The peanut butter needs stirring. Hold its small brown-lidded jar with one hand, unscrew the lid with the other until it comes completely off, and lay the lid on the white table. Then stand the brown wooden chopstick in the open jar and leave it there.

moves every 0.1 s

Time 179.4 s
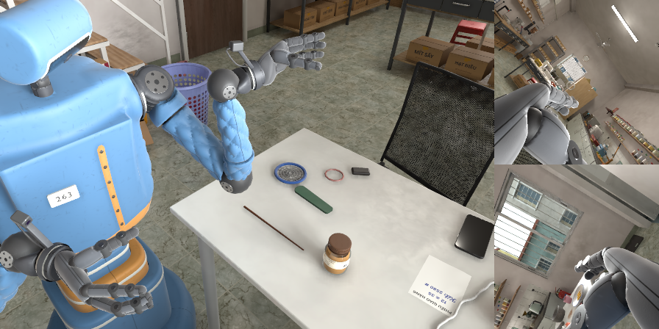C538 R453625344595487529531514406096t517487622i529606624m506607625r482607621e345683349 L538577449597488478479511403096t517513622i529394624m506393625r482393621e491663446

R499499501 L499499501r500501500
R501500501t500506502i499494501m500494500r501494500 L499499499502501500500t500495502i499506501m500506500r501506500
R504502502499499501500t500511502i499489501m500488500r501488500 L500500495504502500500t500489502i499511501m500512500r501512500
R507504503498498501500t500511501i499493501m500489500 L501502489509504500500i499511501m500512500r501512500
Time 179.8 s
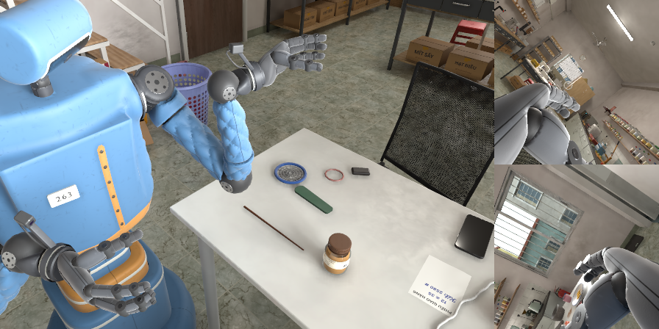C538 R455626345594488531532513406086t517495624i528597625m506599625r483598621e346683349 L538577447596489475477515404086t517505624i528403625m506402625r483402621e491663447

R509506503498497501500t500504500i500495500m500495500r500496500 L503504482515507501500t500489500i499511500m500512500r501512500
R513508505497496502500i500499500r500498500 L503506476520509501500t500492500i500505500m500505500r500505500
R517511506497495503500t500504501i500495500m500498500 L504507472523510501500t500497500i500504500m500505500r500504500e502507525
R520514507496494504500t500501500i500501500m500499500 L504509471525510501500t500499500i500501500m500501500e504504529
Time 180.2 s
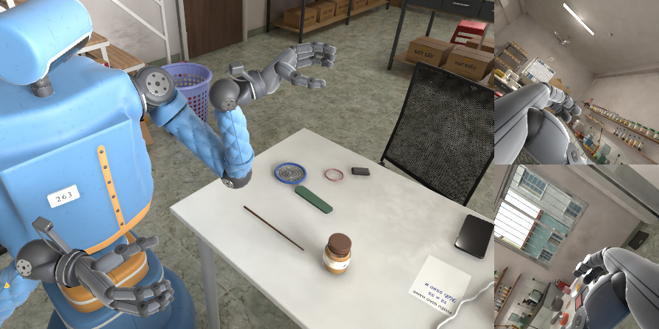C538 R461631347592493537538510408079t517499624i528593625m506595625r483595621e348681347 L540581435592501461464544417070t517497624i527410625m506410625r484410621e491666455

R522515508495494504500t500505500i500498500m500499500 L503511472527510500500t500495500i500503500m500502500
R524516508495494504500t500499500i500501500 L502512473527509500500t500499500i500501500r500501500
R525517509496493504500t500499500 L502513474526509500500t500497500i500502500m500502500
R525518509495493504500e515491488 L502515475526509499500t500501500i500499500m500501500
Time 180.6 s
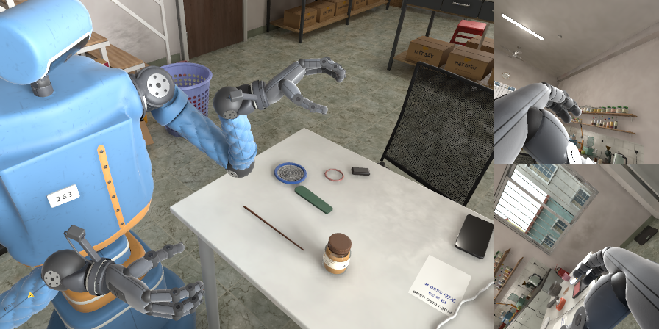C538 R473639351588502547547506412079t517499624i528594625m506595625r483595621e353679343 L542588422586519453455572448066t517494624i527412625m506412625r484411621e493667467

R525517509495494504500e516490487 L501516476526509498500
R524517510495494505500e517490489 L501516477526508498500i500499500
R524517510495493505500 L501517478527508499500
R524517510495493504500 L501518479527509499500e511482527
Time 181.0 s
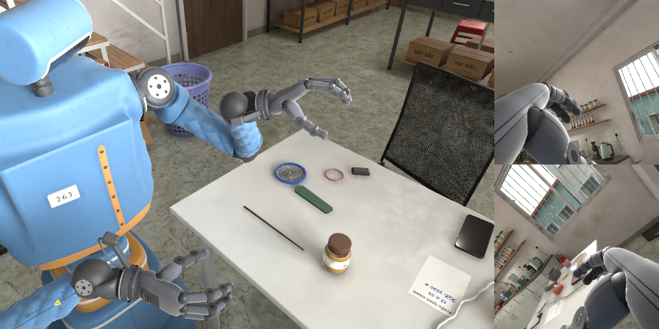C538 R484648356583512555555503417079t517499624i528594625m506595625r483595621e360675338 L543597412581537454453587487067t517495624i527411625m506412625r484411621e496662480

R524517511495493504500 L501520480526509498500e511481527
R523517511495493504500 L501521481526510498500e510481523
R523517511495493504500 L501523482526510500500e509480519
R523516512495494505500 L500524484525510500500e509478518
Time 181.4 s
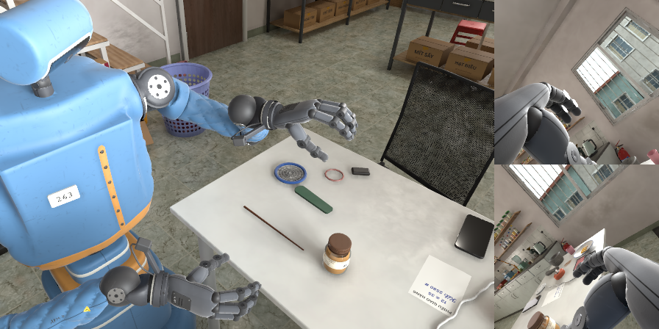C538 R494656360576520562563501422079t517499624i528594625m506595625r483595621e369670335 L543607404576551460455586525067t517495624i527411625m506412625r484411621e501654490

R523516513495494505500 L501526485525511501500
R523517514495493504500 L502530486524513503500
R523517514495493504500 L502532488523514504500
R521516514495494504500 L502534491522514506500
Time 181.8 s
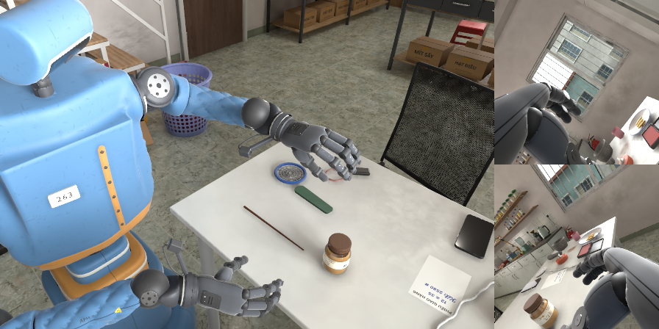C538 R506665367566531568572500430079t517499624i528594625m506595625r483595621e380663335 L545624398566569470462565566067t517495624i527411625m506412625r484411621e504644497

R520515515496494504500 L503536494521515508500
R518515514496494504500 L505540499520516511500
R516513514496495504500 L506541504517516513500
R512510512496496503500e520482503 L506539508513515514500
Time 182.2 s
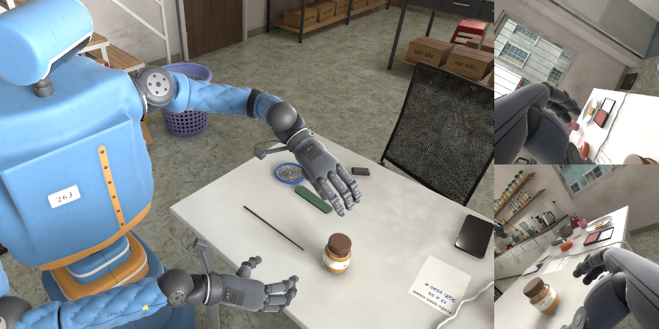C538 R514672374558539571577500437079t517499624i528594625m506595625r483595621e391656336 L547643398546586479472536589067t517495624i527411625m506412625r484411621e506637502

R509507509497497502500 L506534512510513514500
R506505507498498502500 L505525511507510511500
R504504506498498501500 L503516509503506508500
R502501503 L501507505501503505500
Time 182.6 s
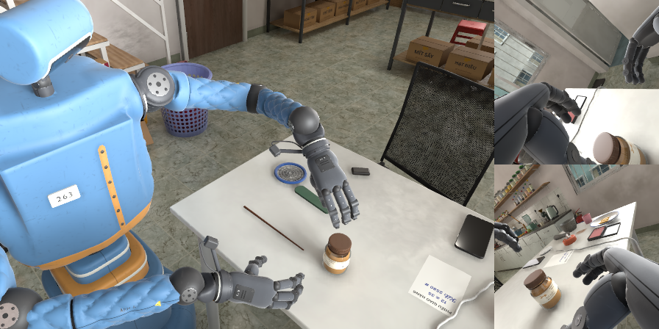C538 R517675377555542572580499440079t517499624i528594625m506595625r483595621e396651337 L549654403530594482480525595067t517495624i527411625m506412625r484411621e505634505

L500501502
R498498501 L498499500
hold
hold
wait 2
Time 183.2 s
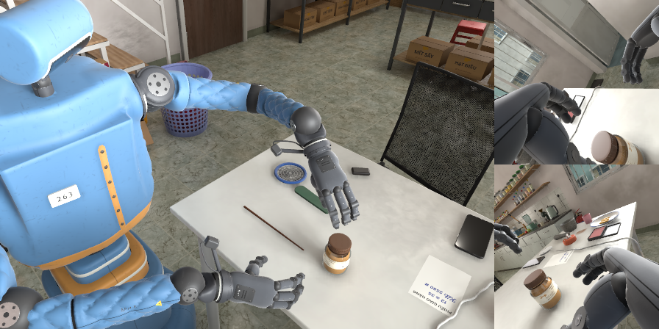C538 R518675377555542572580499439079t517499624i528594625m506595625r483595621e396651338 L549655403529594482480524595067t517495624i527411625m506412625r484411621e505634505

R497498501 L497497500
R497497502
R497498501 L498497501
hold
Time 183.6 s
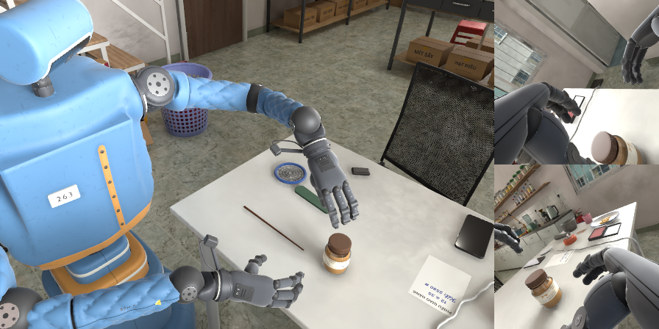C538 R517675377555542572580499439079t517499624i528594625m506595625r483595621e396652338 L548654403529594482480524595067t517495624i527411625m506412625r484411621e505634505

hold
L502501497502500502500
L506505494503500505500
L510510490505500509500
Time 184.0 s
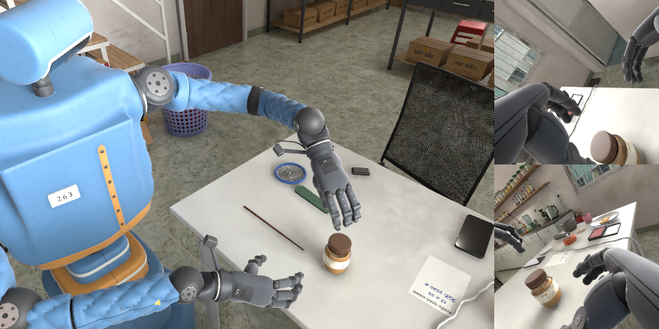C538 R517675377555542572580500439079t517499624i528594625m506595625r483595621e396652338 L550656402525596484479521596067t517495624i527411625m506412625r484411621e506635501

L512514489508500512500
L511518489509500514500
L508520491508500513500
L504519494506500509500
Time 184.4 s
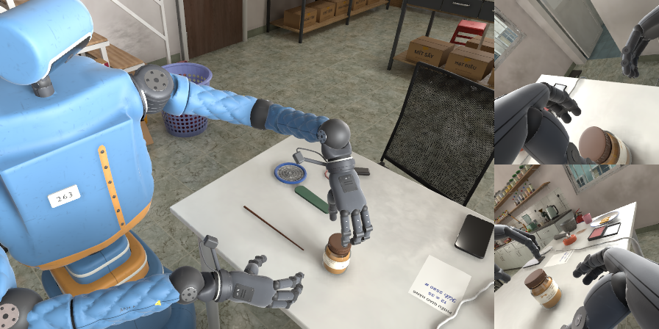C538 R517675377555542572580500439079t517499624i528594625m506595625r483595621e396652338 L554663398507600495477506597067t517495624i527411625m506412625r484411621e510638486

L501518497503500505500
L500517500501499502500
L499514501
L499510500500500500500
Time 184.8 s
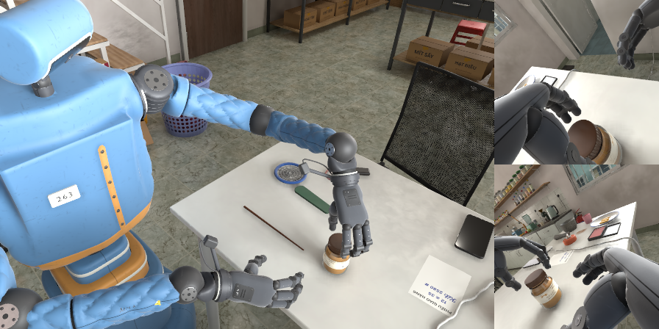C538 R517675377555542572580500439079t517499624i528594625m506595625r483595621e396652338 L555673397500600500476500597067t517495624i527411625m506412625r484411621e509640483

L499506500
L498502500
hold
hold
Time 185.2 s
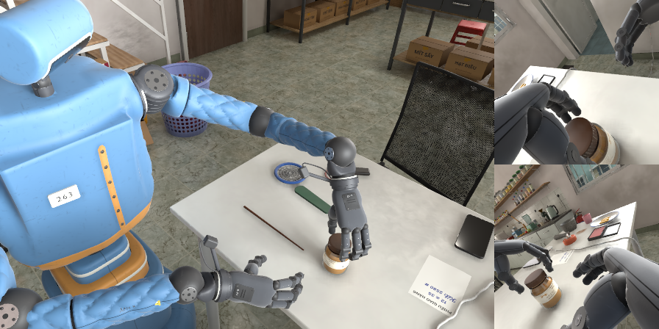C538 R517675377555542572580500439079t517499624i528594625m506595625r483595621e396652338 L555675397500600500477500597067t517495624i527411625m506412625r484411621e509641483

Lt500499500i500502500m500503500r500503500
Lt500496500i500504500m500505500r500505500
Li500505500m500505500
Li500505500m500505500r500505500
Lt500497500i500505500m500505500r500505500
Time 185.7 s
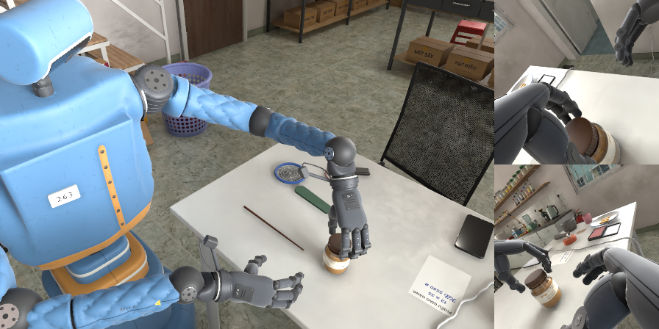C538 R517675377555542572580500439079t517499624i528594625m506595625r483595621e396652338 L555675397500600500476500597058t517492624i527416625m506417625r484416621e509641483

Lt500497500i500505500m500505500r500505500
Lt500497500i500505500m500505500r500505500
Lt500496500i500505500m500501500r500505500
Lt500496500i500505500m500499500r500505500
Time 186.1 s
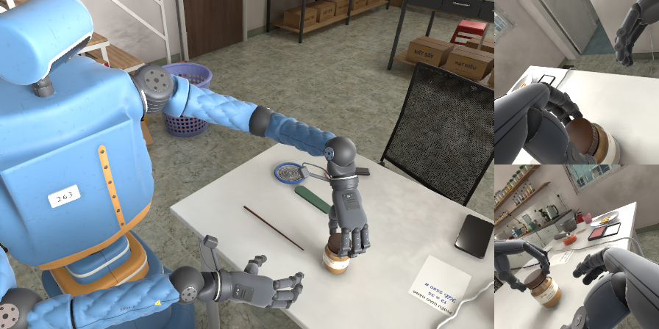C538 R517675377555542572580500439079t517499624i528594625m506595625r483595621e396652338 L555674397500600500476500597051t517489624i526422625m506422625r485422621e509641483

Lt500501500i500502500r500505500
Lt500489499i500507499m500505499
Lt501476495i499513497m500509498
Lt503465492i499519496m500511498
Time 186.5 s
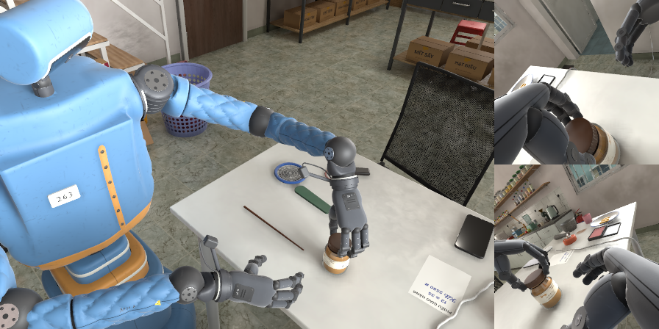C538 R517675377555542572580500439079t517499624i528594625m506595625r483595621e396652338 L555675397500600500476500597047t517486624i526424625m506422625r485427621e509641483

Lt503467492
Lt504467491i498522495m500514497r500503500
L499498500
hold
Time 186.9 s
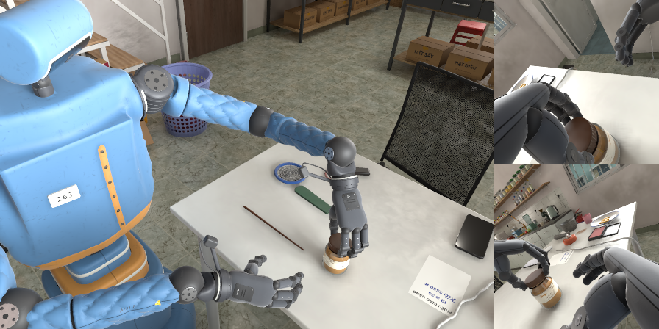C538 R517675377555542572580500439079t517499624i528594625m506595625r483595621e396652338 L555675397500600500477500597045t516485623i526424625m506422625r485430621e509641483

hold
L499495500
L498492500
L492486499500503500500
L486482499500506500500
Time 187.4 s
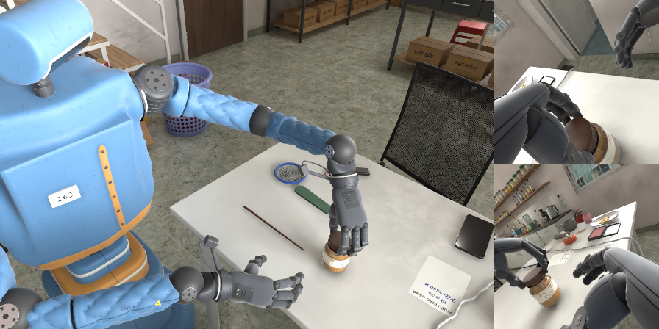C538 R517675377555542572580500439079t517499624i528594625m506595625r483595621e396652337 L554672397499600500478500598045t516484623i526424625m506422625r485430621e509641483

L477483498500509500500
L468488496500512500500
L463494495500514500500
R499499501 L464499495500514500500i498518495m500515496r500505499
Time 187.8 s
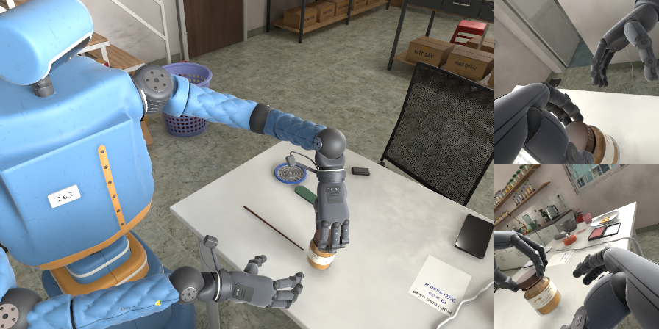C538 R517675377555542572580500439079t517499624i528594625m506595625r483595621e396652338 L541668395500600500496500600043t517484623i526427624m506422625r485429621e509640485

R502502505 L468505497500512500500
R507506510 L474510497500510500500
R512510517e518495517 L483511498500507500500
R515513521500500500500 L491509499500504500500
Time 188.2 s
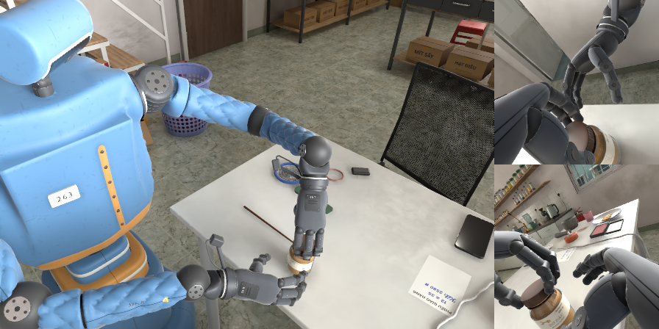C538 R521679381555542572580500440079t517499624i528594625m506595625r483595621e400651342 L531672394500600500511500599043t518484623i526427624m506422625r485431621e508643486

R514511521 L496506500
R512509519 L499503500
R511508516
R509507514
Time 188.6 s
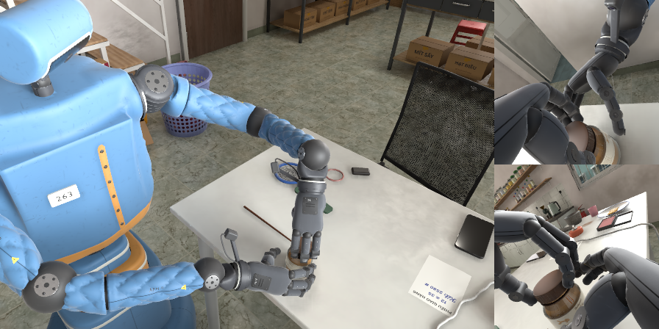C538 R527683389555542572580500440079t517499624i528594625m506595625r483595621e407651353 L530674394500600500512500599043t518485623i526428624m506423625r485431621e507644486

R507505511
R504503507
R501500504500500500500
L499502500
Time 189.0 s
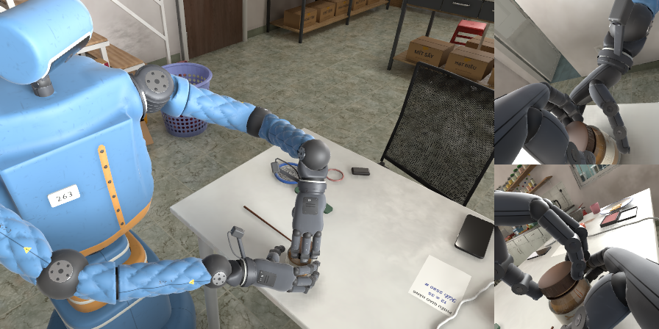C538 R530686393555542572580500440079t517499624i528594625m506595625r483595621e410650358 L530674394500600500512500599043t518485623i526428624m506423625r485431621e507644486

hold
Rt500501500i500498500m500497500r500497500
Rt500503500i500496500m500495500r500495500 Lt501466491i499516496
Ri500496500m500495500
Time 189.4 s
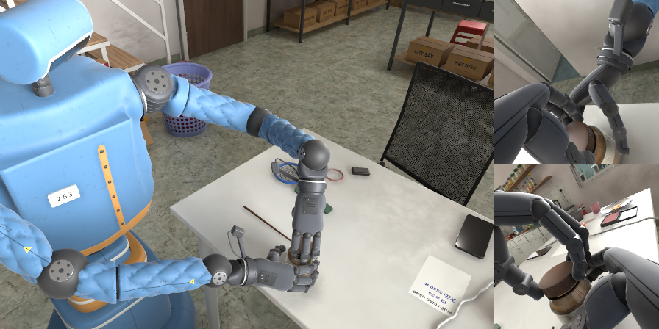C538 R530686393555542572580500440074t517501624i528592625m506591625r483591621e410650358 L530674394500600500512500599043t518485623i526428624m506423625r485431621e507644486

Rt500503500i500496500m500495500r500495500
Rt500503500i500496500m500495500r500495500
Ri500496500m500495500r500495500
R498498500t500503500i500496500m500500499r500495500
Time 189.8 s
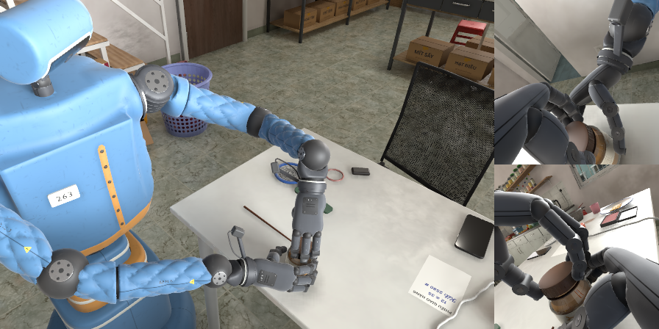C538 R530686393555542572580500440067t517504624i527588625m506587625r484586621e410650358 L530674394500600500512500599043t518485623i526428624m506423625r485431621e507644486

Rt500503500i500501500m500501500r500495500
Ri500501500r500495500
Rt500503500r500495500
Rt500503500r500499500
Rt500503500r500501500
Rt500503500
Rt499503500
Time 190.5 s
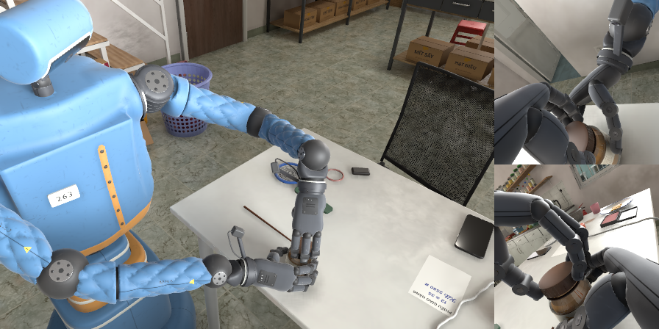C538 R530686393555542572580500440062t517510624i527588625m506588625r484582621e410650358 L530674394500600500512500599043t518485623i526428624m506423625r485431621e507644486

Rt499503500
Rt500503500
Rt500498500
Rt501511499i500493500m500496500
Rt501524496i499486500m500492499r500498500
Rt502534492i499481498m500489498r500497500
Lt500466491i499515497m500514496
Rt503534492i498479498m500487499r500495499
Rt503533492
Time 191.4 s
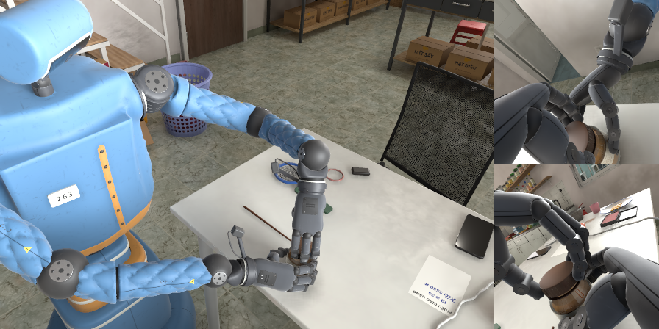C538 R530686393555542572580500440056t516514624i527586625m506587624r484582621e410650358 L530674394500600500512500599043t517485623i526427624m506422625r485431621e507644486

Rm500487498r500495499
Rm500488498r500495500
L499502501500498500500
L499501501500491500500
L500501501501483500500
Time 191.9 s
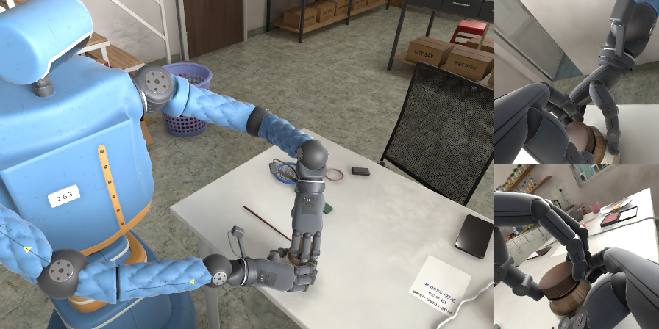C538 R530686393555542572580500440056t516514624i527586625m506586625r484581621e410650358 L530674394500600499507501600043t516485623i526428624m506422625r485430621e507644487

L500501501501475500500
L500501501500469500500
L501501501500462500500t509466492i499513497r501507498
L502501502501457500500t512466492i500510498
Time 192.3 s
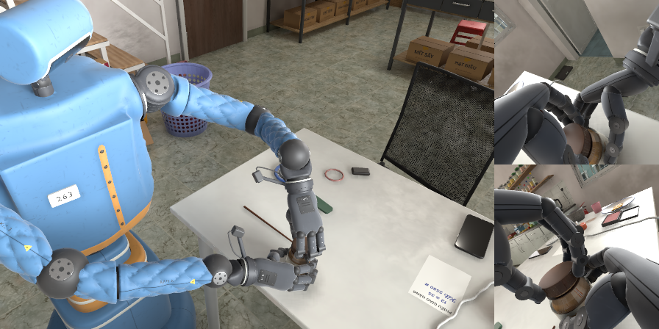C538 R530686394554542573581500441056t515515624i527587625m506588625r484583621e411649357 L529674393500600499465501594040t508485623i525433624m506422625r485426622e506645490

L503501502501454500500t514466492i500506499
Rt506532492i498478497m500486497r500494499 L503501502501454500500t516466492
L501501503501469500500i500508498r500508498
R499499496 L499501502t504469491i499514496
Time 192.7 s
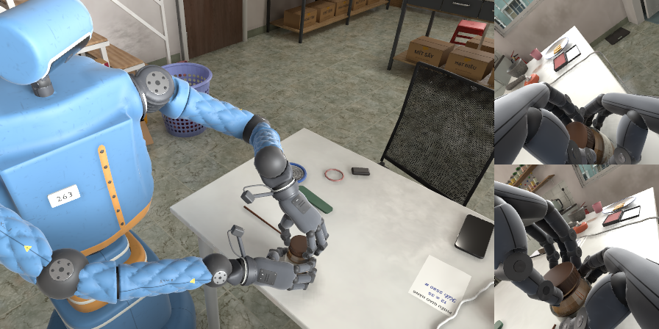C538 R530686394554542573581499441056t515513624i527584625m506586624r484581621e410649358 L530674393500600499420501560040t522482624i526428625m506422625r485429621e505650484

Rt507535491i499482498m500489498r500495500 L499501502501496500500t499470492i499516496m500516496r500506499
hold
hold
L499501502501477500500t498471492i499515496m500516495
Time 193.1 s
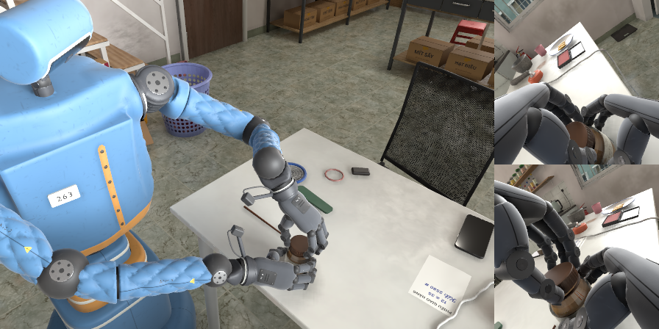C538 R530686394554542573580499441056t516512624i527584625m506585624r484580621e410650358 L530674393500600499418500558040t521482624i526428625m506422625r485429621e505650483

L499501502501457500500e497511464
L498501501500462500500
Rt508537491i499484498m500491499 L497500502501474500500
L497500502501480501500
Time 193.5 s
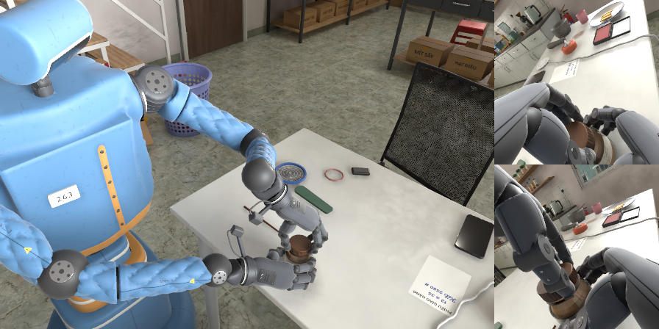C538 R530686394554542573580499441056t515511623i527582625m506584624r484580621e410650358 L530673393500600499400500510040t520482624i526428625m506421625r485429621e503653470

L496500500500481501500t498471492i499515496e501497483
L496500500501481500500e514474491
Rm500493499r500498500 L496500501501481501500e523455494
L496500503500478501500e522449491
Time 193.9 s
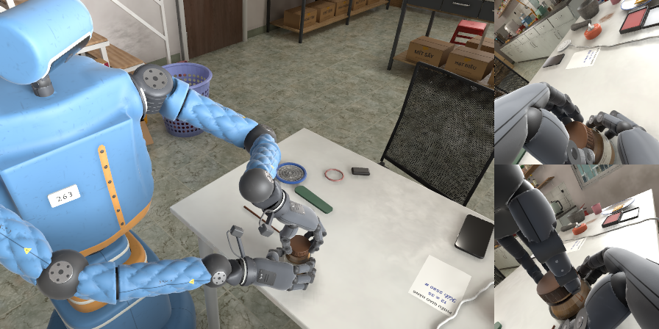C538 R530686394554542572580499440056t515510623i527582624m506583624r485579621e410651358 L531674393501600500401501485040t519481624i526428625m506421625r485428621e509643465

L496501503500475501500e516452484
L496501502501474502500e509459480
Rt510538491i499487499r499499500 L496501502500472502500e504465477
L495501502500462502500e500464469
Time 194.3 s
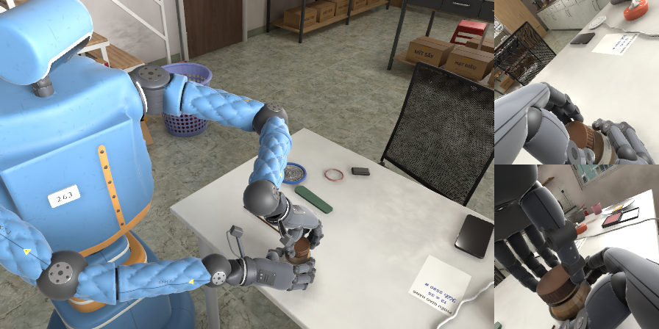C538 R530686394555542572580498440056t514510623i527581624m506583624r485579621e410651358 L531674393501600499416501445041t519481624i526427624m506421625r485428621e513624457

L495501502500455501500t498478495i500512498m500513497r500505499e496467465
L495501501500470501500t499492499i500504499m500505499r500502500e495482476
L494501501500489501500t499500500i500499500m500499500r500499500e497496491
Lt500501500i500499500m500498500r500498500
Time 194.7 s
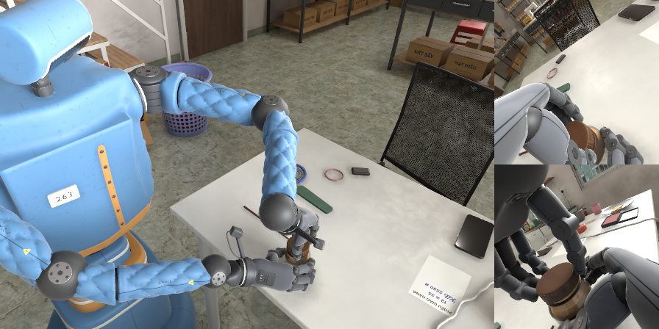C538 R530686393555542572580498440056t515509623i527581624m506583624r485579621e409651358 L531673393501600500447501415043t520483624i526426625m506420625r485428621e512615448

Lt499501500i500499500m500498500r500497500
Lt498502500i500499500m500498500r500497500
R499497500t509540491i499486499r499499500 L496500501500500501500t498506499i500497500m500496500r499493500
Lt497511499i501492500m500491500r499489500
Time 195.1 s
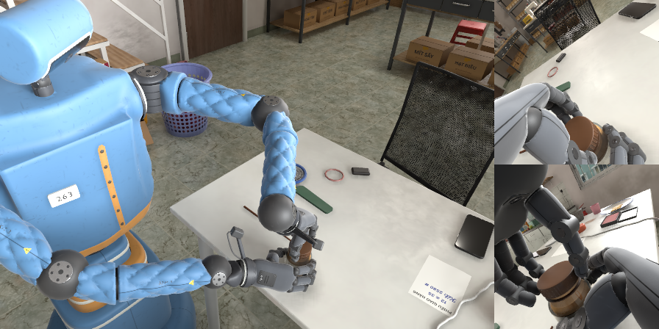C538 R530686393555542572580499440056t519512624i527584625m506584624r485579621e410650358 L531674393501600500447500415051t519486624i527420625m506417625r485424621e512615448

Rt506537491i499483498m499491499r499498500 Li501492500m500494500
Rt503535491i499480498r499497500 L498498500t498504500m500498500
L498498500500503500500i500499500m500503500
L498498500500521500500t500498501i500501500r500499500e503481508
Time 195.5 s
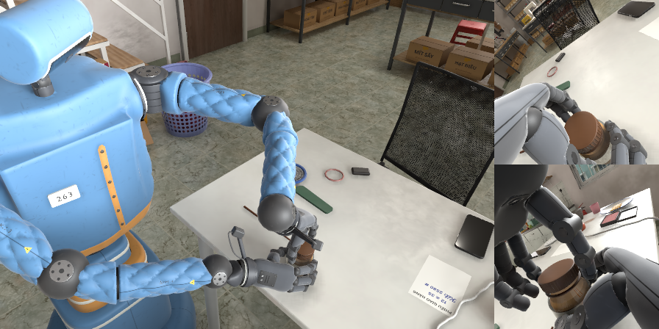C538 R530686393555542572580500440056t521514624i527586625m506586625r484580621e410650358 L530674393500600500445500416066t517494623i527412625m506412625r484414621e512615449

Rt501534491m500489498r499497499 L499498500500540500500i500502500e506471520
L499497501500548500500t500499500
L498498501500550500500
L498498501500550500500
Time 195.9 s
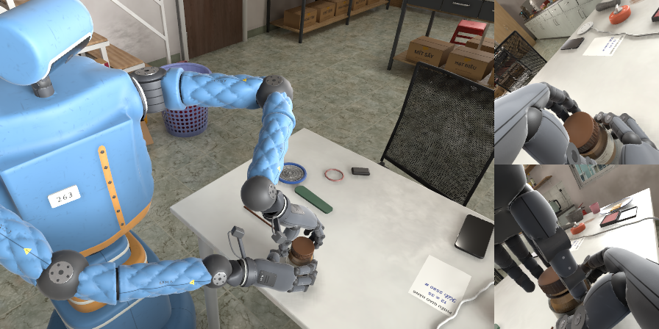C538 R530686393555542572580500440056t520514624i527586625m506586625r484580621e410650358 L530674393500600500405500470063t517493624i527413625m506414625r484414621e515606462

L498497501500550500500i500502500
Rt501534491r500496500 L498498501500550500500
L498498500499549500500e497499542
L498498500499546501500
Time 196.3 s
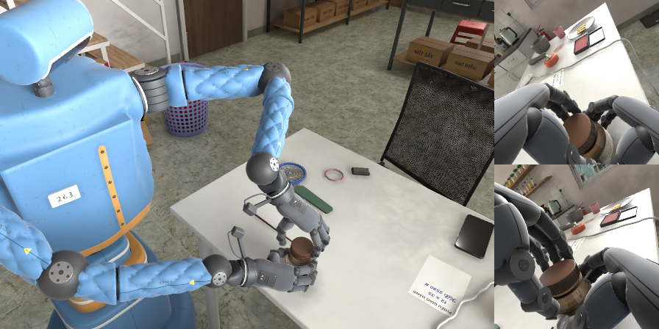C538 R530686393555542572580500440056t518514624i527586625m506586625r484580621e410650358 L530674394500600500411500545062t517493623i527414625m506413625r484414621e515606482

L498497501500543500500
L499498501500538500500m500501500
L499498500500533500500
L499498500500530500500i500499500
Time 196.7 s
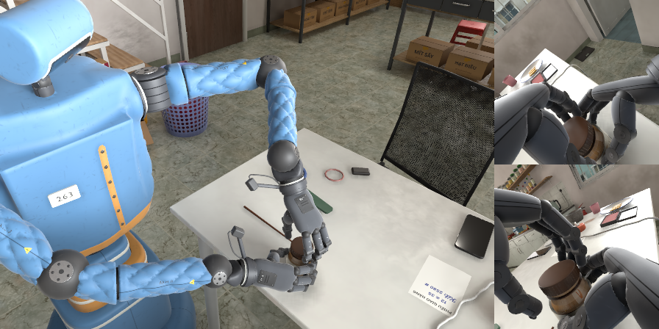C538 R530686393555542572580500440056t518514624i527586625m506586625r484581621e410650358 L530674394500600501452499588062t517493623i527415625m506413625r484414621e514606491

L500498501500529500500e500498500
L500498501500529500500
L499498500500528500500
L498499500500527500500e502513493
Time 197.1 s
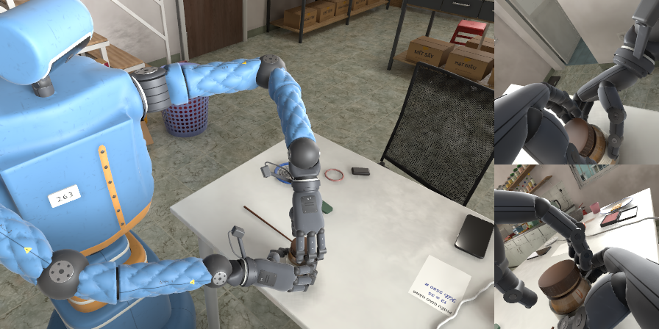C538 R530686393555542572580500440056t518514624i527586625m506586625r484581621e410650358 L530673394500600501493499600062t517493623i527414625m506414625r484414621e514606491

L498498500499521500500
hold
hold
Lt500499500r500501500
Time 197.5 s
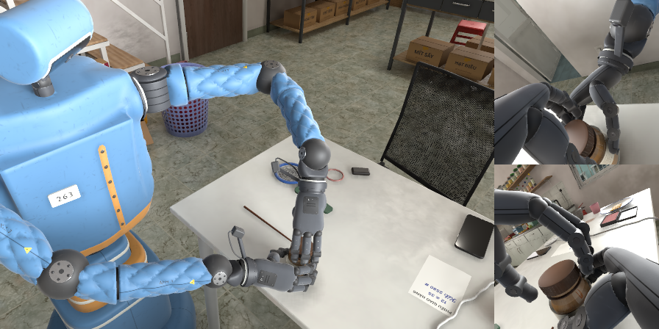C538 R530686393555542572580500440056t518514624i527586625m506586625r484581621e410650358 L530673394500600500512500599062t517493623i527414625m506414625r484414621e514609490

Lt500493500i499506500m500506500r501506500
Lt500488500i499511500m500512500r501512500
Rt502534492i499480498r500495499 Lt500488500i499512500m500512500r501512500
Lt500501500i500499500m500499500r500504500
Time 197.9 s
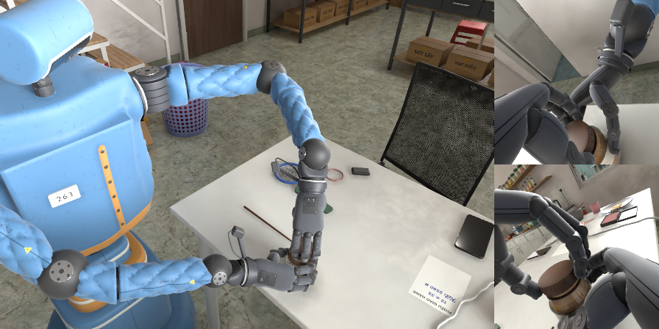C538 R530686393555542572580500440056t517514624i527586625m506586625r484580621e410650358 L530673394500600500512500599047t517486624i526424625m506421625r485426621e514609490

Lt501489498i500502499m500502498
Lt502475495i499509498m500506498
Lt502468492i499516497m500510498
Lt502471493m500511498
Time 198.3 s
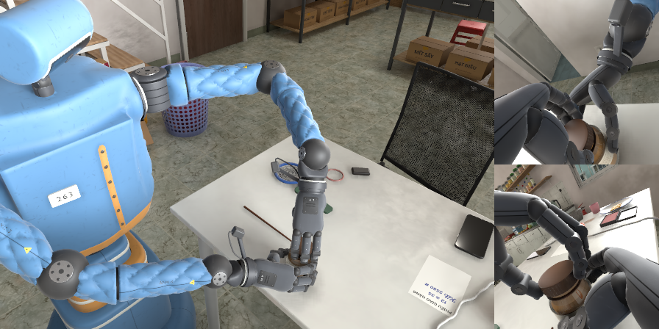C538 R530686393555542572580500440056t517514624i527586625m506586625r484580621e410650358 L530673394500600500512500599044t517482623i526423624m506419625r485424621e514609490

L499498500500493500500t502469491i498519496m500516497r500504500
L499498500500481500500r500505500
L499498500500473499500
L498498500501471500500t503468491r500505499
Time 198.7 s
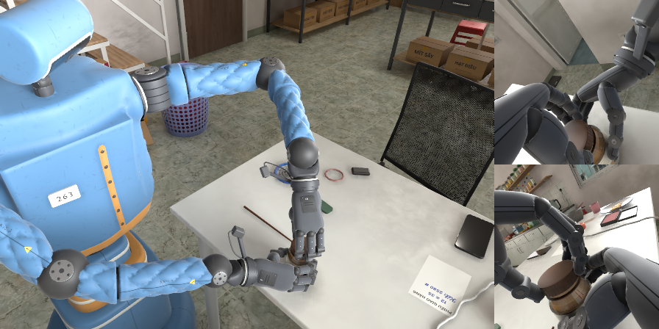C538 R530686393554542573580500440056t517513624i527586625m506586625r484580621e410650358 L530673394500600500482500598043t516482623i526424624m506420625r485427621e513608492

L498498500500470500500e500502500
L499499500500469500500
L499498500500468500500t504470492i499516497
L499498500500464500500t504471492m500514497
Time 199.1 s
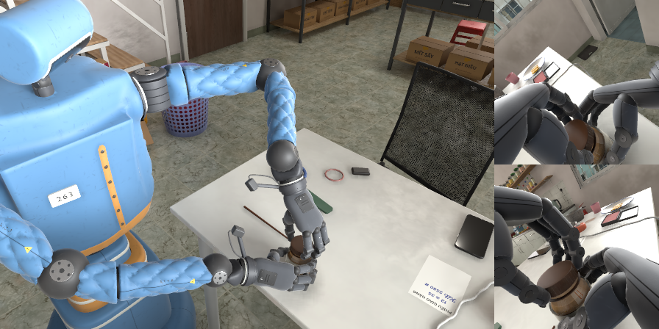C538 R530686394554542573580500440056t516513624i527585625m506586624r484580620e410650358 L530673394500600500438500579043t517482623i526424624m506420625r485428621e514609491

L499498500500460500500i499515497
L498498500500456500500t503472493r500503500e506500469
Rt503536491i499482498r500496500 L498498500501453500500
L498498499501450500500
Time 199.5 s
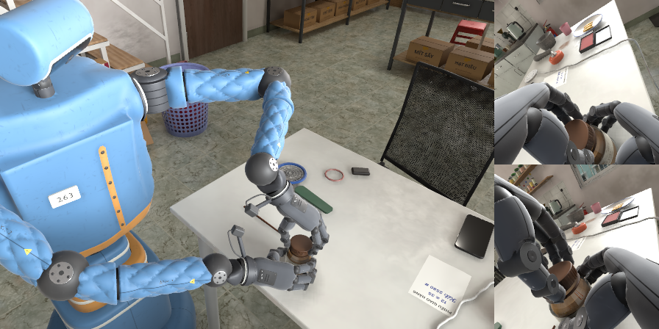C538 R530686394554542573580500440056t515512624i527584625m506585624r484580620e410651358 L530673394500600499405500531044t517482623i526424624m506420625r485428621e516609479

L498498500501449501500e500502450
L497498501501450501500
Rt506536491i500484498m500490499r499496500 L496498501501450501500e495501454
L496500500501450501500e492490453
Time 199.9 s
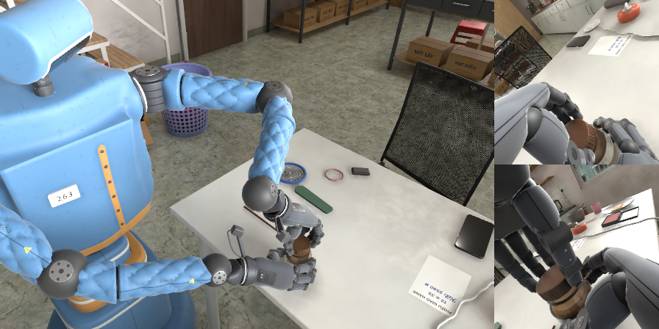C538 R530686394554542572580499440056t514511623i527583625m506585624r484580621e410650358 L531673393501600499415500447044t519482624i526424624m506420625r485429621e515610459

L496499500501450501500e489480455
Rt508537492i500485499m500491499r499496500 L496496501500461501500e490480466
L496494501500481501500t499472493i499516497r500501499e494486483
L496494501e497493493
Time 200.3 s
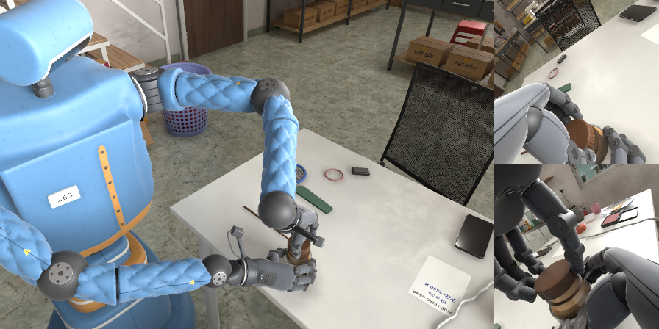C538 R530686393555542572580499440056t515511624i527582625m506584624r484580621e410651358 L531672393501600500447501415044t519482624i526424624m506420625r485429621e511602446

hold
L495497500
hold
Rt508537491i500486498r499497500
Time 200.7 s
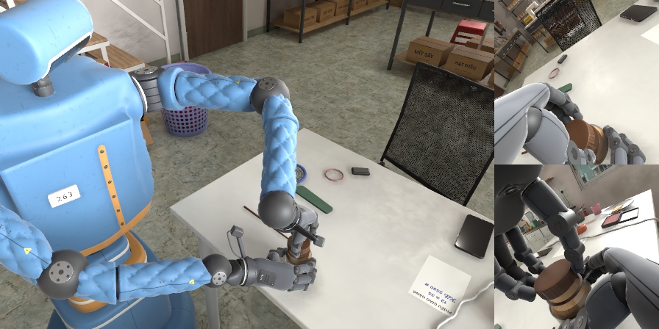C538 R530686393555542572580499440056t515511624i527582625m506584624r484580621e410650358 L531672393501600500447501415044t519482624i526424624m506420625r485429620e511602446

Ri500486498r499497500 L496496500
Rt509538491i500486498r499497500 L496493500t498473493m500513497r500502500
Rt504520498i500493500m500496500r499499500 L495490501
Rt498499500i500499500m500499500r500501500 L493490503500501501500e499491500
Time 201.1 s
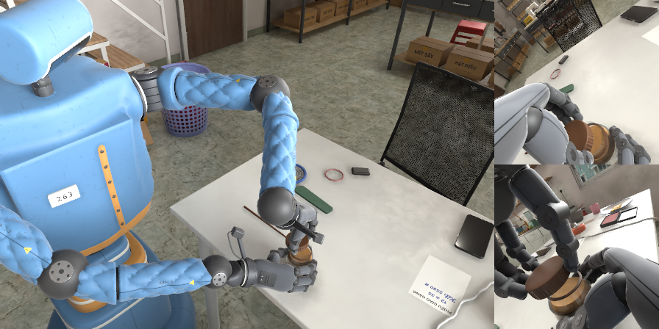C538 R530686393555542572580499440057t518512624i527585625m506585625r484580621e410650358 L530669394501600500447500415044t515483623i526425624m506420625r485428621e511601446

Rt496497500m500500499 L493489505500502501500t502473493i499514497e499487502
Rt497497499i500499500m500501499r500502500 L491488507e500489506
Rt500498500i500501501m500502500r500503500 L487492510500503500500e501492508
Rt500498499i500502500m500503500r500503500 L482499515500505500500i499513497
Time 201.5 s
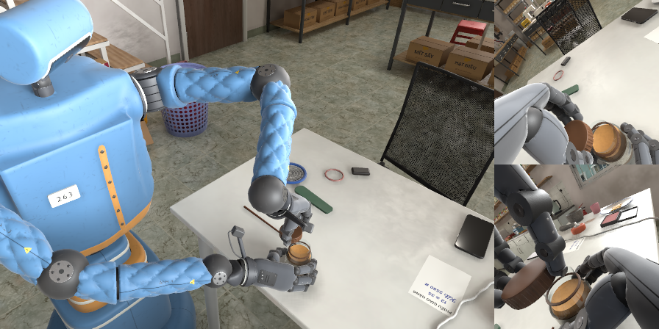C538 R530686393555542572580500440062t514507623i527585625m506587624r484582621e410650358 L526666398501600500443500418044t515483623i526425624m506420625r485428621e511595450

Rt501491500i501508500m500508500r499508500 L479504518500506500500
Rt502489500i501512500m500513500r499513500 L479508518500506501500
R496497499i501510500m500509500 L481512517500506501500
R494496496t501497500i500503500m500503500 L482515516501505500500t504472493
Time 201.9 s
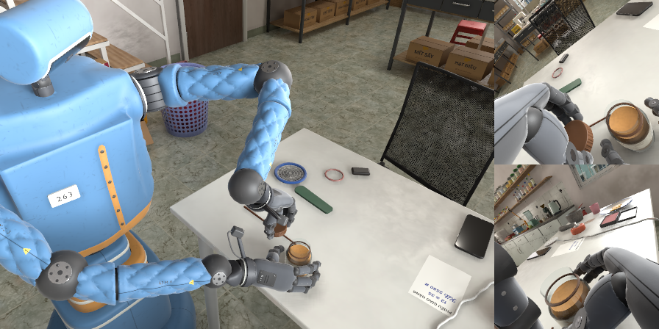C538 R530686393555542572580500440083t516497623i528596625m506598624r483594621e410650357 L518670405500600499437499423044t515483623i526425624m506420625r485428621e513596457

R491493491m500498500 L484519514501505500500
R487490486i500499500 L487523510500506500500e502510502
R482489479 L490524507500505500500e501509498
R477489474 L492523506500504500500e501514498
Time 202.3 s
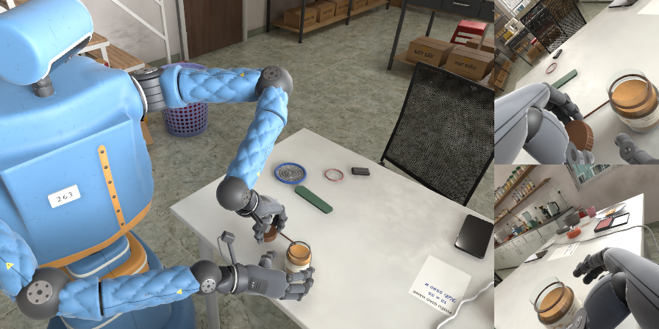C538 R524682384555542572580500439082t516497623i528595625m506596624r483596621e404652349 L513681410500600500430500428044t516483623i526425624m506420625r485428621e514600458

R474491469 L494521504500504500500e502518500
R471495465 L496520503e501516498
R469496462 L498517502500501500500e500511496
R468495461 L498512501
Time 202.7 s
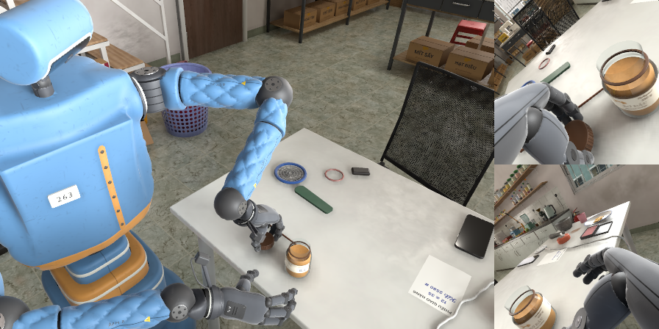C538 R511680368555542572580500439082t516497623i528595625m506596624r483596621e392651333 L511690411500600500428500431044t516483623i526425624m506420625r485428621e515606458

R469496462 L498509500
R470497463 L499507500
R475497470 L499504501
R483497480 L499502500
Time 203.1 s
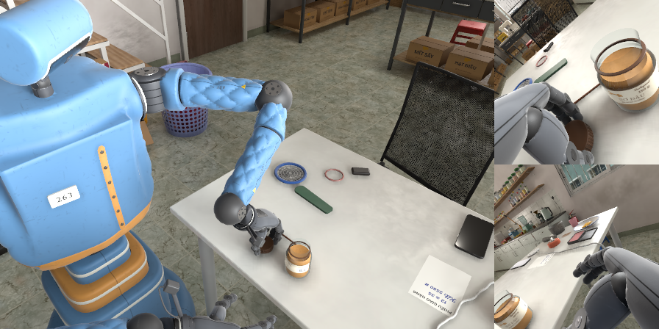C538 R500679353555542572580500439082t516497623i528595625m506596624r483596621e380645321 L511694411500600500428500431044t516483623i526425624m506420625r485428621e515609457

R490497490 L499501500t502485498i500507499m500507499r500501500
Lt500499500i500501500m500500501r500500501
R498499500 Lt500501500i500499500m500499500r500499500
Lt500501500i500498500m500498500r500498500
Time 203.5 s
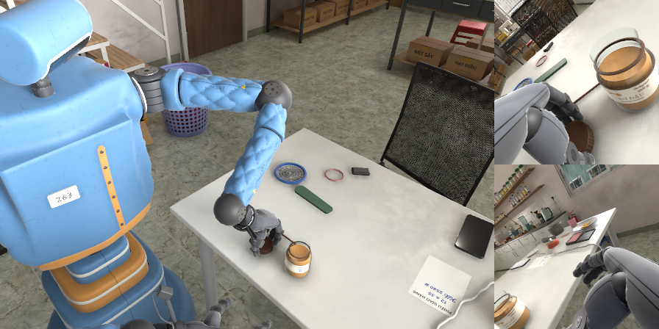C538 R498679351555542572580500440082t516497623i528595625m506596624r483596621e378642318 L511694411500600500428500431047t516486624i526424624m506420625r485428621e515609457

Lt500501500i500498500m500497500r500497499
Lt500502500i500497500m500496500r500496500
Lt500509499i501491500m500490500r499488500
Lt501511499i501491500m500488500r499488500
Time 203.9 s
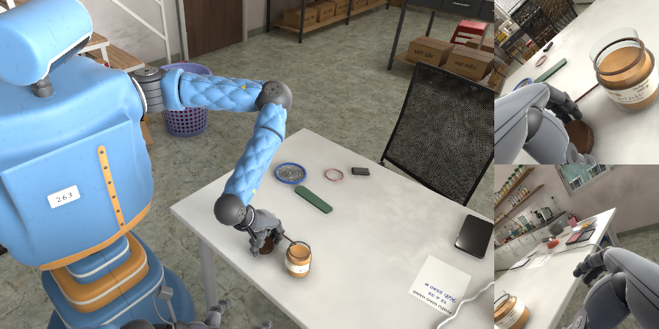C538 R498679351555542572580500440082t516497623i528595625m506596624r483596621e378642318 L511694411500600500428500431058t516490623i527417625m506414624r484419621e515609457

Li501494500m500489500
Lt500502500m500492500
L499497501t500498501
L499492501
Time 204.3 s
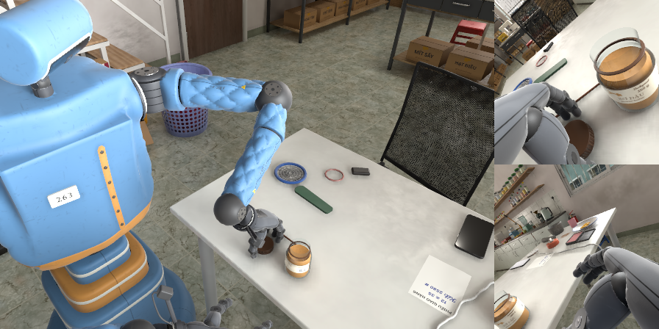C538 R498679351555542572580500440082t516497623i528595625m506596624r483596621e378642318 L511693411500600500428500431069t517495623i527414624m506405624r484413621e515609457

L500486501m500503500
L499482500t500499500m500507500
L499485500m500508500
hold
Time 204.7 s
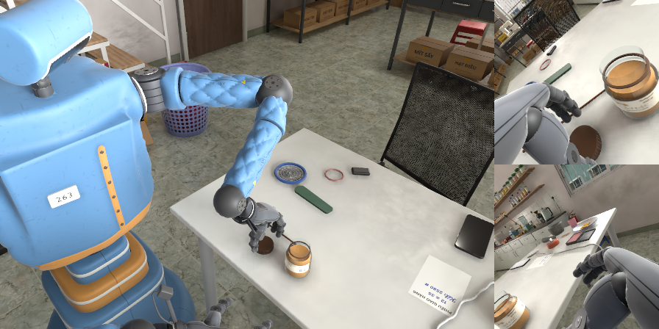C538 R498679351555542572580500440082t516497623i528595625m506596624r483596621e378642318 L511688411500600500428500431064t517493624i527414624m506412624r484413621e515606459

Lm500503500
hold
L499498500
Li500499500m500501500
Lt500505500i501494501m500511498r501506499
Lt500512500i501488501m500533480r502526490
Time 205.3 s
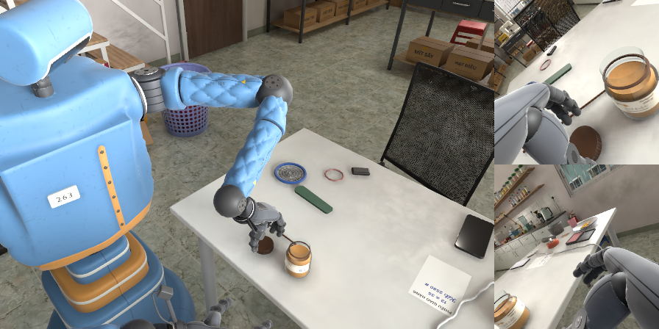C538 R498679351555542572580500440082t516497623i528595625m506596624r483596621e378642318 L511688411500600500428500431064t517495624i528410625m506420623r484417620e515606459

Lt500517499i502484499m500539462r503544467
Lt500515498m500528459r502537452
Li501493498m500511474r501519458
hold
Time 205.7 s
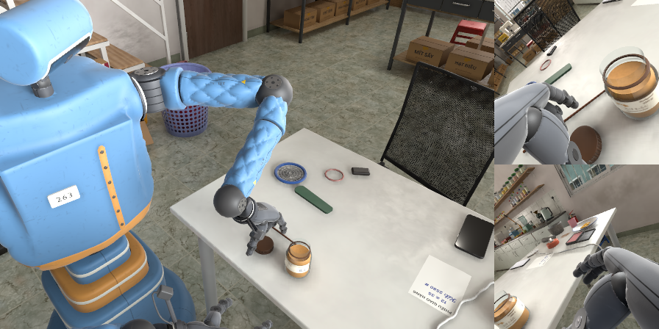C538 R498679351555542572580500440082t516497623i528595625m506596624r483596621e378642318 L511688411500600500428500431070t517512622i529395624m506456580r487460571e515606459

Li500499500m500501494
Lr500500498
Lt500495501i500504501
L498497504t500487502i499512502
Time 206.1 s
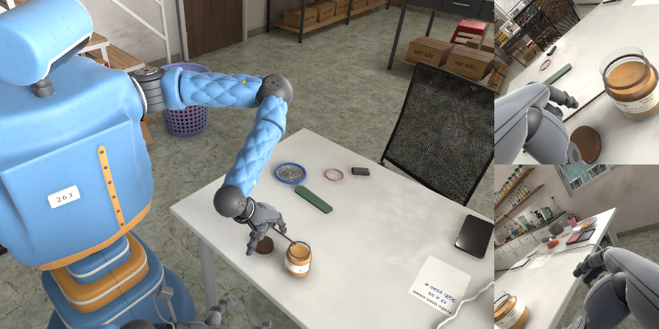C538 R498679351555542572580500440082t516497623i528595625m506596624r483596621e378642318 L511688411500600500428500431066t517510623i529397624m506456575r487460567e515606459

L498494508t500484499i499512501
L497490517t500486495i499512497
L496488526t500488489i499510492e502492523
L495491534t500488486i499512487e501495529
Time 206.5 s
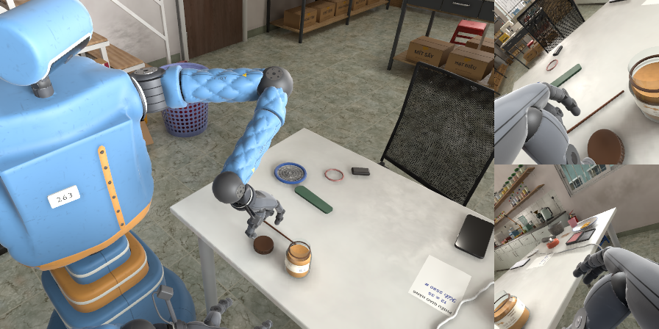C538 R498679351555542572580500440082t516497623i528595625m506596624r483596621e378642318 L510684420500600500428500431038t517491616i527415620m506456575r487460567e516604466

L494495539t500489489i499511487e500499534
L494500539t500489494i499511491
L495505535t500490498i499510496
L496506526t500495499i499506499
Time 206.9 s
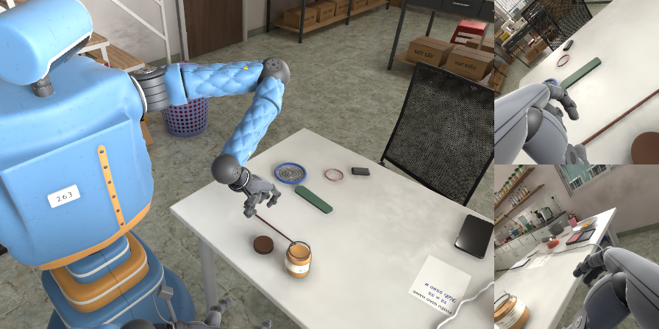C538 R498679351555542572580500440082t516497623i528595625m506596624r483596621e378642318 L508685436500600500428500431018t517477608i526429609m506456575r487460567e515604482

L497505517t500498500i499505500
L498503509i500504500
hold
Lt500498500
Lt500499500i500502500m500500499
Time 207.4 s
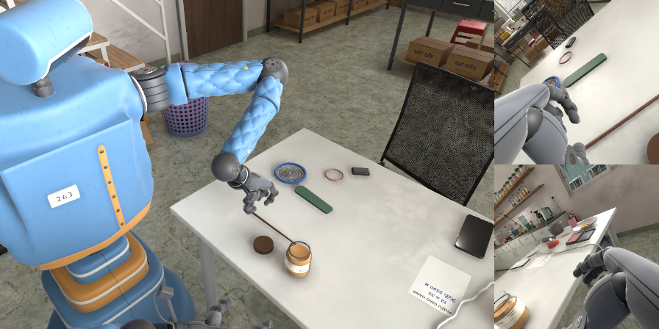C538 R498679351555542572580500440082t516497623i528595625m506596624r483596621e378642318 L508687439500600500428500431014t517476608i526434609m506456575r487460567e515606486

Lt500501500i500500501
Lt500499500i500501500
L499500500i500499500
L500505500t500498500
L500511500
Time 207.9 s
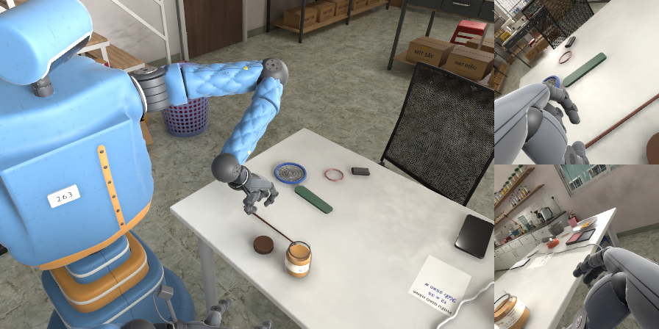C538 R498679351555542572580500440082t516497623i528595625m506596624r483596621e378642318 L508687439500600500428500431013t517475608i526434609m506456574r487460567e515607486

L500517500e501515496
L500520500
L500518500
L499513500e500511496
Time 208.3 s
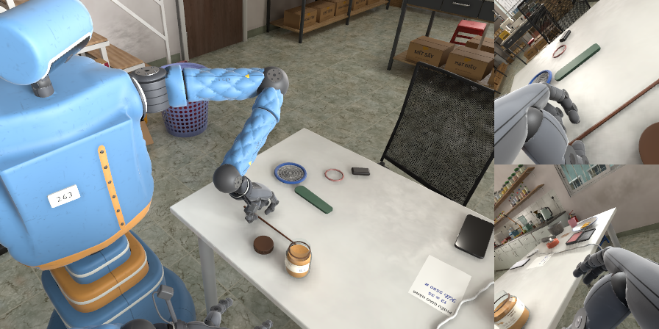C538 R498679351555542572580500440082t516497623i528595625m506596624r483596621e378642318 L509695439500600500428500431013t517474608i526433609m506456574r487460567e515612484

L499507500e500510501
L499503500e500507500
Le500504499
hold
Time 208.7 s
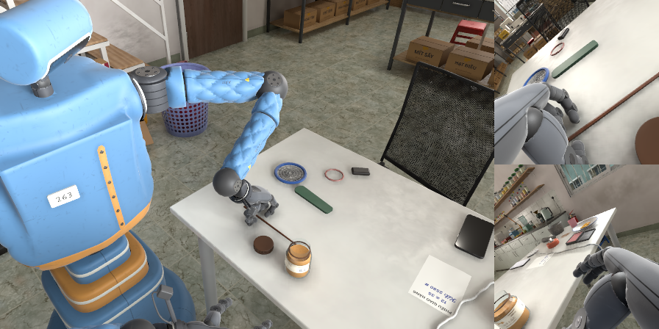C538 R498679351555542572580500440082t516497623i528595625m506596624r483596621e378642318 L509698439500600500428500431012t517474607i526433608m506456574r487460567e515615484

hold
Li500500501
Lt501497501i500503501
Lt500496501i499504501
Li499505500
L499502501t500497500i499505500
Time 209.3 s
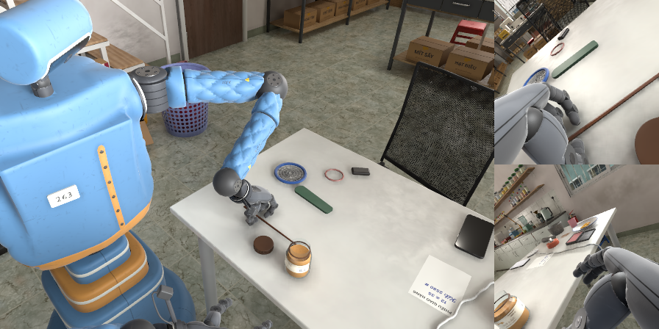C538 R498679351555542572580500440082t516497623i528595625m506596624r483596621e378642318 L509698439500600500428500431008t517471607i525437609m506456574r487460567e515615484

Li499505500
Li499504500
Lt500498501i499504501
Lt500498501i500504501
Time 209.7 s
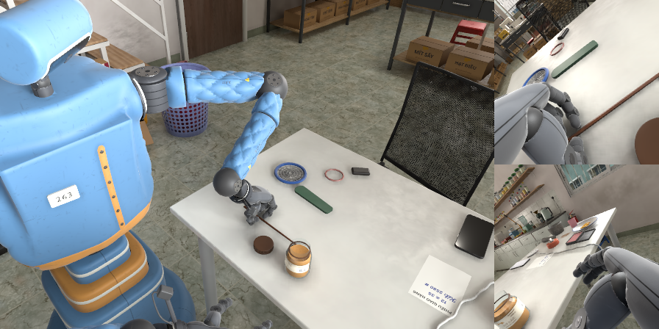C538 R498679351555542572580500440082t516497623i528595625m506596624r483596621e378642318 L509698439500600500428500431003t517469607i525442608m506456574r487460567e515615485

Lt500497501i500504501
Lt500496500i500504500
Li500504500
Lt500496501i500504501
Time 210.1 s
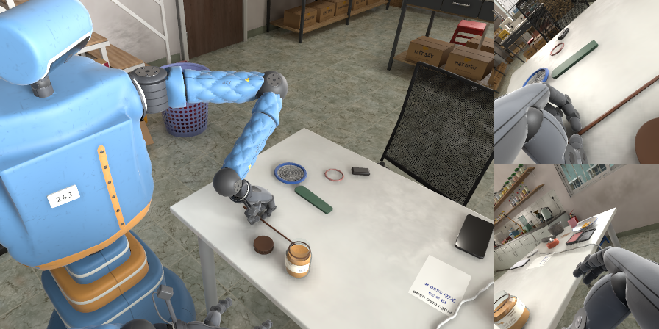C538 R498679351555542572580500440082t516497623i528595625m506596624r483596621e378642318 L509698439500600500428500431000t517466607i524447608m506456574r487460567e515615485

Lt500500501i500501500
Lt501498499i500502498m500500498r500500498
Lm500500497r500500497
Lt501496499i500504498m500500497r500500497
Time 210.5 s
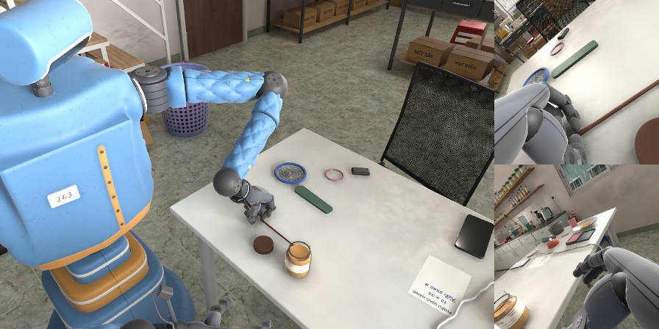C538 R498679351555542572580500440082t516497623i528595625m506596624r483596621e378642318 L509698439500600500428500431000t517465607i524448608m506456573r487460566e515615485

L499500501m500500497r500500497
L499496501
L499492501i500503499m500500497r500500497
L499490500
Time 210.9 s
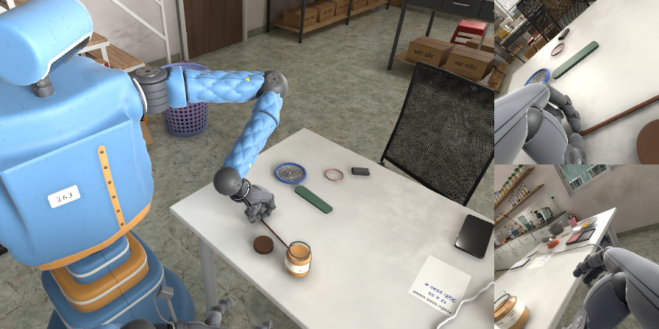C538 R498679351555542572580500440082t516497623i528595625m506596624r483596621e378642318 L509697439500600500428500431000t518465607i524448608m506456570r487460562e515615485

L498489500t500497499i500503499m500500497r500500497
L499486500
L499484500
L499482500t500496499i500504498m500499498r500499499
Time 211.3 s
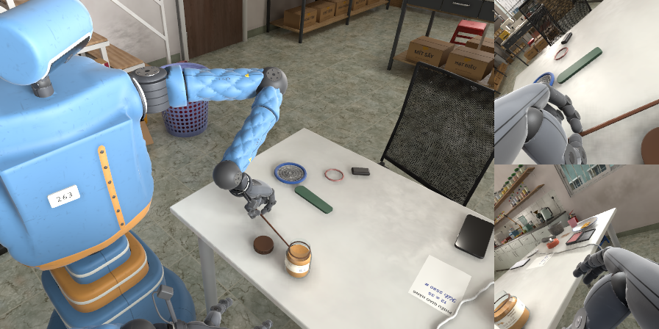C538 R498679351555542572580500440082t516497623i528595625m506596624r483596621e378642318 L509692439500600500428500431000t517464607i524448609m506456567r487460559e515613487

L499483500
L499490500
Lr500499499
hold
hold
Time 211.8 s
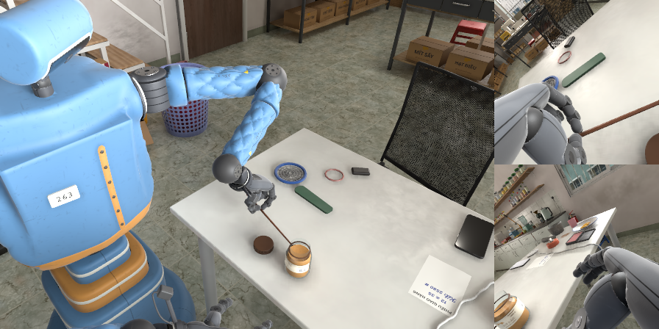C538 R498679351555542572580500440082t516497623i528595625m506596624r483596621e378642318 L509688439500600500428500431000t517464607i524448609m506455565r487458558e514611488

L501494501502501500500
L504489502504504500500
L508481504507507501500
L511474506511509502500e499487500
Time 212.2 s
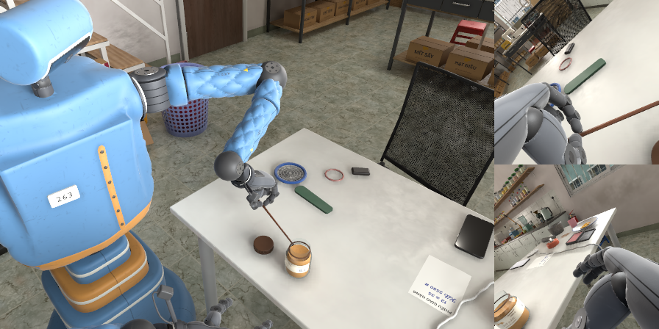C538 R498679351555542572580500440082t516497623i528595625m506596624r483596621e378642318 L511683440499600506424504435000t517464607i524448609m506455565r487458558e514609489

L513469506513511502500e499484499
L515467505513513502500e499483501
L515467503514513502500e499482497
L515467501514512502500e499475492
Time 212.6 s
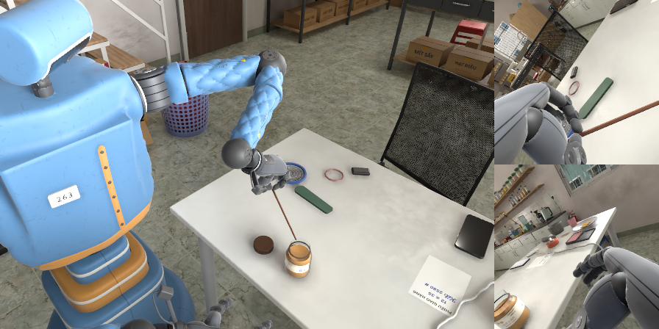C538 R498679351555542572580500440082t516497623i528595625m506596624r483596621e378642318 L518670443499596527413512452000t517464607i524448609m506455565r487458558e513602490

Re502499500 L515467498514512501500e498469488
L515468496514513501500e497471487
L515467493514513502500e496472485
L514468491514512502500e496475484
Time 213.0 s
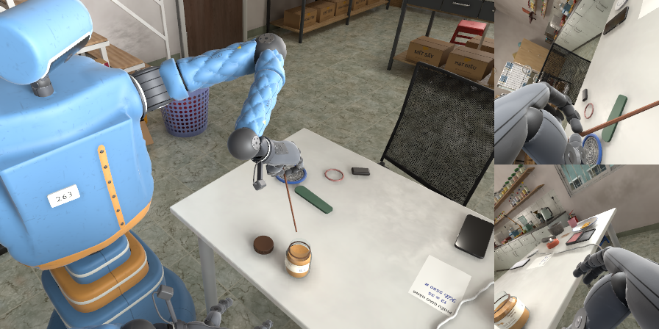C538 R498679351555542572580500440082t516497623i528595625m506596624r483596621e378642318 L525655442503589546405517473000t517464607i524448609m506455565r487458558e512589486

L514469488513512502500e496479484
L514470486513513502500e495480482
L514472483514513501500
L513474479514512501500
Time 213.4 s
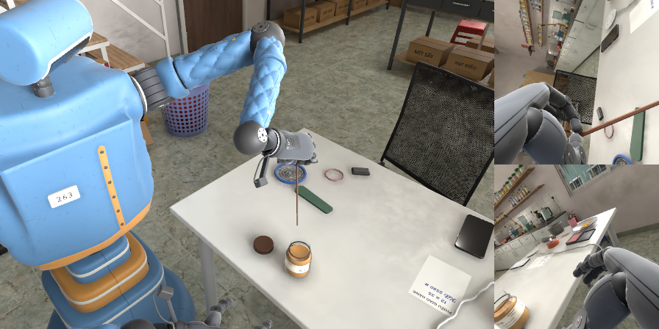C538 R498679351555542572580500440082t516497623i528595625m506596624r483596621e378642318 L533642436511577563402518496000t517464607i524448609m506455565r487458558e510579478

L512476475513512502500
L512479472513513502500
L511484470513513502500
L510489468513513502500
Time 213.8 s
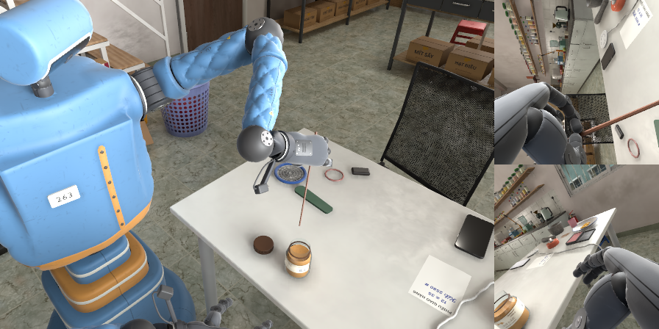C538 R498679351555542572580500440082t516497623i528595625m506596624r483596621e378642318 L539633424522564574402513518000t517464607i524448609m506455565r487458558e507574466

L510493467513513502500e493496464
L509497467513513502500e492498464
L507500470512512501500
L506502473511511501500
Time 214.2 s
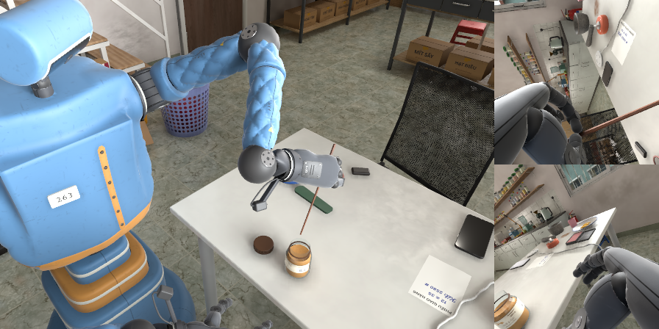C538 R498679351555542572580500440082t516497623i528595625m506596624r483596621e378643318 L544631410535549580407504538000t517464607i524448609m506455565r487458558e504573452

R499498501 L504501481508508501500
L501501489504505500500
L500500496502502500500
hold
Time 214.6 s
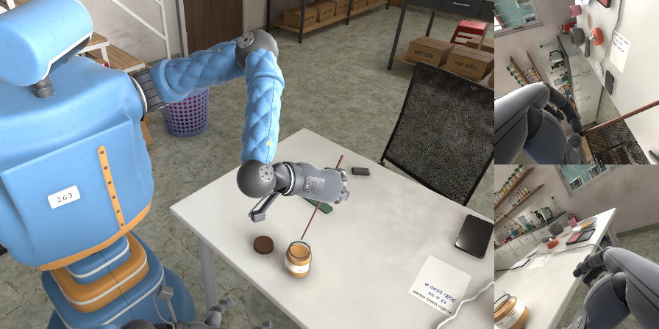C538 R498679351555542572580500440082t516497623i528595625m506596624r483596621e378642318 L545632404541542581411500545000t517464607i524448609m506455565r487458558e503575446

hold
hold
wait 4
L500502502499500500500
L500507503
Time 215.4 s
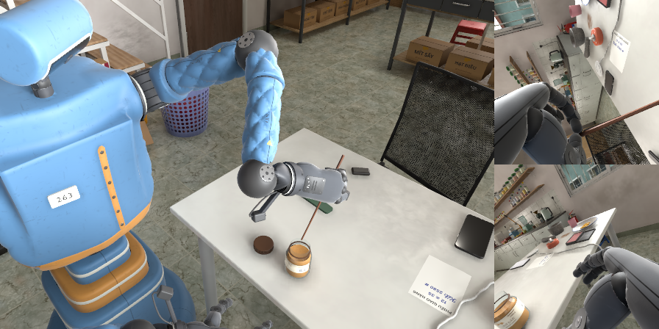C538 R498679351555542572580500440082t516497623i528595625m506596624r483596621e378642318 L546632404541542581411500545000t517464607i524448609m506455565r487458558e503575446

L499515503499500501500
L498521502499500501500
L496524500499500500500e502513489
L493525497
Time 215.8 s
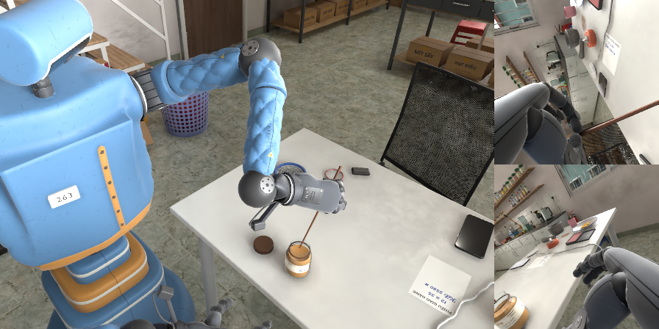C538 R498679351555542572580500440082t516497623i528595625m506596624r483596621e378642318 L545640405540544580411499545000t517464607i524448609m506455565r487458558e505579445

L492525496
L493526496
L493523496
L494519497
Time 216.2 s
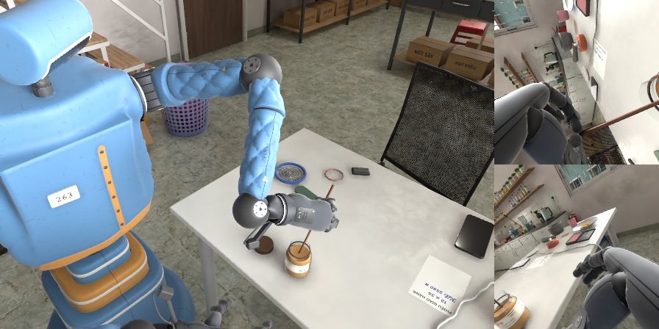C538 R498679351555542572580500440082t516497623i528595625m506596624r483596621e378642318 L542654402540544580411500545000t517464607i524448609m506455565r487458558e505586440

L495515499
L496511499e498507491
Re504495499 L497507499
L498503499
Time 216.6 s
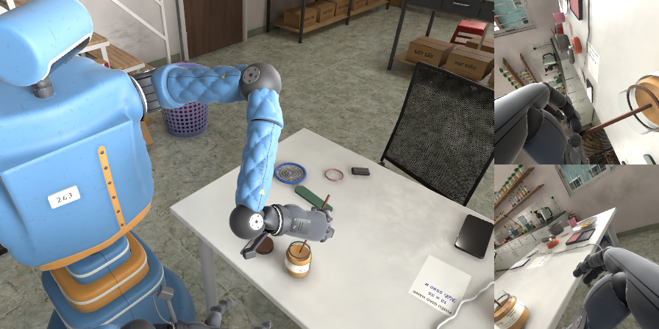C538 R498679351555542572580500440082t516497623i528595625m506596624r483596621e378642318 L541659402541544580411500545000t517464607i524448609m506455565r487458558e505589437

hold
hold
hold
Lt501498499i500502498
Lt500501500i500501500
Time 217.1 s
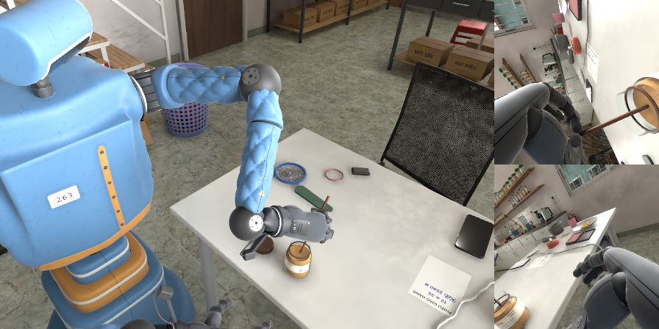C538 R498679351555542572580500440082t516497623i528595625m506596624r483596621e378641318 L541660401541544580411500545000t517464607i524448609m506455565r487458558e505589437

Li500499500
Lt500502500i500498500
Lt500503500i500497500
Lt500506500i501491500m500501503r500501503
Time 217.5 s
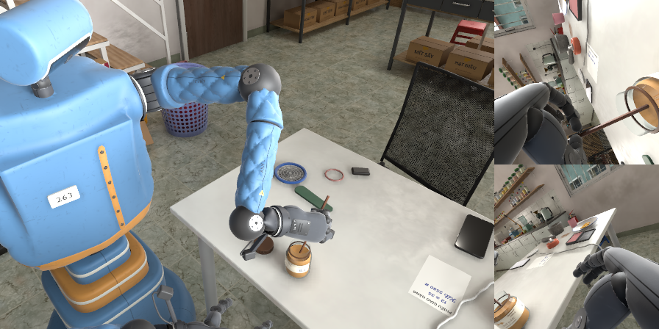C538 R498679351555542572580500440082t516497623i528595625m506596624r483596621e378641318 L541660401541544580411500545000t517467607i525446609m506455565r487458558e505589437

Lt500508500i501489500m500500506r500501505
Lt500505500m500501507r500501505
Lt500501500m500500506r500501506
Lm500500504
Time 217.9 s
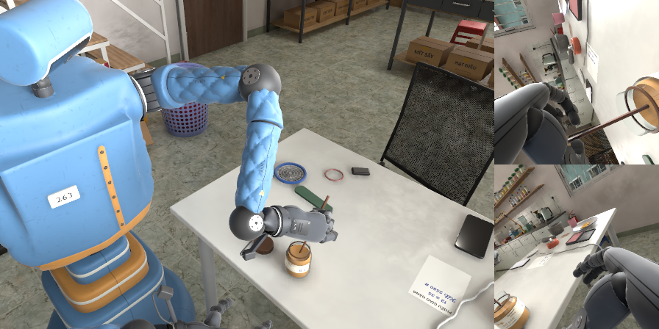C538 R498679351555542572580500440082t516497623i528595625m506596624r483596621e378641318 L541660401541544580411500545009t517472607i526436609m506456573r487460564e505589437

L498498499t500505500i500494500r500500503
L496496496t500507500i500493500
L493492489
L490488482
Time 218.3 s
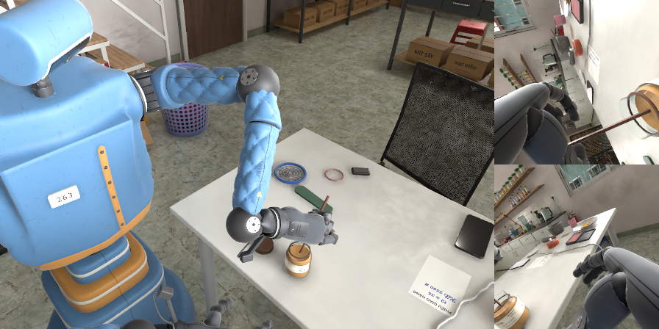C538 R498679351555542572580500440082t516497623i528595625m506596624r483596621e378641318 L539658398540544580411500545019t517478607i526429609m506456574r487460566e504589435

L488484477t500504500i500496500
L486479474t500505500i500495500
L485475473
L485473473
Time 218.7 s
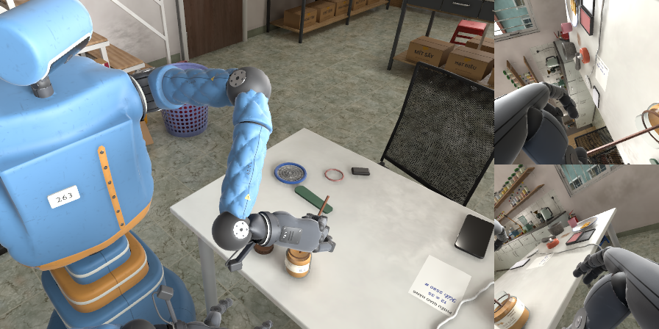C538 R498679351555542572580500440082t516497623i528595625m506596624r483596621e378641318 L533649386540544580411499545026t517483607i527425609m506456574r487460566e499587428

L487476477
L490483484e487496485
L494491492
L498495497
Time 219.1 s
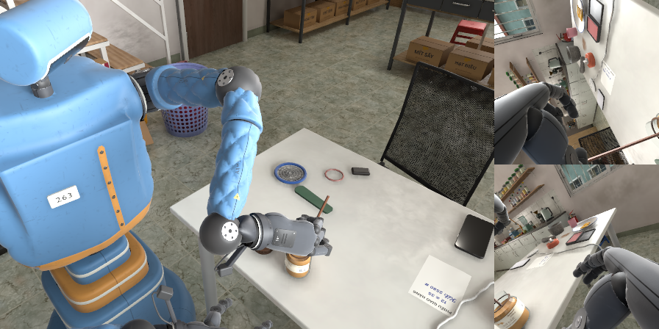C538 R498679351555542572580500440082t516497623i528595625m506596624r483596621e378641318 L530643379540544580411499545026t517483607i527424609m506456574r487460566e494585422

hold
hold
hold
hold
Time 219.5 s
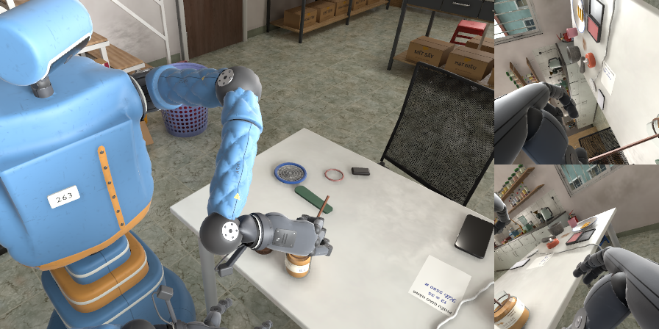C538 R498679351555542572580500440082t516497623i528595625m506596624r483596621e378641318 L530643379541544580411500545026t517483607i527424609m506456574r487460566e494585422

L499499501
hold
hold
hold
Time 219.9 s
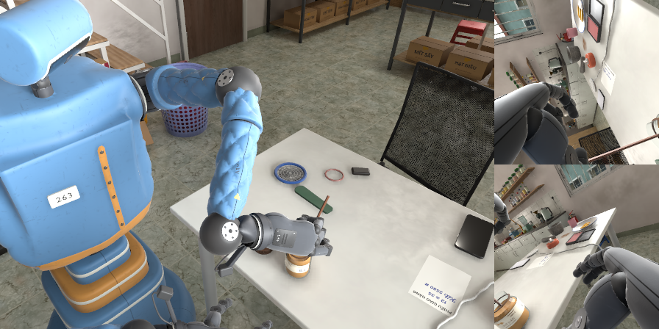C538 R498679351555542572580500440082t516497623i528595625m506596624r483596621e378641318 L530643379541544580411500545026t517483607i527424609m506456574r487460566e494585422

done
